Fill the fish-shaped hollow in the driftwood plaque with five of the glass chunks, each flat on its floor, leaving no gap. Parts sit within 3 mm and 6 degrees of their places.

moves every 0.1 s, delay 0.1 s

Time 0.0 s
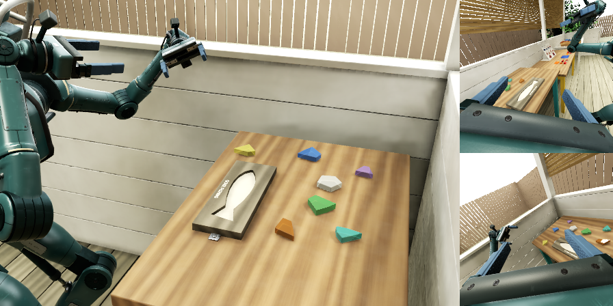C527 R435568499576517563560518422110e411614417 L467599586520512403409539486110e406649635

hold
R500498500 L500498500
R500492500e500492500 L500492500e500492500
R500485500e500485500 L500485500e500484500
R500478500e500478500 L500478500e500478500
R500474500e501474501 L500474500e502475500
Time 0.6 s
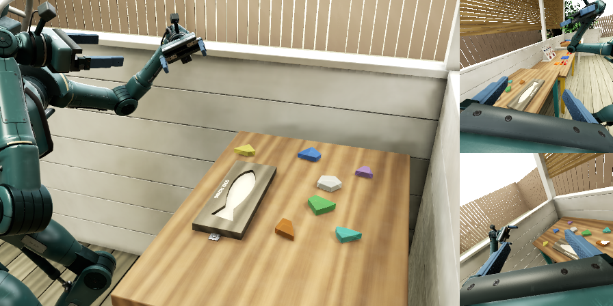C527 R435562499576517563560518422110e411608417 L467593586520512403409539486110e406643635

R500474500e501474501 L500473500e502475500
R499477500e500477501 L500477500e500478500
R500478500e500478500 L500478500e500478500
R500479500e500479500 L500479500e499479500
R500477500e500477500 L500477500e500477500
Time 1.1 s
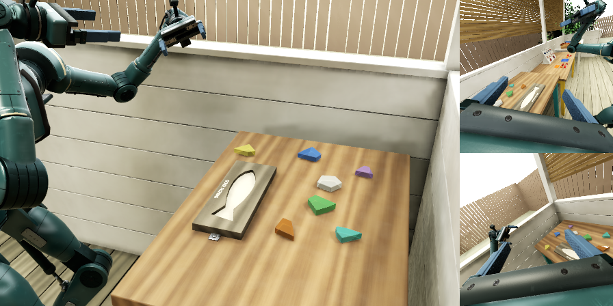C527 R435549499576517563560518422110e411596417 L467580586520512403409539486110e407630635

R500477500e500477500 L500477500e500477500
R500478500e500477500 L500478500e500478500
R500481500e500481499 L500481500e499480500
R500486500e499485498 L500486500e497484500
R500493500e498491498
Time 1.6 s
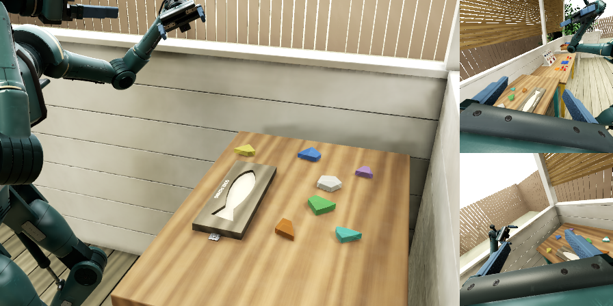C527 R435538499576517563560518422110e411585417 L467570586520512403409539486110e406620635

Re499498499
hold
hold
hold
L500499500
B505497494
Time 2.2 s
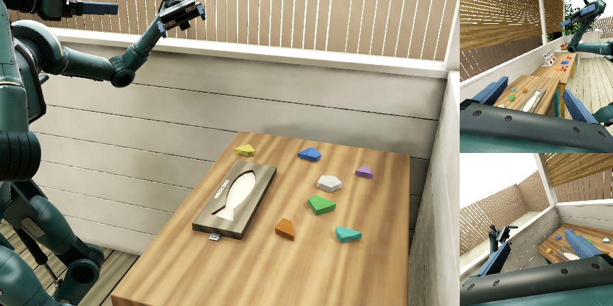C527 R435538499576517563560518422110e411585417 L467570586520512403409539486110e406619635

B515490483
B528482470
B539475459
B547469450
B551466444
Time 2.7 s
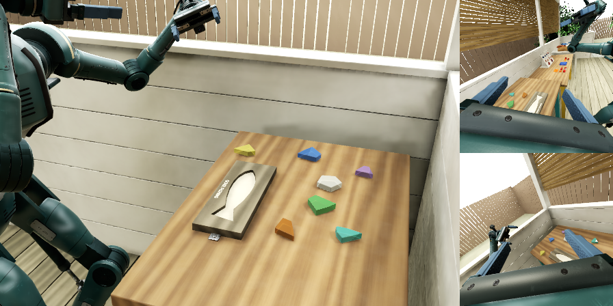C527 R444538482582517555552518417110e412585399 L484569566510512401408539495110e432619617

B553464441
B551465443
B548467447
B541472454
B532478464
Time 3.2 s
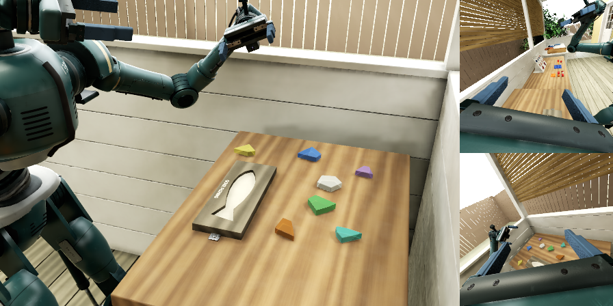C527 R458538441591517538535518408110e410585368 L513569516490512401409539514110e473619577

B521486476
B510494489
hold
hold
hold
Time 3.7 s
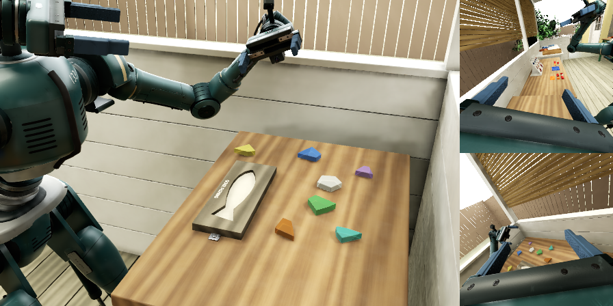C527 R460538430593517532529518406110e408585361 L520569501484512402410539519110e480619568

hold
hold
hold
L502503498501498500460
L505507496502495501460
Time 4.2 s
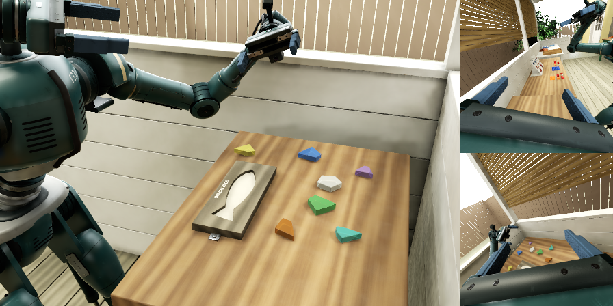C527 R460538430593517532529518406110e408585361 L520570500485512402410539518109e480619568

L509511494504492501460
L512514493505490502460
L514518491505487502465
L516520489506485503500
L517521489506485503500
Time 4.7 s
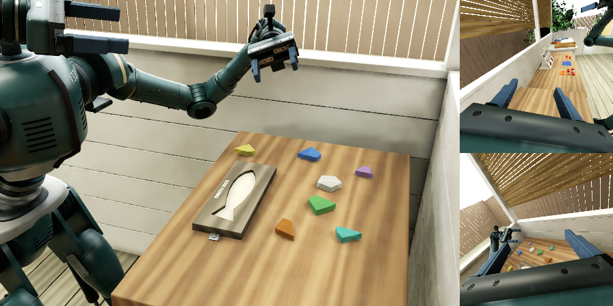C527 R460538430593517532529518406110e408585361 L526578496504521402406534503064e477621571

L517521489506485504500
L516521490506484504500
L516521490506484504500
L517522490506484505500
L517522490505484505500
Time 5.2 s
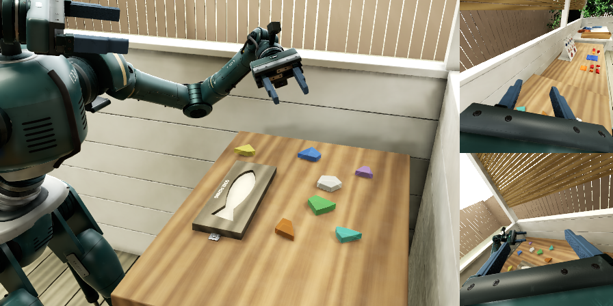C527 R460538430593517532529518406110e408585361 L535589491529532410406528480056e475622574

L517522490505484505500
L516521490505484505500
L516521490504484506500
L515522491504484506500
L515522491504484506500
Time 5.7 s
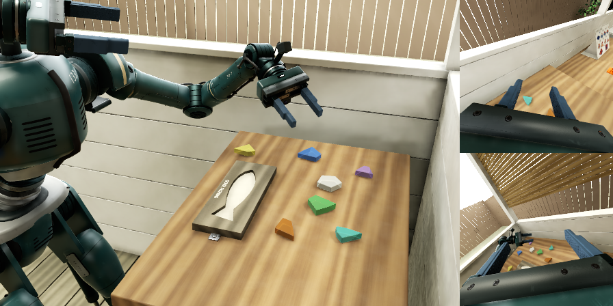C527 R460538430593517532529518406110e408585361 L545602485551544426414521453056e476622572

L515521491504484506500
L515522491503483507500
L515522491503483507500
L515522491502483506500
L515522492502483506500
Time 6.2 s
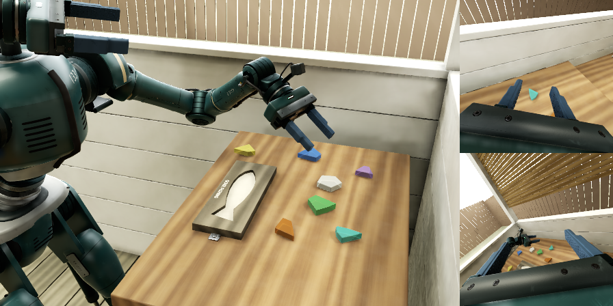C527 R460538430593517532529518406110e408585361 L552612481564553444428515432056e480624562

L514523492502483507500
L514523492502483507500
L514523491501484507500
L514523491501483507500
L513523491500483507500
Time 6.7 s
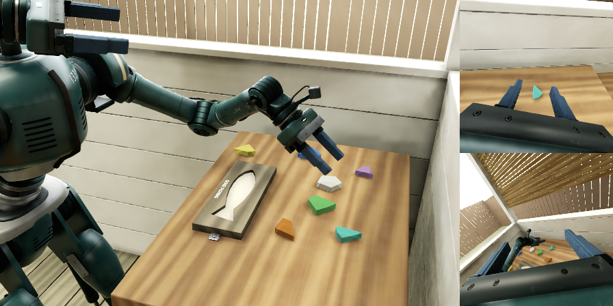C527 R460538430593517532529518406110e408585361 L560624477570563466450509414056e483626549

L512523491500483507500
L513524492500483507500e506494476
L513525491500483507500e507489479
L512526491499483506500e508486480
L511526491499483506500e507486479
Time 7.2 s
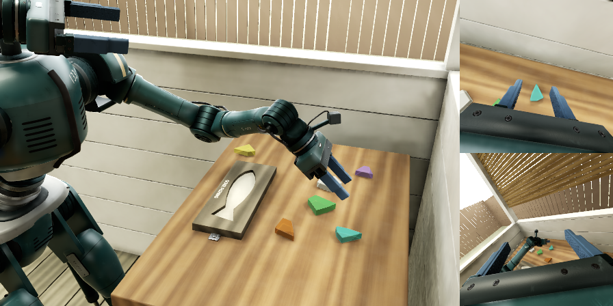C527 R460538430593517532529518406110e408585361 L566637472569571487478503403056e486623536

L510523493499486505500e506487481
L508519494499489504500e505488484
L505516496499492503500e503491489
L503512497499495502500e502494492
L502508498499497501500e501496496
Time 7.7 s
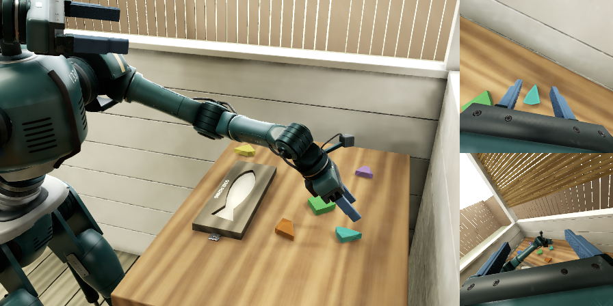C527 R460538430593517532529518406110e408585361 L570647469565576498497500400056e489618528

L501505499e502496499
Le502496502
L500501501
hold
L500501500
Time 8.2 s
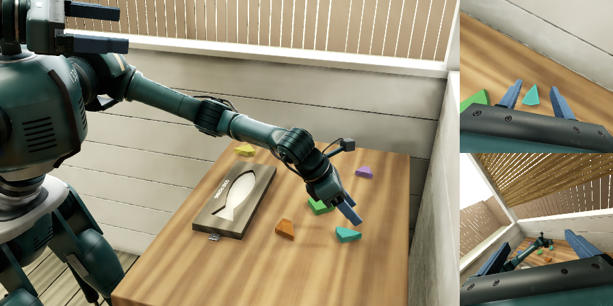C527 R460538430593517532529518406110e408585361 L570648469565576499498500400056e489616529

hold
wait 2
L499505500e502498501
L499510500e502498502
L500515501500499500500e501498502
L500517501e501498502
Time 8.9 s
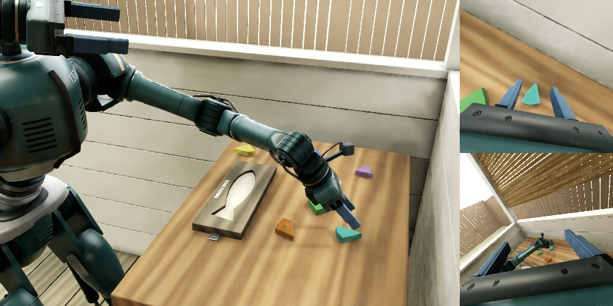C527 R460538430593517532529518406110e408585361 L570652469565576499498500400056e489616529

L499515501e501498502
L500510501e501498502
L500505501e502497501
L500503500e502496500
hold
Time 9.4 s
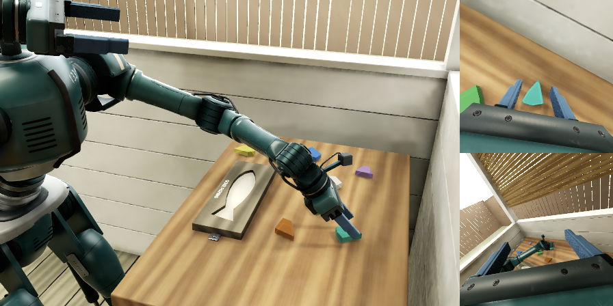C527 R460538430593517532529518406110e408585361 L570657470565576499499500400056e490614530

hold
hold
L500503500
L499505500500500500497
L499507500
L500507499
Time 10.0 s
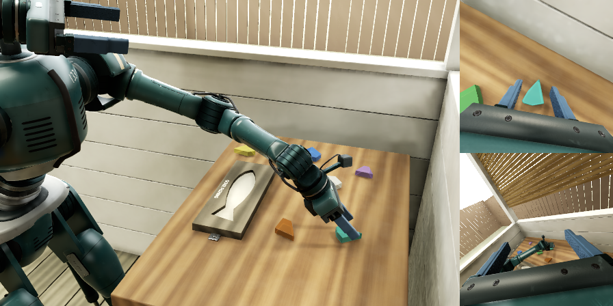C527 R460538430593517532529518406110e408585361 L570658470565576499499500400053e490615530

L500506500500500500497
L500504500
L500502501500500500497
L500501500
L500500500500500500497
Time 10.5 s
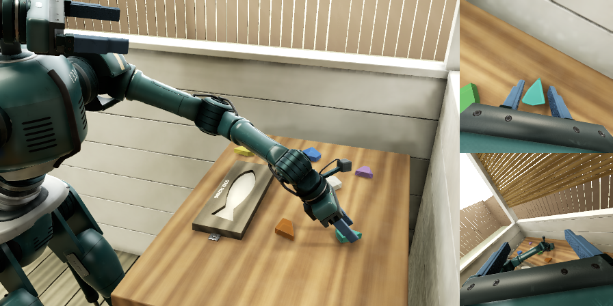C527 R460538430593517532529518406110e408585361 L570660470565576499499500400047e489615530

hold
L500500500500500500497
hold
L500500500500500500497
hold
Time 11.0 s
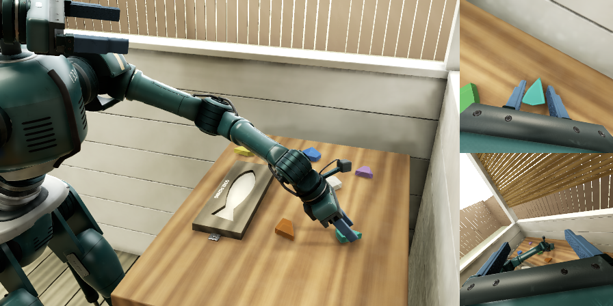C527 R460538430593517532529518406110e408585361 L570660470565576499499500400038e489615530

L500500500500500500497
hold
L500500500500500500497
hold
hold
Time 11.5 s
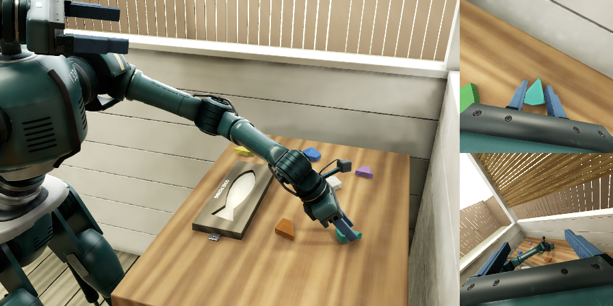C527 R460538430593517532529518406110e408585361 L570660470565576499499500400035e489615530

hold
L500494501
L498488502500501500500
L493481508500504500500
L487478515500507500500
L479478526500512501500
L472481534500516501500
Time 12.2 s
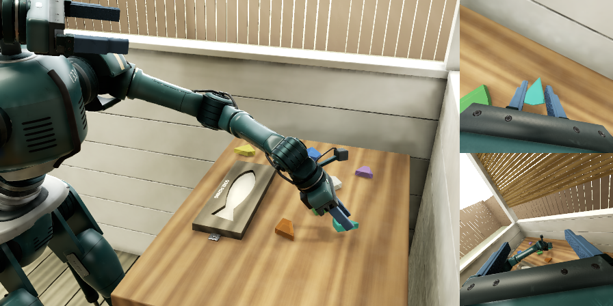C527 R460538430593517532529518406110e408585361 L566652474565576494492500400035e490613543

L467486539500518500500
L465490539500519500500
L464493540500519501500
L464496541500519501500
L465498540500520501500
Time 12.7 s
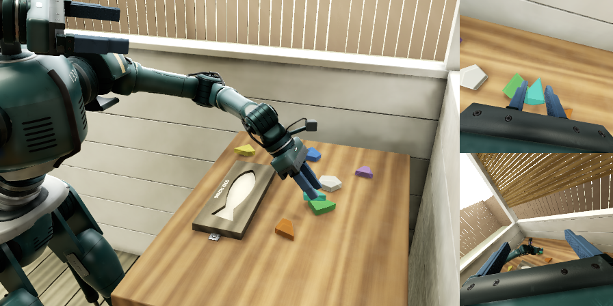C527 R460538430593517532529518406110e408585361 L548646494560576474460500408035e479609577

L464499541500520500500
L464500541499519500500
L463501541499519501500
L463503541500520501500
L464506539500519500500
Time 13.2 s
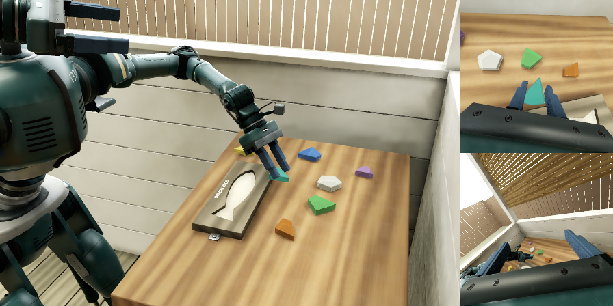C527 R460538430593517532529518406110e408585361 L527646517545576454429500430035e458594601

L470506534500516500500
L477506527500512500500
L484507519500509501500
L489508512500506501500
L494506507500504500500
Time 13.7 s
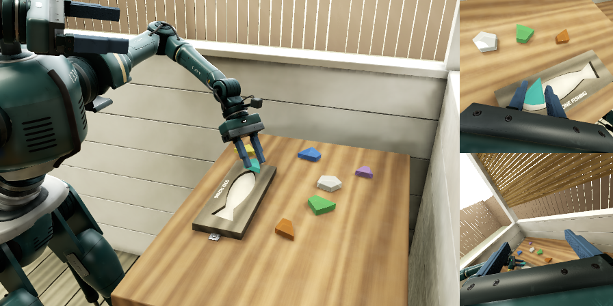C527 R460538430593517532529518406110e408585361 L516649529535576446416500445035e446583607

L497504503
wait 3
L500500500
hold
hold
L500502499500499500500
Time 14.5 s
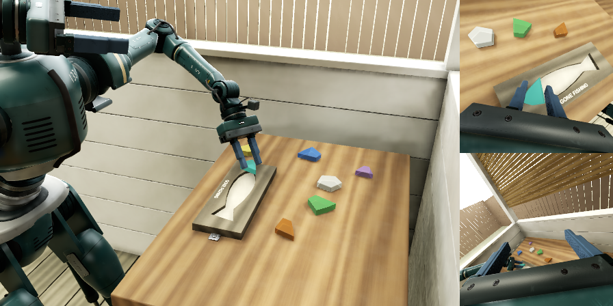C527 R460538430593517532529518406110e408585361 L515651530534576445415500447035e445582607

L499504499
L499506499
L500508499
L500509500
L500508500
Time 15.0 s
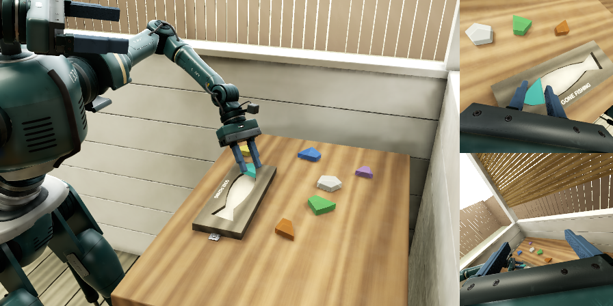C527 R460538430593517532529518406110e408585361 L515654529535576445416500447035e446583607

L500507500500499500500
L500506500
L500505500
L500504500
hold
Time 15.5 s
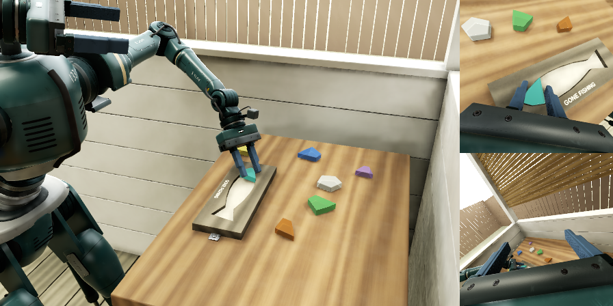C527 R460538430593517532529518406110e408585361 L515657529535576446416500446035e447584607

L500502501
hold
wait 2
L500502500500500501511
hold
hold
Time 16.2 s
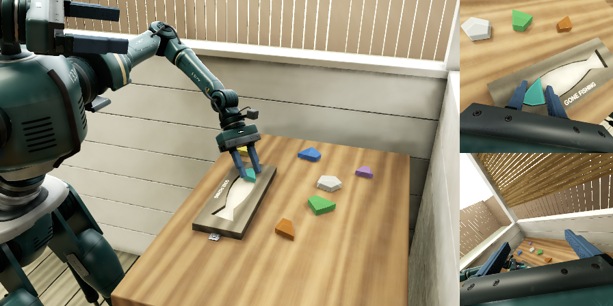C527 R459538430593517532529518406110e408585361 L515657529535576445416500446045e447584607

hold
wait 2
L502495501
L502487503501500500520
L501478510501499500500e487492505
L500475520501498501500
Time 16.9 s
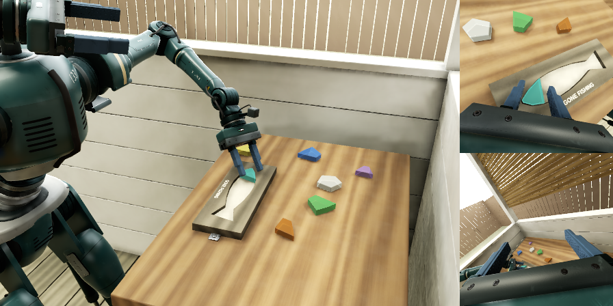C527 R460538430593517532529518406110e408585361 L515654530535577446416500446051e445583607

L500480533502497502500
L501488544503497502500
L501496551504496502500
L501502552504496502500
L501509551503496502500
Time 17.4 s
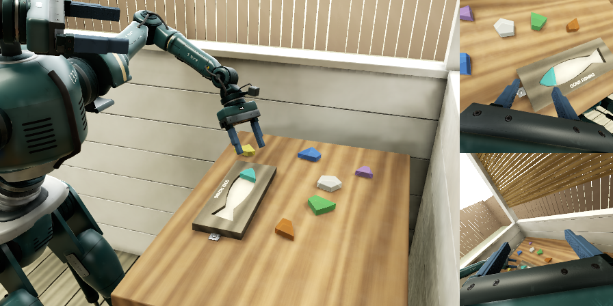C527 R460538430593517532529518406110e408585361 L515647551536580452419500441065e434575610

L501514549503496503500
L500515540503497502500
L500515530503497502500
L500514519
L500513512
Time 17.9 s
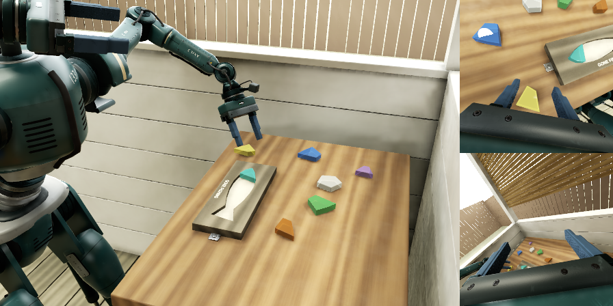C527 R460538430593517532529518406110e408585361 L515653571535584458423500436065e431574610

L500510506
L500506502
L500503500
hold
hold
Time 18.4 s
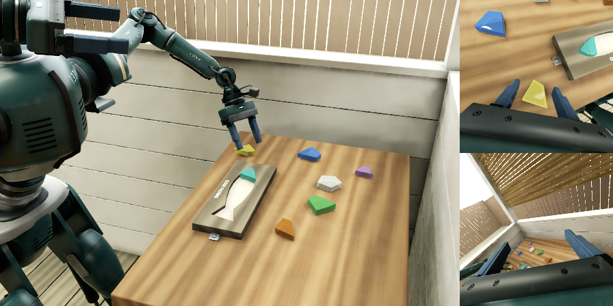C527 R460538430593517532529518406110e408585361 L515657574535584458423500436065e432575610

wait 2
L499502500500499500500
L498504500500498500497e498502501
L498506500
L499506499500499500497
L500506500
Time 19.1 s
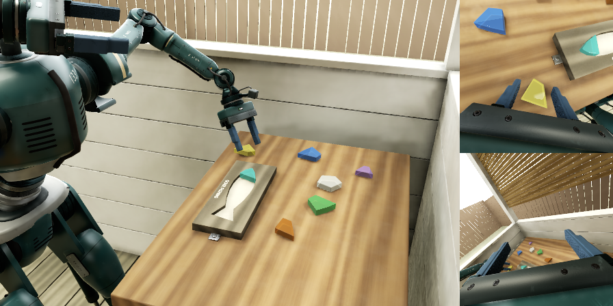C527 R460538430593517532529518406110e408585361 L515659574536584459424500434059e432576610

L500504500500500500497
hold
hold
hold
L500500500500500500497
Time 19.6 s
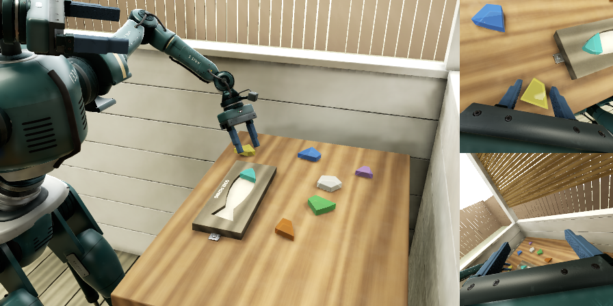C527 R460538430593517532529518406110e408585361 L515660574536584459425500434056e432576610

hold
L500500500500500500497
hold
L500500500500500500497
hold
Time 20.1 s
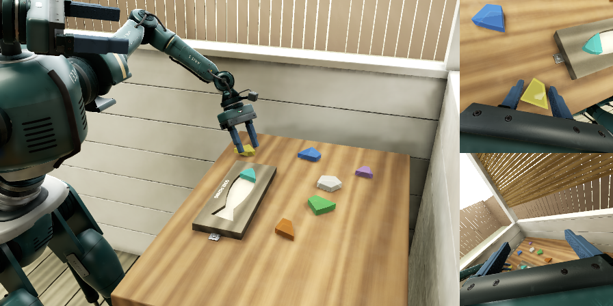C527 R460538430593517532529518406110e408585361 L515660574536584459425500434047e432576610

L500500500500500500497
hold
L500500500500500500497
hold
L500500500500500500497
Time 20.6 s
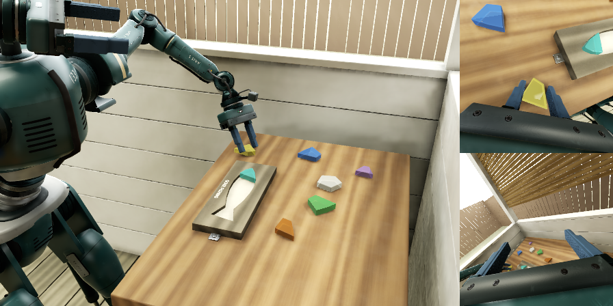C527 R460538430593517532529518406110e408585361 L515660574536584459425500434042e432576610

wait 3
L500495499500499500500
L500489497500498500500
L499483492500494500500
L498481486500490500500
L497483480501485500500
L497486476501482500500
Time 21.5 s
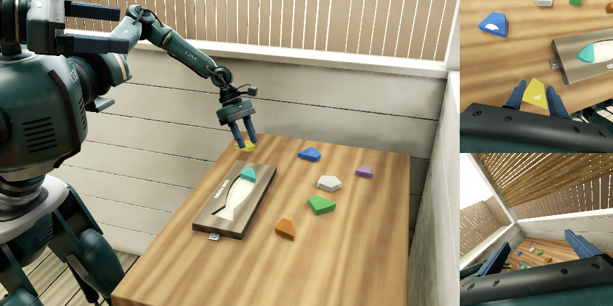C527 R460538430593517532529518406110e408585361 L514653569540584463432500427042e430570609

L496489473500481501500e506482494
L496491473499481501500e506494497
L496493474499481500500e506505500
L497494474500481500500
L497495473500480499500
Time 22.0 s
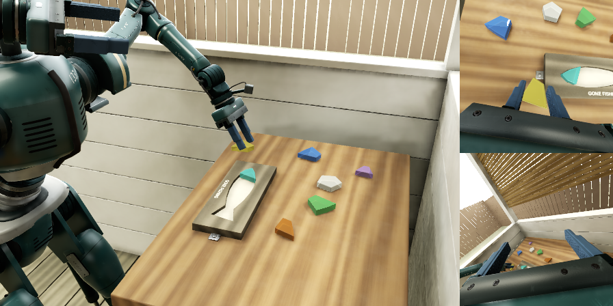C527 R460538430593517532529518406110e408585361 L512648554550585480462500407042e434568608

L497495473500480499500
L497496473500479500500
L497496474500479500500
L496497473500480500500
L495498473500480500500
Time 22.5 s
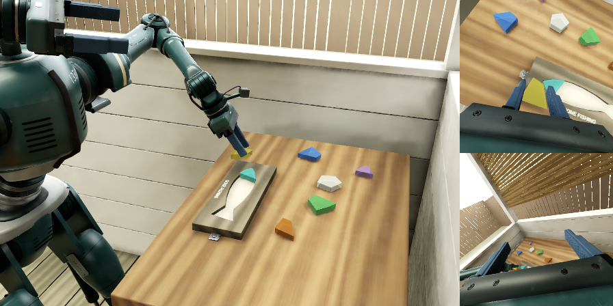C527 R460538430593517532529518406110e408585361 L510646541554584497494501400042e448585606

L494499474500480500500
L494499475500480500500
L494499474500480500500e540539464
L494499473501481500500e539535458
L494499473501481500500e536529455
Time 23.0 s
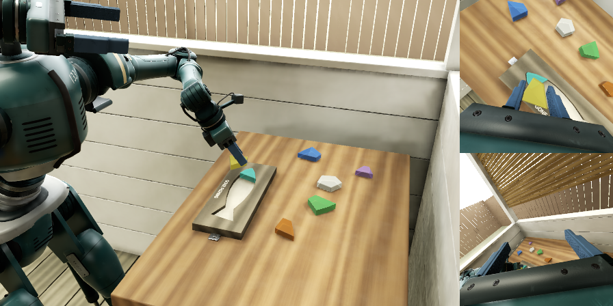C527 R460538430593517532529518406110e408585361 L507646526551584518533500405042e469606590

L493501473500480500500e533518454
L494501474500481500500e533495458
L494501475501483500500e533475461
L494501476501483500500e530467461
L494501476500481500500e524472459
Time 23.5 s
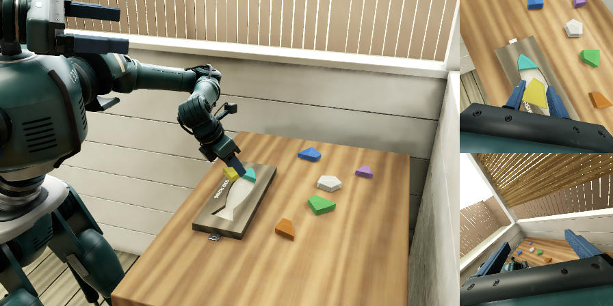C527 R460538430593517532529518406110e408585361 L504646512543584534561501421042e486603568

L493501474500480500500e520477456
L493502473500480500500e516481457
L492504472500481500500e512487459
L492504471499481500500e508492458
L493505474500482500500e505493463
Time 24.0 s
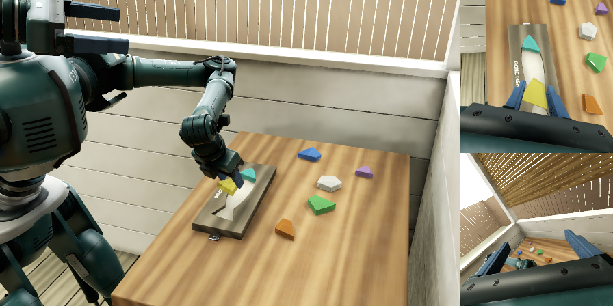C527 R460538430593517532529518406110e408585361 L500648498528584547585501448042e494594546

L494505480500485500500e503491471
L496506485500489499500e502491480
L497505489499493500500e501493486
L498504493499496500500e500496489
L499504496500498500500e500496493
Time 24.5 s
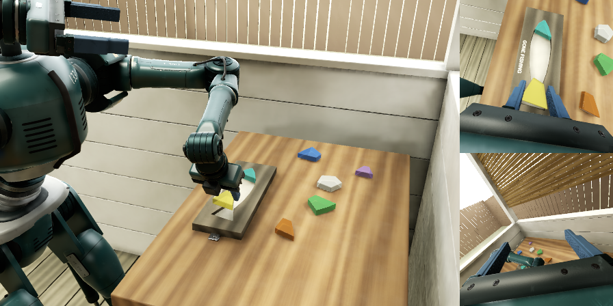C527 R460538430593517532529518406110e408585361 L499650491519584551593501464042e495590535

L499503498500499500500e500495494
Le501493498
L500500500
hold
hold
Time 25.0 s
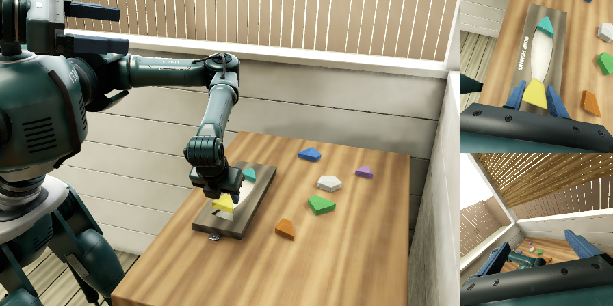C527 R460538430593517532529518406110e408585361 L498651490519584551594500465042e495588534

hold
L500501499500499500500e500497499
L500503499e500495497
Re499501499 L500506499500499500500e500493495
L500508499e500495496
L500507499e499496496
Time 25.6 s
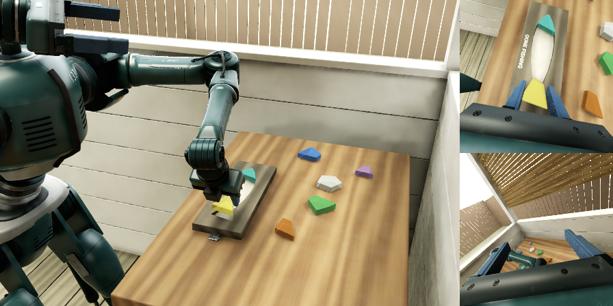C527 R460538430593517532529518406110e408585361 L498654489518584552594501467042e495586532

L500507500e500496496
L500507500e499496496
L500505500e500496497
L500506500e500501498
L500503500e500499499
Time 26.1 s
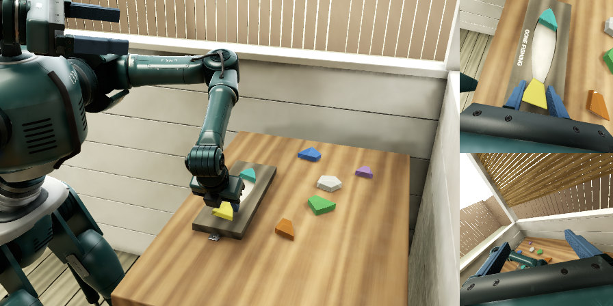C527 R460538430593517532529518406110e408584361 L498657489518584551594501467042e495584531

L500504501e500502500
L500501500e500501500
Le500501500
hold
hold
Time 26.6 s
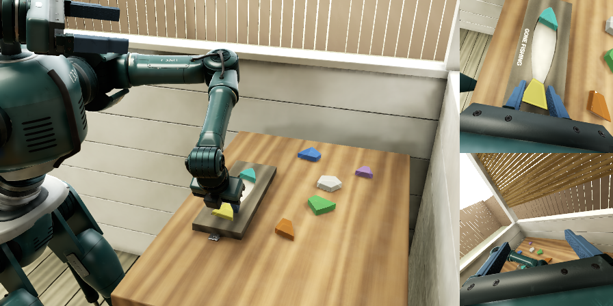C527 R460538430593517532529518406110e408585361 L498658489518584552594500467042e494585530

hold
L500501500500500500511
hold
hold
hold
hold
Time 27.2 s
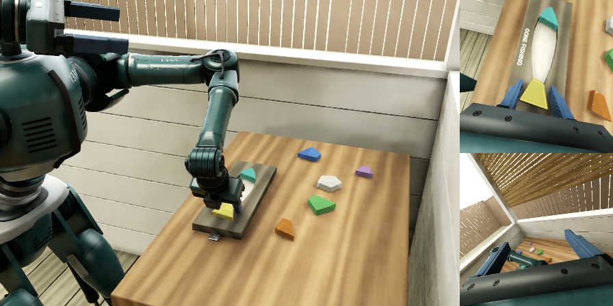C527 R460538430593517532529518406110e408585361 L498658489518584552594500467052e494585530

hold
L501492500
L502484499500500500507e499484500
L511476496501499500500e498477496
L522474492502499499500e496474488
L537481486503498499500e496484482
L547492482504498499500e496499473
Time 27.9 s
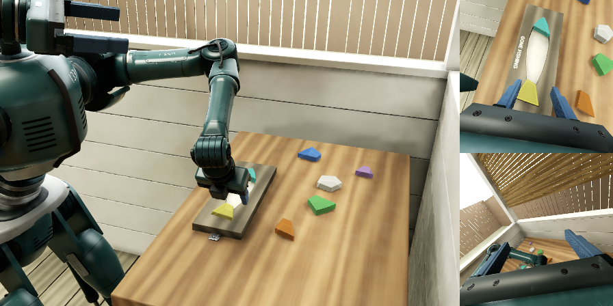C527 R460538430593517532529518406110e408585361 L505648487518583553595500468059e493576526

L552503481504498499500e496512467
L550511481504498498500e493517463
L542516484503498498500e492521464
L531517488502499498500e492521471
L520517493e494518480
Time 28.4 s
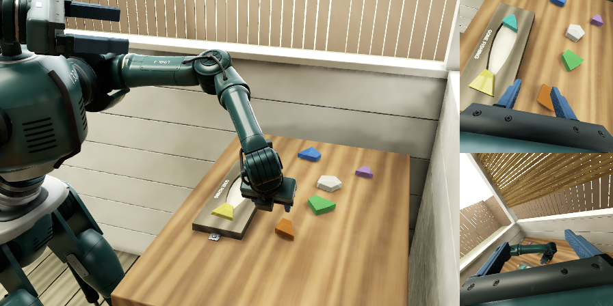C527 R460538430593517532529518406110e408584361 L530652478517579559596501472059e490584509

L510515496e497515488
L505511498
L502506499
L500503500
hold
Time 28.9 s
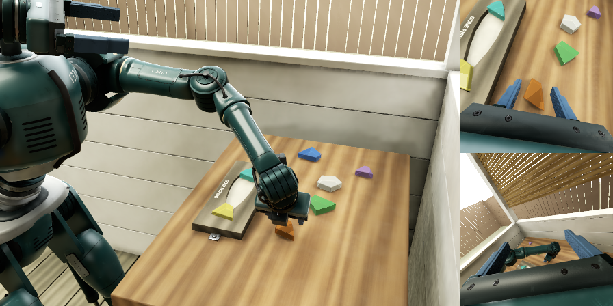C527 R460538430593517532529518406110e408585361 L533657477517578560596500472059e489589505

hold
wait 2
L500502501500499500500
L500505502500498500497
L500507502500498500500
L500506501500499500497
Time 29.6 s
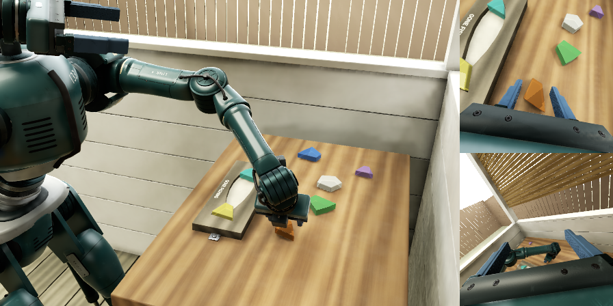C527 R460538430593517532529518406110e408585361 L533658478516578560597500474056e489590505

L499505500
L499504500500500500497
L500503500
hold
hold
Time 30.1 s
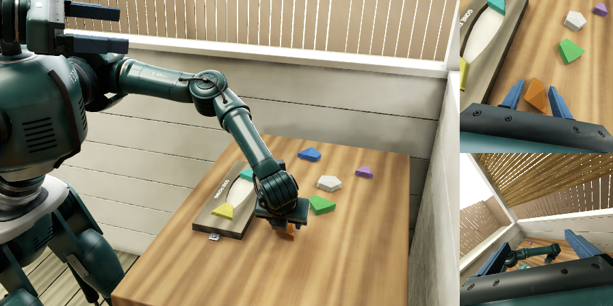C527 R460538430593517532529518406110e408585361 L533660478516578560597500474050e489591505

L500500500500500500497
hold
L500500500500500500497
hold
L500499500500500500497
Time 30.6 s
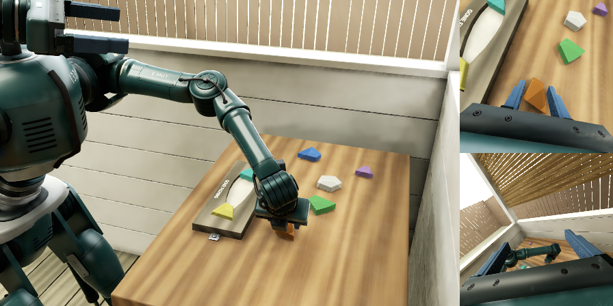C527 R460538430593517532529518406110e408585361 L533660478516578560597500474044e489591505

hold
L500500500500500500497
hold
L500500500500500500497
hold
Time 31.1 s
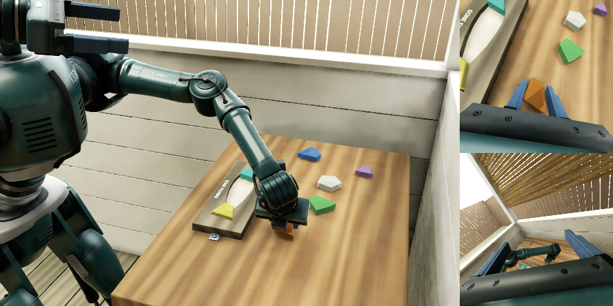C527 R460538430593517532529518406110e408585361 L533660478516578560597500474037e489591505

hold
L500500500
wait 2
L500494500
L500488500500502500500
L499485501500506500500
L498485503500511500500
L498486504500515500500
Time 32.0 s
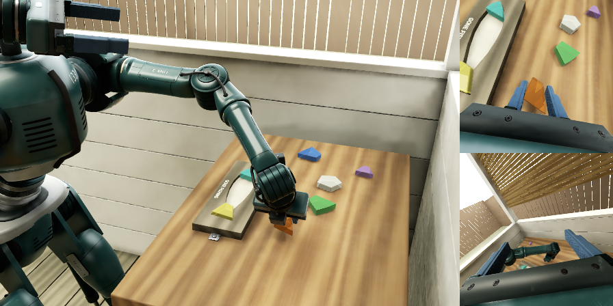C527 R460538430593517532529518406110e408585361 L533655478521578558594500466037e490586509

L497488505500518500500
L497490505501519500500
L497492505501519500500
L497494504500519501500
L496495504500519501500
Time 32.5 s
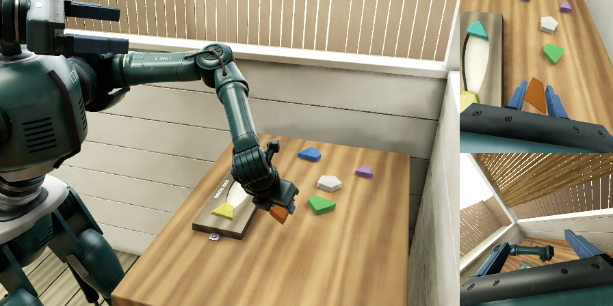C527 R460538430593517532529518406110e408585361 L531650480539578548577500437037e492577520

L496495504500519500500
L496495503500519500500
L496496503500519500500
L496497504500519501500
L496497504500519501500e499490521
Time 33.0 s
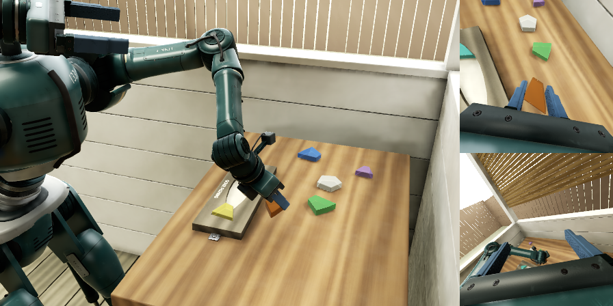C527 R460538430593517532529518406110e408585361 L529648482554578530548500412037e493572531

L495497503500519500500e498489521
L495497503500519500500
L495498503500520500500
L495498503500520500500
L494499503500519500500e498506529
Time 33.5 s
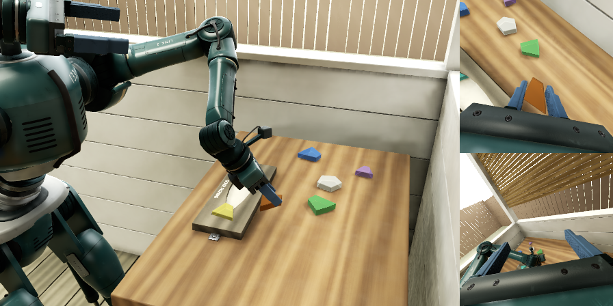C527 R460538430593517532529518406110e408585361 L526647484561578511517500401037e492568543

L494498503500519500500e497508530
L494499503500519501500
L495498502500519500500
L494499502500519500500e494510530
L493500503500520500500
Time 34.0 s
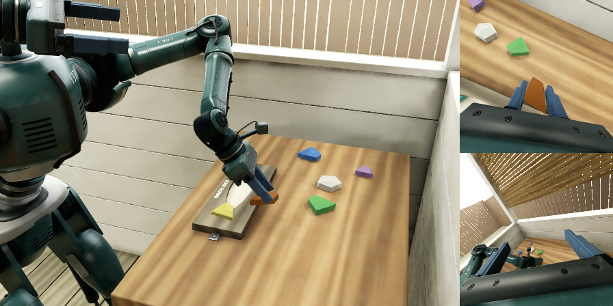C527 R460538430593517532529518406110e408585361 L523646485561578487479500402037e489571558

L493500504500520501500
L493499503500519500500e490511528
L493499502500519500500e489512528
L493500503500520500500
L492500503500520500500
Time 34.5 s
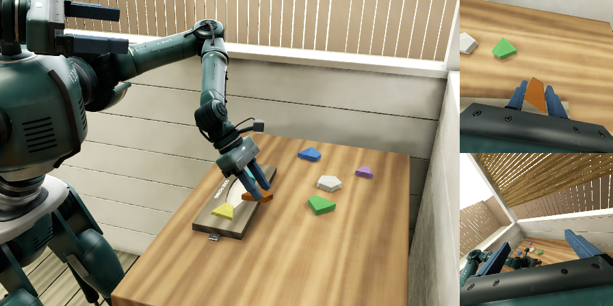C527 R460538430593517532529518406110e408585361 L519646487554578469449501414037e484576573

L492500503500519500500e487510525
L492501504500519501500e487509522
L492501504500520501500e487506520
L491500504500520500500e487507518
L491500504500520500500
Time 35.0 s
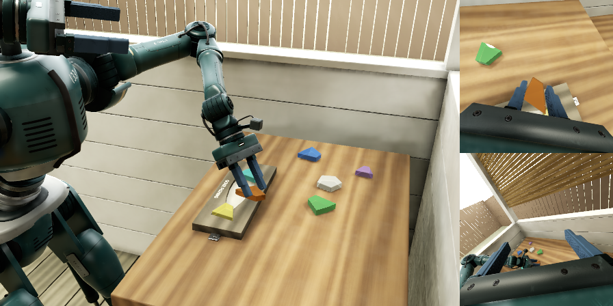C527 R460538430593517532529518406110e408585361 L515646489538578451420500439037e477580584

L491501504500520500500
L492501504500520500500
L491501505500520500500e492507509
L491501505500520500500
L491502505500520500500
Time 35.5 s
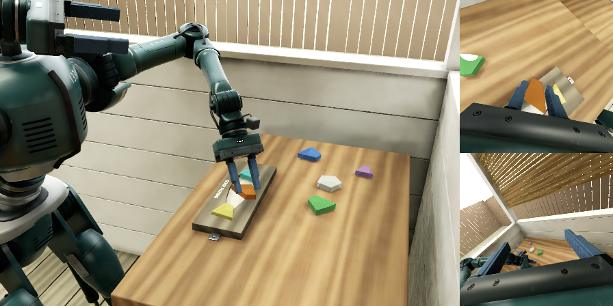C527 R460538430593517532529518406110e408585361 L511647491520578441406500467037e472582589

L491502505500520500500
L490502505500520500500
L490502506500520500500
L490503506500520500500
L491504506500520500500
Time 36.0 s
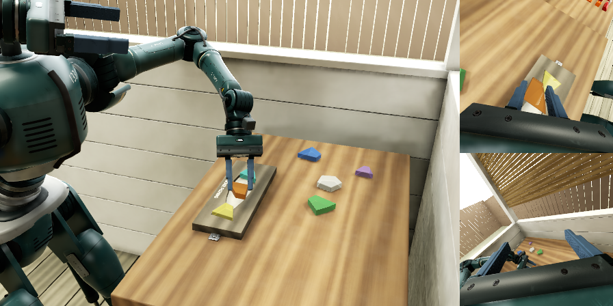C527 R460538430593517532529518406110e408585361 L506648494499578438400500502037e471585590

L491504506500520500500
L492504505500517500500
L494504504500513500500
L496504503500509500500
L497504502500506500500
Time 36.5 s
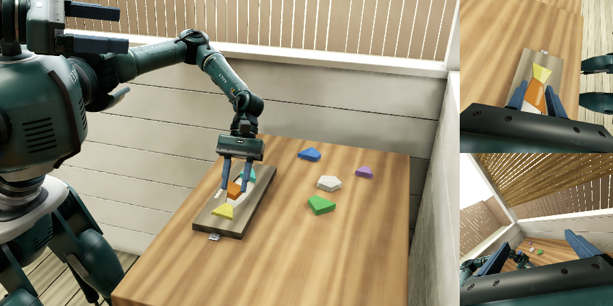C527 R460538430593517532529518406110e408585361 L502650496482578441404500529037e473586589

L498503501500504500500
L499503501
hold
hold
L500500500
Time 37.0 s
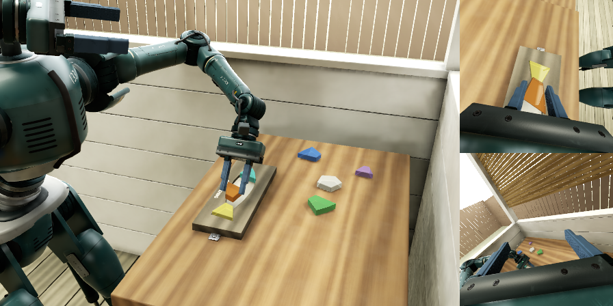C527 R460538430593517532529518406110e408585361 L502651496480578441405500532037e473587588

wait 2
L500501500
L501503501
L501506501
L501508500
L500507499
L499505498
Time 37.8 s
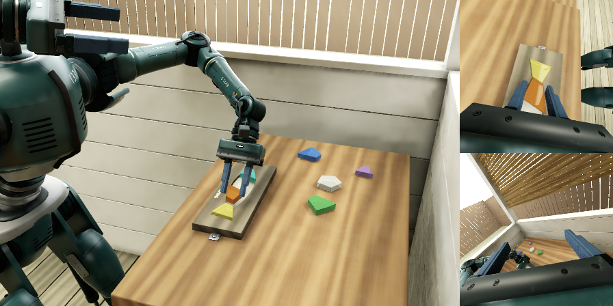C527 R460538430593517532529518406110e408585361 L502654497480578441405500532037e474587588

L499504499
L499506500
L500506500
L500506500
hold
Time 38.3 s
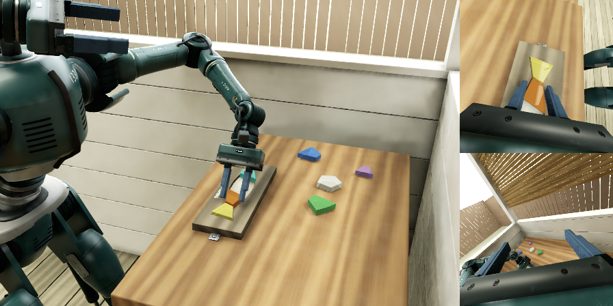C527 R460538430593517532529518406110e408585361 L502657496480579441405500532037e475588587

L500502500
hold
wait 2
L500501500500500500511
hold
hold
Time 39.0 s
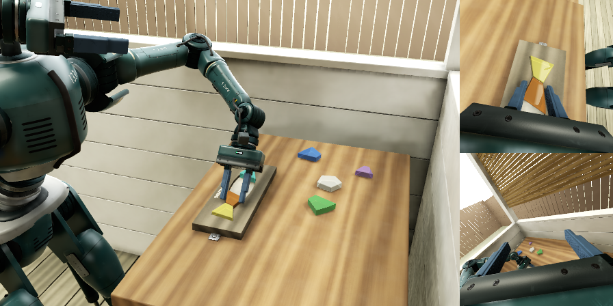C527 R460538430593517532529518406110e408585361 L502657496480578441405500532043e474588587

hold
hold
hold
L500493500
L502484500501501500530e499491500
L511478500504504498500
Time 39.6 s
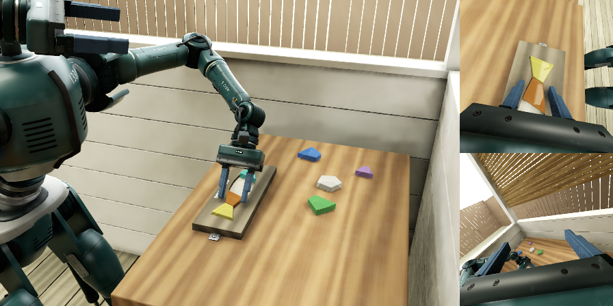C527 R460538430593517532529518406110e408585361 L502653496480579442406500533055e474587587

L521478500507508497500
L529484500510512496500
L535490501512514495500
L537496502512514493500
L539499501512514492500
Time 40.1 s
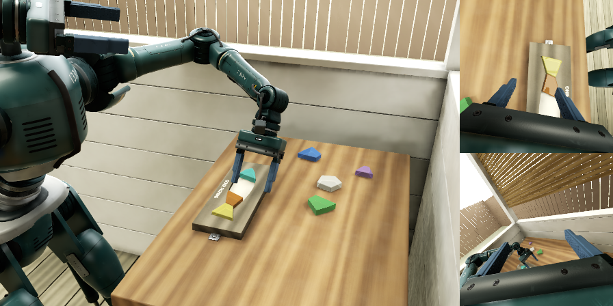C527 R460538430593517532529518406110e408585361 L517647497477589461414500551078e484582575

L538503501512514492500
L538505501512514491500
L538507501511514490500e513495463
L539508501510514490500
L540510501509514489500
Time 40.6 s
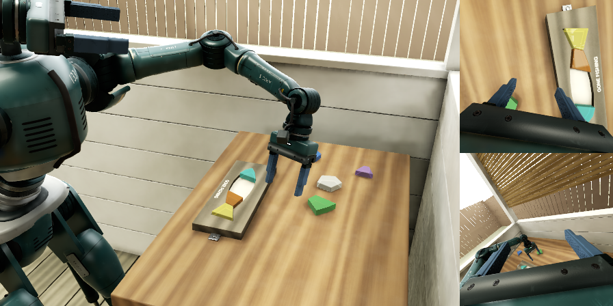C527 R460538430593517532529518406110e408584361 L537650498485598485430500571078e492580555

L539512501509514489500
L533513500507512491500
L526513500505509492500
L518513500504506494500
L512512500503504496500
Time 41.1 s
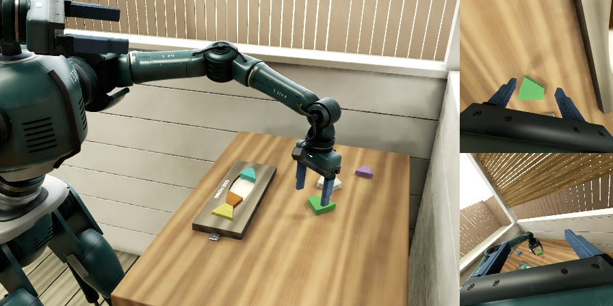C527 R460538430593517532529518406110e408585361 L553656498498600499445500583078e494584541

L506509500501502498500
L503506501
hold
hold
hold
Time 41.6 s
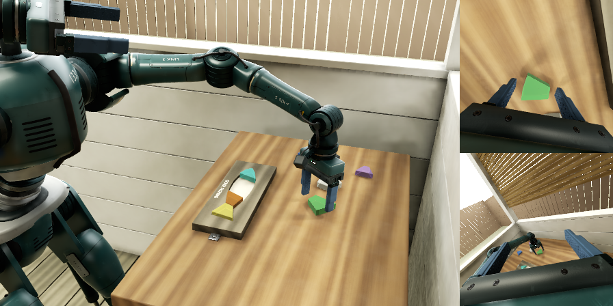C527 R460538430593517532529518406110e408585361 L554659498499600500446500584078e495586539

hold
L500500500
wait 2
L500502501
L500504501500499500497
L500505502
L500505501500499500500
L500505501500499500497
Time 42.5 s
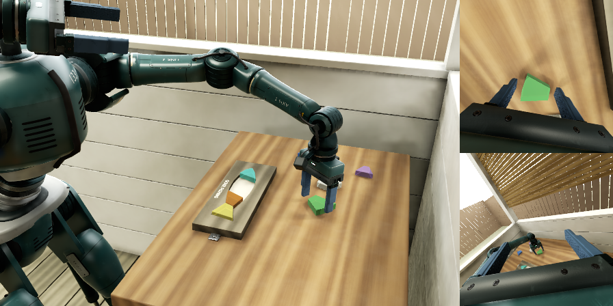C527 R460538430593517532529518406110e408585361 L554660499499600500445500584075e495587539

L501504500
L501502500500500500497
hold
hold
L499500500500500500497
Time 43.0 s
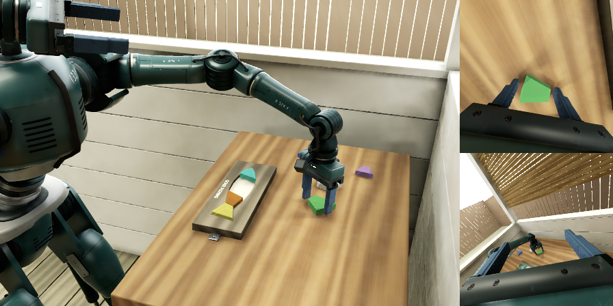C527 R460538430593517532529518406110e408585361 L555661499499600500445500583069e495587539

hold
L500500500500500500497
hold
L500500500500500500497
hold
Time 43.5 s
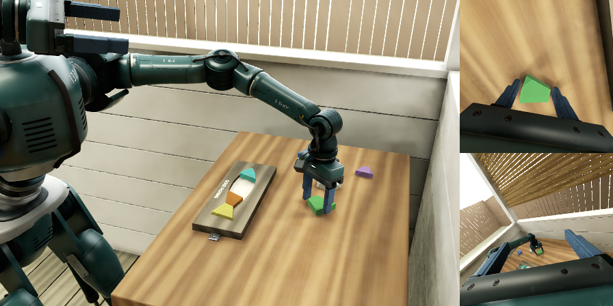C527 R460538430593517532529518406110e408585361 L554661499499600500445500583060e495587539

L500500500500500500497
hold
L500500500500500500497
hold
hold
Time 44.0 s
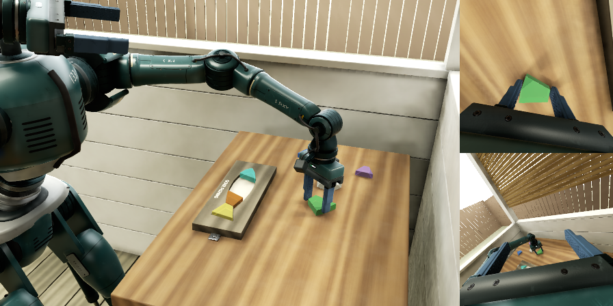C527 R460538430593517532529518406110e408585361 L554661499499600500445500583056e495587539

hold
L500494500500499500500
L499489501500497500500
L498485502500493499500
L496485503500489499500
L494486504500485500500
L492488504500481500500
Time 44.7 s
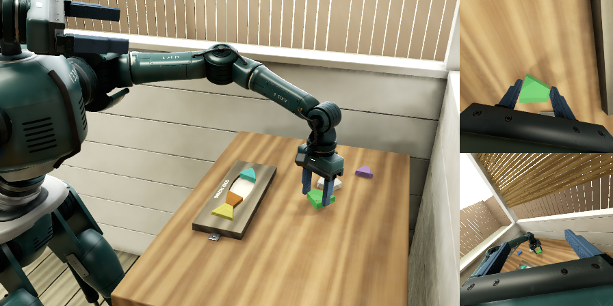C527 R460538430593517532529518406110e408585361 L553656500500600500435500576056e494583543

L492491505500480500500
L492492505500480500500
L492494505500480500500e498490509
L492494505500480500500e497489509
L492495505500480500500
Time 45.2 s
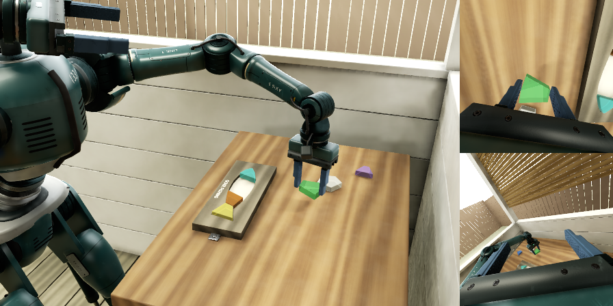C527 R460538430593517532529518406110e408585361 L548651502500600500411500545056e493578549

L492495505500479500500
L492496505500479500500
L492496505500480500500
L492497505500480500500
L492497505500480500500
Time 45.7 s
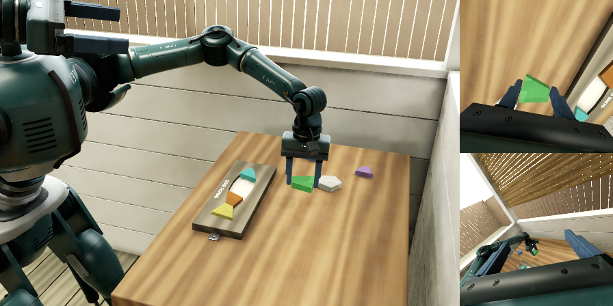C527 R460538430593517532529518406110e408585361 L544649505500600499400500510056e491575554

L492498505501480500500
L492497506501480500500
L492497505500480500500
L492498505500480500500
L492498505500479500500
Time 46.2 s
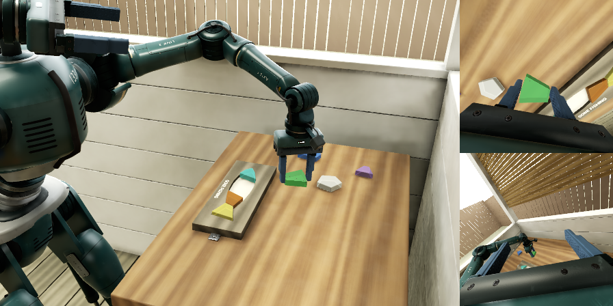C527 R460538430593517532529518406110e408585361 L540648507500600500403500477056e489573559

L492498505500480500500e497501510
L492498505500480500500
L492499505500480500500
L492499505500479500500
L492499505500479500500
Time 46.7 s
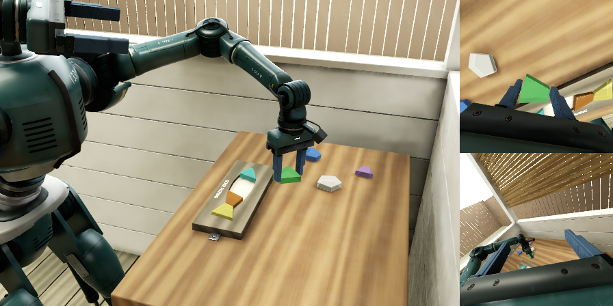C527 R460538430593517532529518406110e408585361 L536648510500600500420500440056e488572564

L492498505500480500500
L492499505500480500500
L492500505500480500500
L492500505500480500500e497504509
L492499505500479500500e496505511
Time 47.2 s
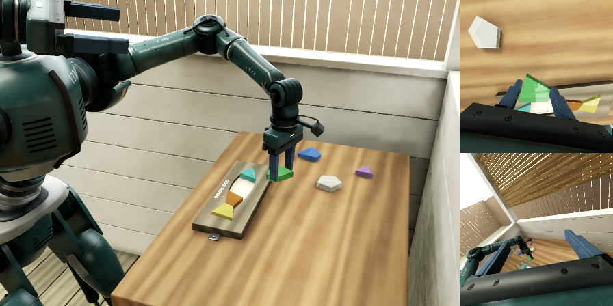C527 R460538430593517532529518406110e408585361 L532647512500600500444500417056e485572568

L492499505501480500500
L492500505501480500500
L492500505500480500500
L492500505500480500500
L492499505500479500500
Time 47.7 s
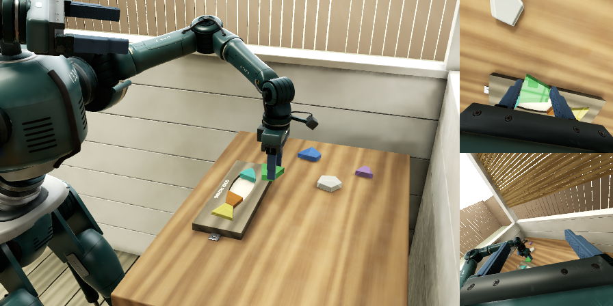C527 R460538430593517532529518406110e408585361 L528647515500600500477500403056e483573572

L492500505500479500500
L492500505500480500500
L492501505500480500500
L492501505500480500500e496505508
L492501505500480500500e495507510
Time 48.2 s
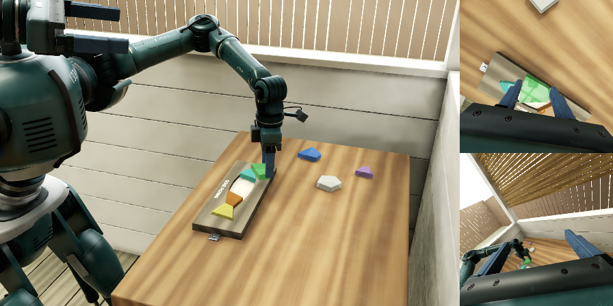C527 R460538430593517532529518406110e408585361 L524648517500600500514500401056e481574576

L492500505500480500500e496503507
L492501505500480500500e496500506
L492501505500480500500e496501506
L492501505500480500500
L492501505500480500500
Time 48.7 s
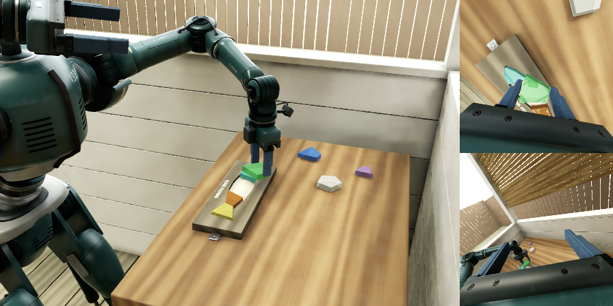C527 R460538430593517532529518406110e408585361 L519648520500600500549500413056e479575581

L492501505500479500500
L492502505500479500500
L492502505500480500500
L492503505500480500500
L492503505500480500500
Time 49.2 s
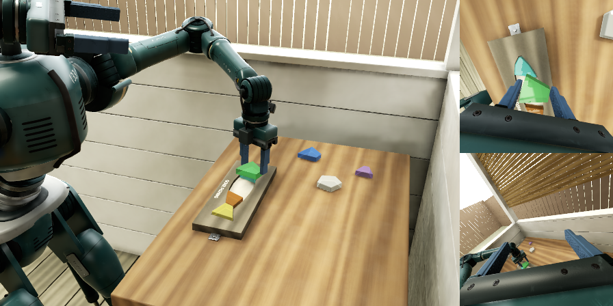C527 R460538430593517532529518406110e408585361 L515649523500600500577500437056e476576584

L492504504500481500500
L493504504500483500500e496507506
L495504504500487500500
L496503503500491500500
L498503501500494500500
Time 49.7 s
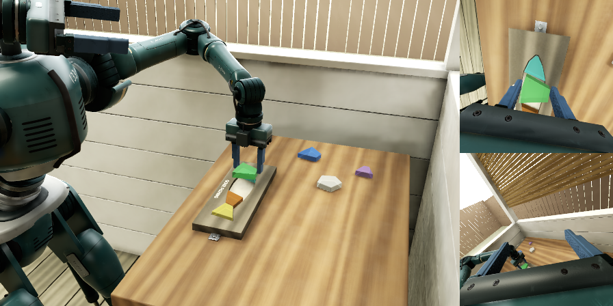C527 R460538430593517532529518406110e408585361 L512651525500600500593500462056e474579587

L498503500500496500500
L499503500
L499501500500499500500
L500500500
hold
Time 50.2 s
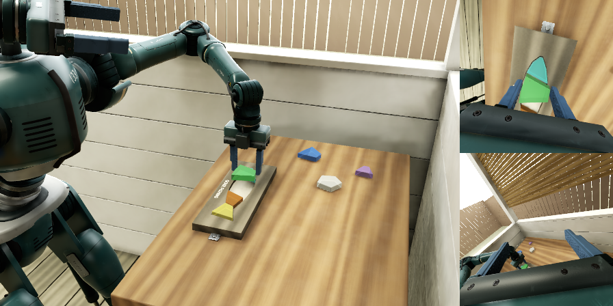C527 R460538430593517532529518406110e408585361 L511653525501600500594499467056e474579587

hold
L500500500
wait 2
L499500499
L498501498500499500500
L498502498
L498503499500499500500
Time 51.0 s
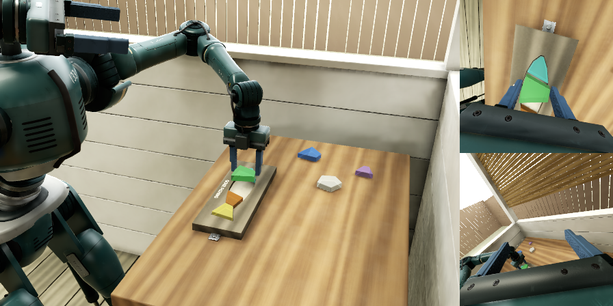C527 R460538430593517532529518406110e408585361 L511653524501600500595499468056e474579587

L499505499
L500507500
L501506501
L501504502
L500505502
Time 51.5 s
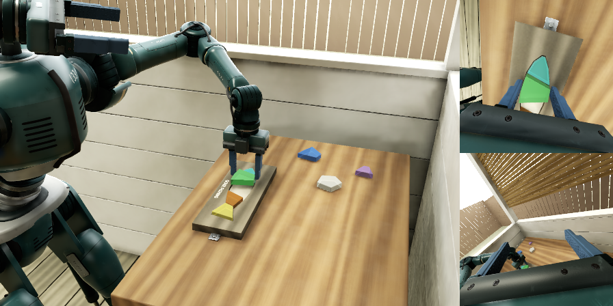C527 R460538430593517532529518406110e408585361 L511656524501600500595499468056e475580587

L500506501
L500506501
L500505500
L500504500
hold
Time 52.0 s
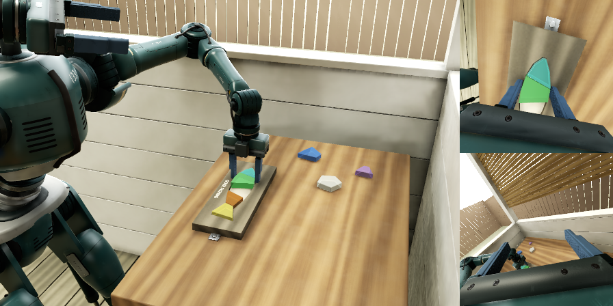C527 R460538430593517532529518406110e408585361 L511659525501600500595499468056e475581586

hold
hold
hold
L500502500500499501511
hold
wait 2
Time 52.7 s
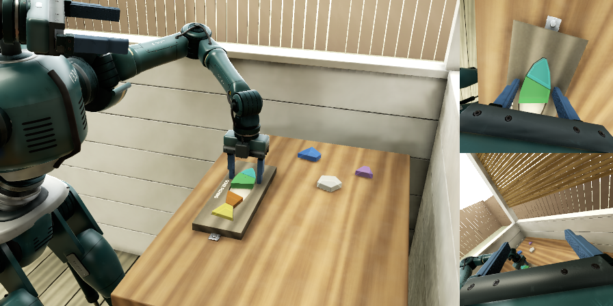C527 R460538430593517532529518406110e408585361 L511659525500600500595500469067e475581586

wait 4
L499500500
hold
hold
hold
L500493500
L502485502501501499509
L509478508503503498500
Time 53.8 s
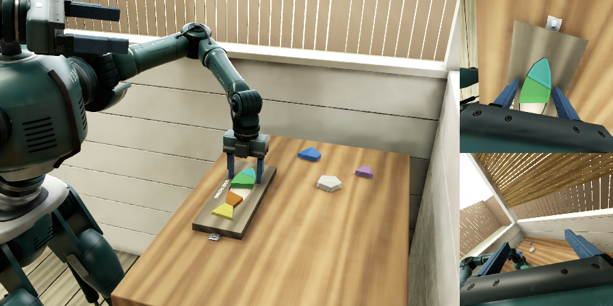C527 R460538430593517532529518406110e408585361 L511656525500600500595500469071e474580587

L519477516506505498500
L530481525510507497500
L536487531513509495500
L539493534514510493500e504493494
L541496535514510493500e505494493
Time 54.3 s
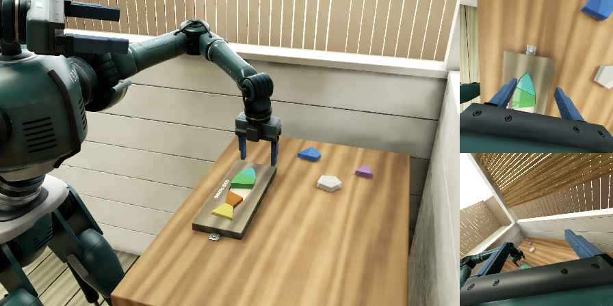C527 R460538430593517532529518406110e408585361 L525648538509598518590500456076e475577586

L541499534513510493500e505500494
L541502534513510492500e504508497
L541504533513510491500e504506496
L542505533512510491500
L542507532512511490500
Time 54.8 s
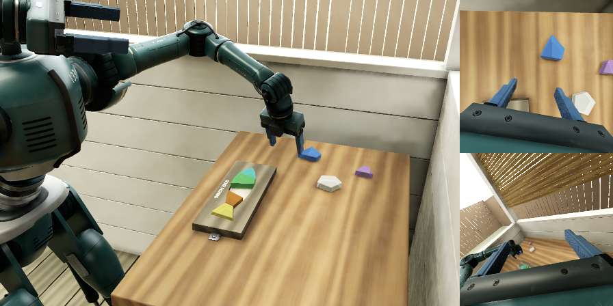C527 R460538430593517532529518406110e408585361 L544648555524590535582500443076e478579583

L541510532511511490500e504514498
L534512527509509491500
L526513521507506493500
L518512513505505495500
L511510508503503497500
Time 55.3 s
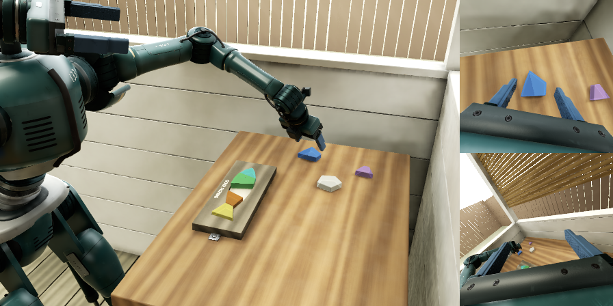C527 R460538430593517532529518406110e408584361 L562654569542579545572501431076e480584581

L505508504501502498500
L502505501
hold
L500501500
L500501500
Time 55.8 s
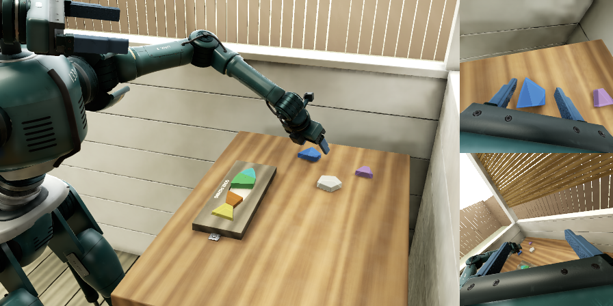C527 R460538430593517532529518406110e408584361 L564656570545577545571500429076e480585581

hold
hold
hold
L500503501500499500500
L499506503500499500497
L499507503500499500500
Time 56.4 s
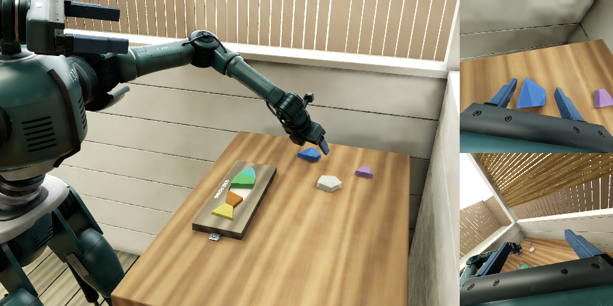C527 R460538430593517532529518406110e408584361 L564658571545577545571500430073e480585580

L499507502500499500497
L500506500
L500505500500500500497
hold
hold
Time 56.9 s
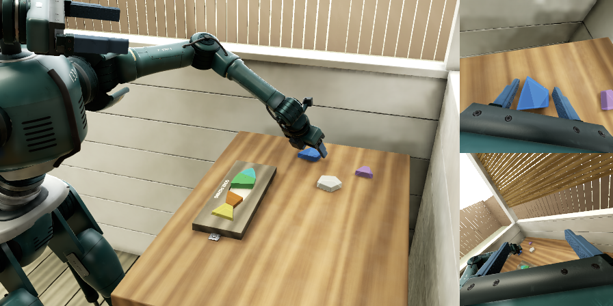C527 R460538430593517532529518406110e408584361 L564661571544577545572500430067e480587580

L500500500500500500497
hold
L500500500500500500497
hold
L500500500500500500497
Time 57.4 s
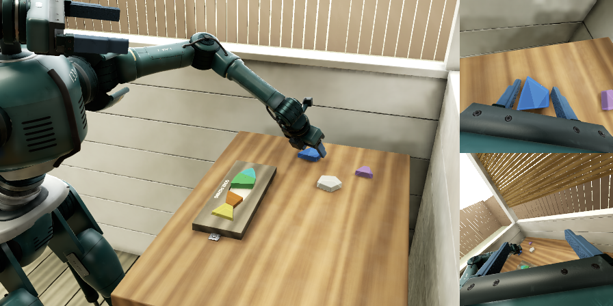C527 R460538430593517532529518406110e408584361 L564661571544577545572500430061e480587580

hold
L500500500500500500497
hold
L500500500500500500497
hold
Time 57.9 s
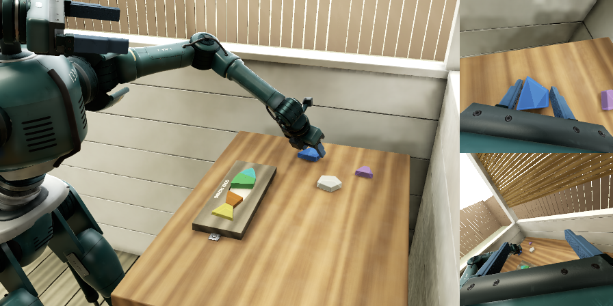C527 R460538430593517532529518406110e408584361 L564661571544577545572500430054e480587580

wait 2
L499494499
L498488498500502500500
L496483495500506500500
L494482491500511500500
L492484487500516500500
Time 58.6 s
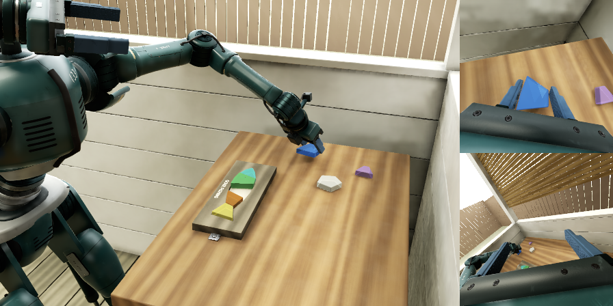C527 R460538430593517532529518406110e408584361 L562655569548577542566500425054e477585584

L489487484500518500500
L488490483500519500500
L488492483500520500500
L487493483500520500500
L487494483500520500500
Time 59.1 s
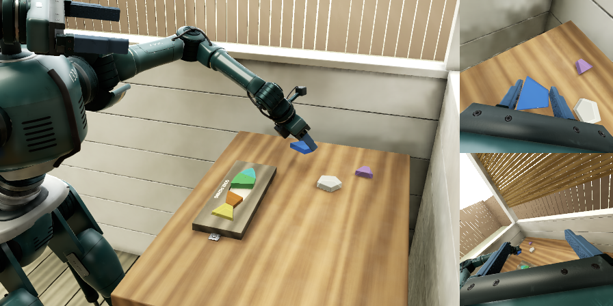C527 R460538430593517532529518406110e408584361 L556649561559577523536500407054e468585593

L487495482500520500500
L487496482500520500500
L486496483500520500500
L486497483500520500500
L486497483500520500500
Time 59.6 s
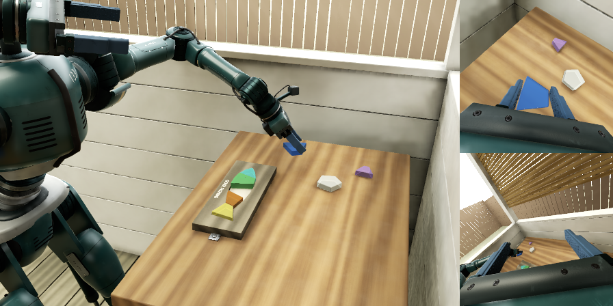C527 R460538430593517532529518406110e408584361 L549647551564577501500501400054e460586600

L486498482500519501500
L486498482500519501500
L485498482499520500500
L485498483499520500500
L485499483500520500500
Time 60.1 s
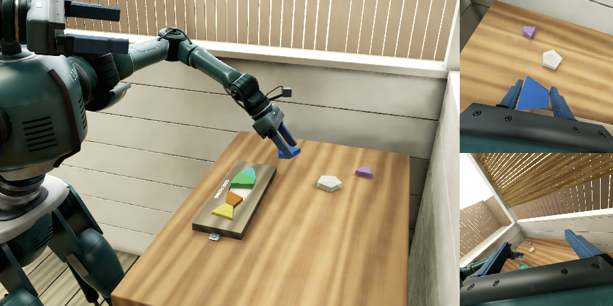C527 R460538430593517532529518406110e408584361 L542646542560577478465500406054e454588603

L485499483500520500500
L484500483500520500500
L484499483500520500500
L484499483500520500500
L484500483500520501500
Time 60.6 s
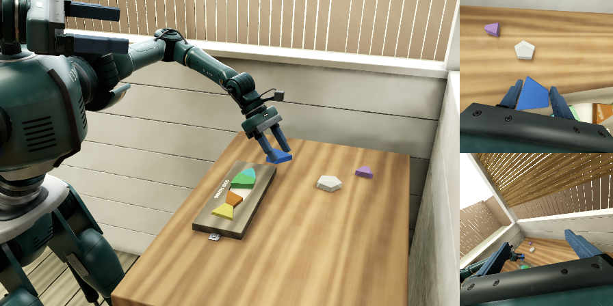C527 R460538430593517532529518406110e408584361 L534646533549577458435500424054e452589604

L483501484500520501500
L483501484500520500500
L483500484500520500500
L483500484500521500500
L483501484500521500500
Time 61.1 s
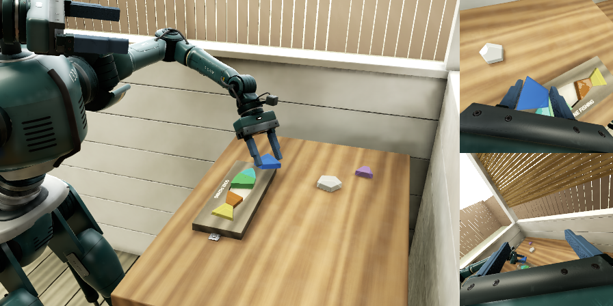C527 R460538430593517532529518406110e408584361 L525646524530577444412500453054e454588604

L483502485500520500500
L483501485500520500500
L483501485500520500500
L483502485500520500500
L483503486500520500500
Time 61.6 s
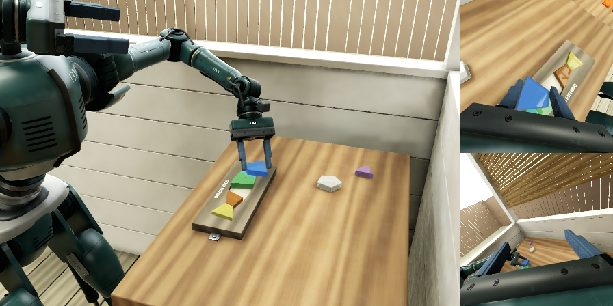C527 R460538430593517532529518406110e408584361 L516647516508577437401500487054e459588601

L483503486500520500500
L483503486500520500500
L483504487500519500500
L485505489500516500500
L489505491500513500500
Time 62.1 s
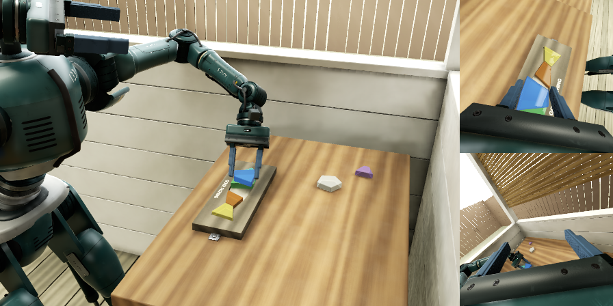C527 R460538430593517532529518406110e408584361 L508649509487577438402500521054e465587596

L492504494500509500500
L495504496500506500500
L497503498500504500500
L498503499
hold
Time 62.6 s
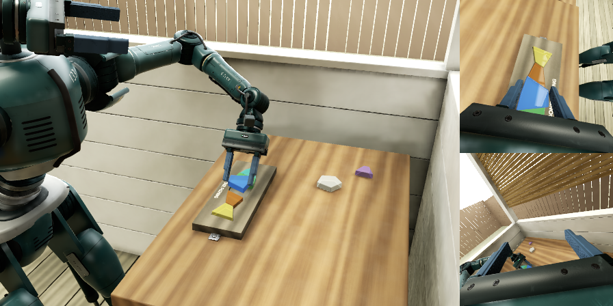C527 R460538430593517532529518406110e408584361 L505651507480577440405500531054e468588594

Le504488496
L500500500
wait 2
L502500499
L503501499
L503502499
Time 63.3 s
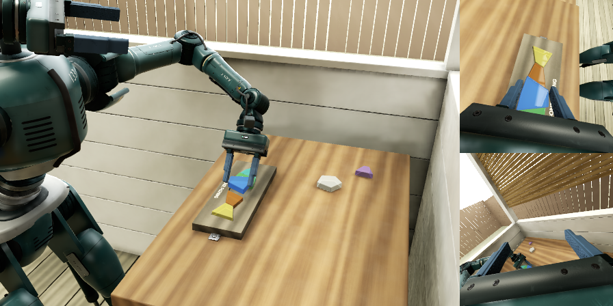C527 R460538430593517532529518406110e408584361 L505652507480578440405500531054e469588593

L502503499
L502504500
L500506500
L499505501
L498503501
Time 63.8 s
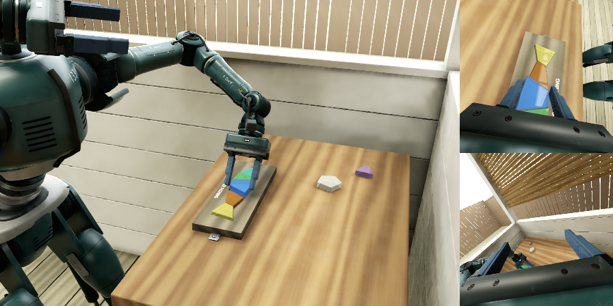C527 R460538430593517532529518406110e408584361 L506654507480578440405500531054e469588592

L498501501
L498502501
L499504500
L500506500
L500506500
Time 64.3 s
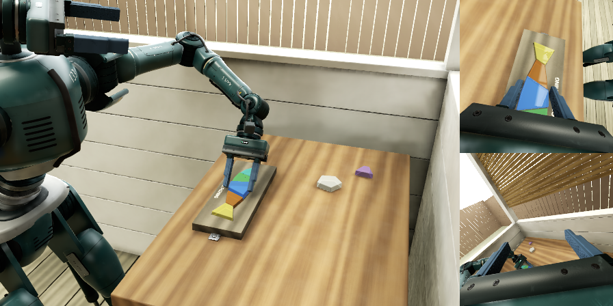C527 R460538430593517532529518406110e408584361 L505656507480578440405500531054e469589593

L500505500
L500503500
L500502500
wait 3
L500502500500500500511
hold
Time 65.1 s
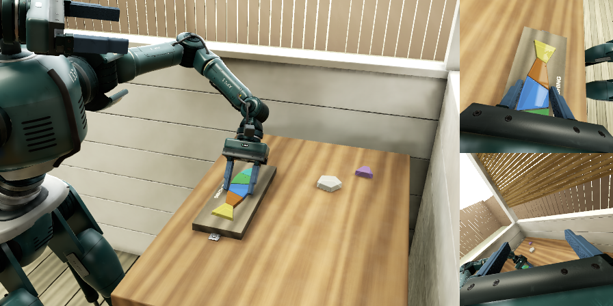C527 R460538430593517532529518406110e408584361 L505657507480577440405500531054e469589592

hold
hold
hold
hold
L498495500
L498486501500499501530
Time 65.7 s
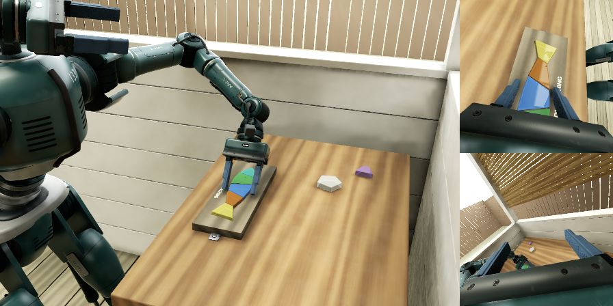C527 R460538430593517532529518406110e408585361 L506657507481577440405500531065e469589592

L498474503500496500500
L497469505500493500500
L494470508501488500500
L492474510500484500500
L491478512500483500500
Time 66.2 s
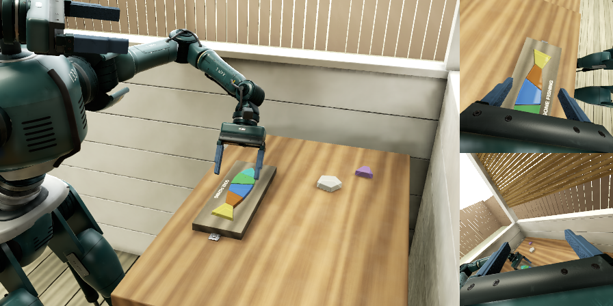C527 R460538430593517532529518406110e408584361 L503644510488578438402500518095e460587600

L491482512500483500500
L492484512500483500500
L492484512500483500500
L493483510500486501500
L495485508500489501500
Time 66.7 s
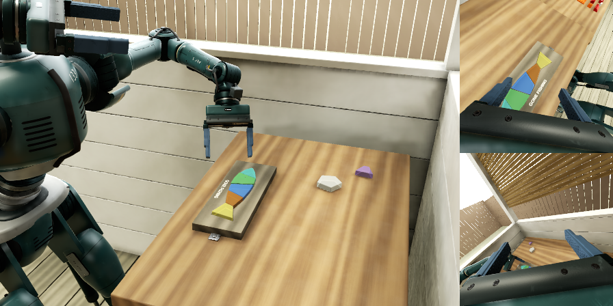C527 R460538430593517532529518406110e408584361 L499635516508577437401500487095e445589607

L497486505500493500500
L498489503
L499493501500499500500
hold
hold
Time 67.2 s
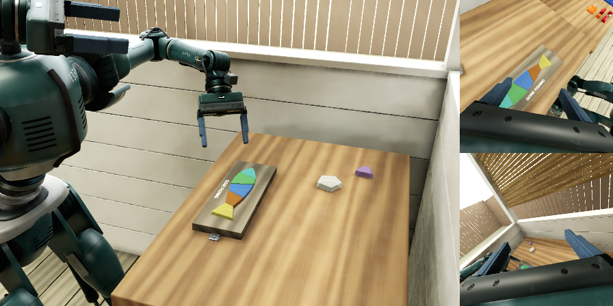C527 R460538430593517532529518406110e408584361 L497629518514577438402500478095e442590609

hold
hold
hold
hold
hold
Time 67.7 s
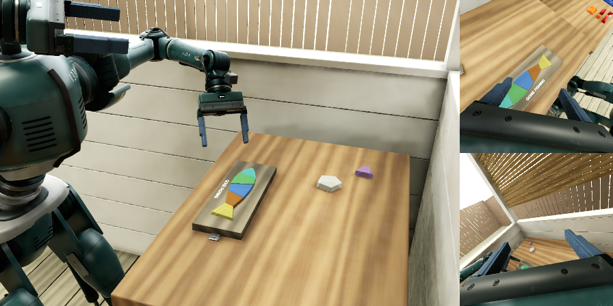C527 R460538430593517532529518406110e408584361 L498629518513577438402500479095e442590609

hold
hold
hold
hold
hold
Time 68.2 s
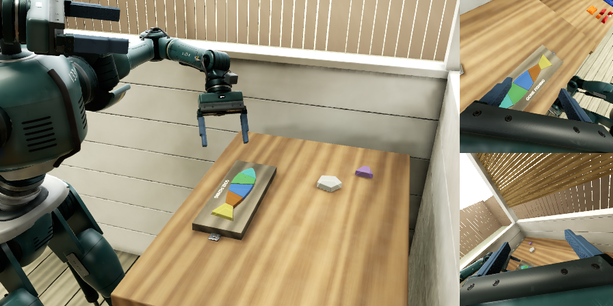C527 R460538430593517532529518406110e408584361 L498629518513577438402500479095e442590609

done
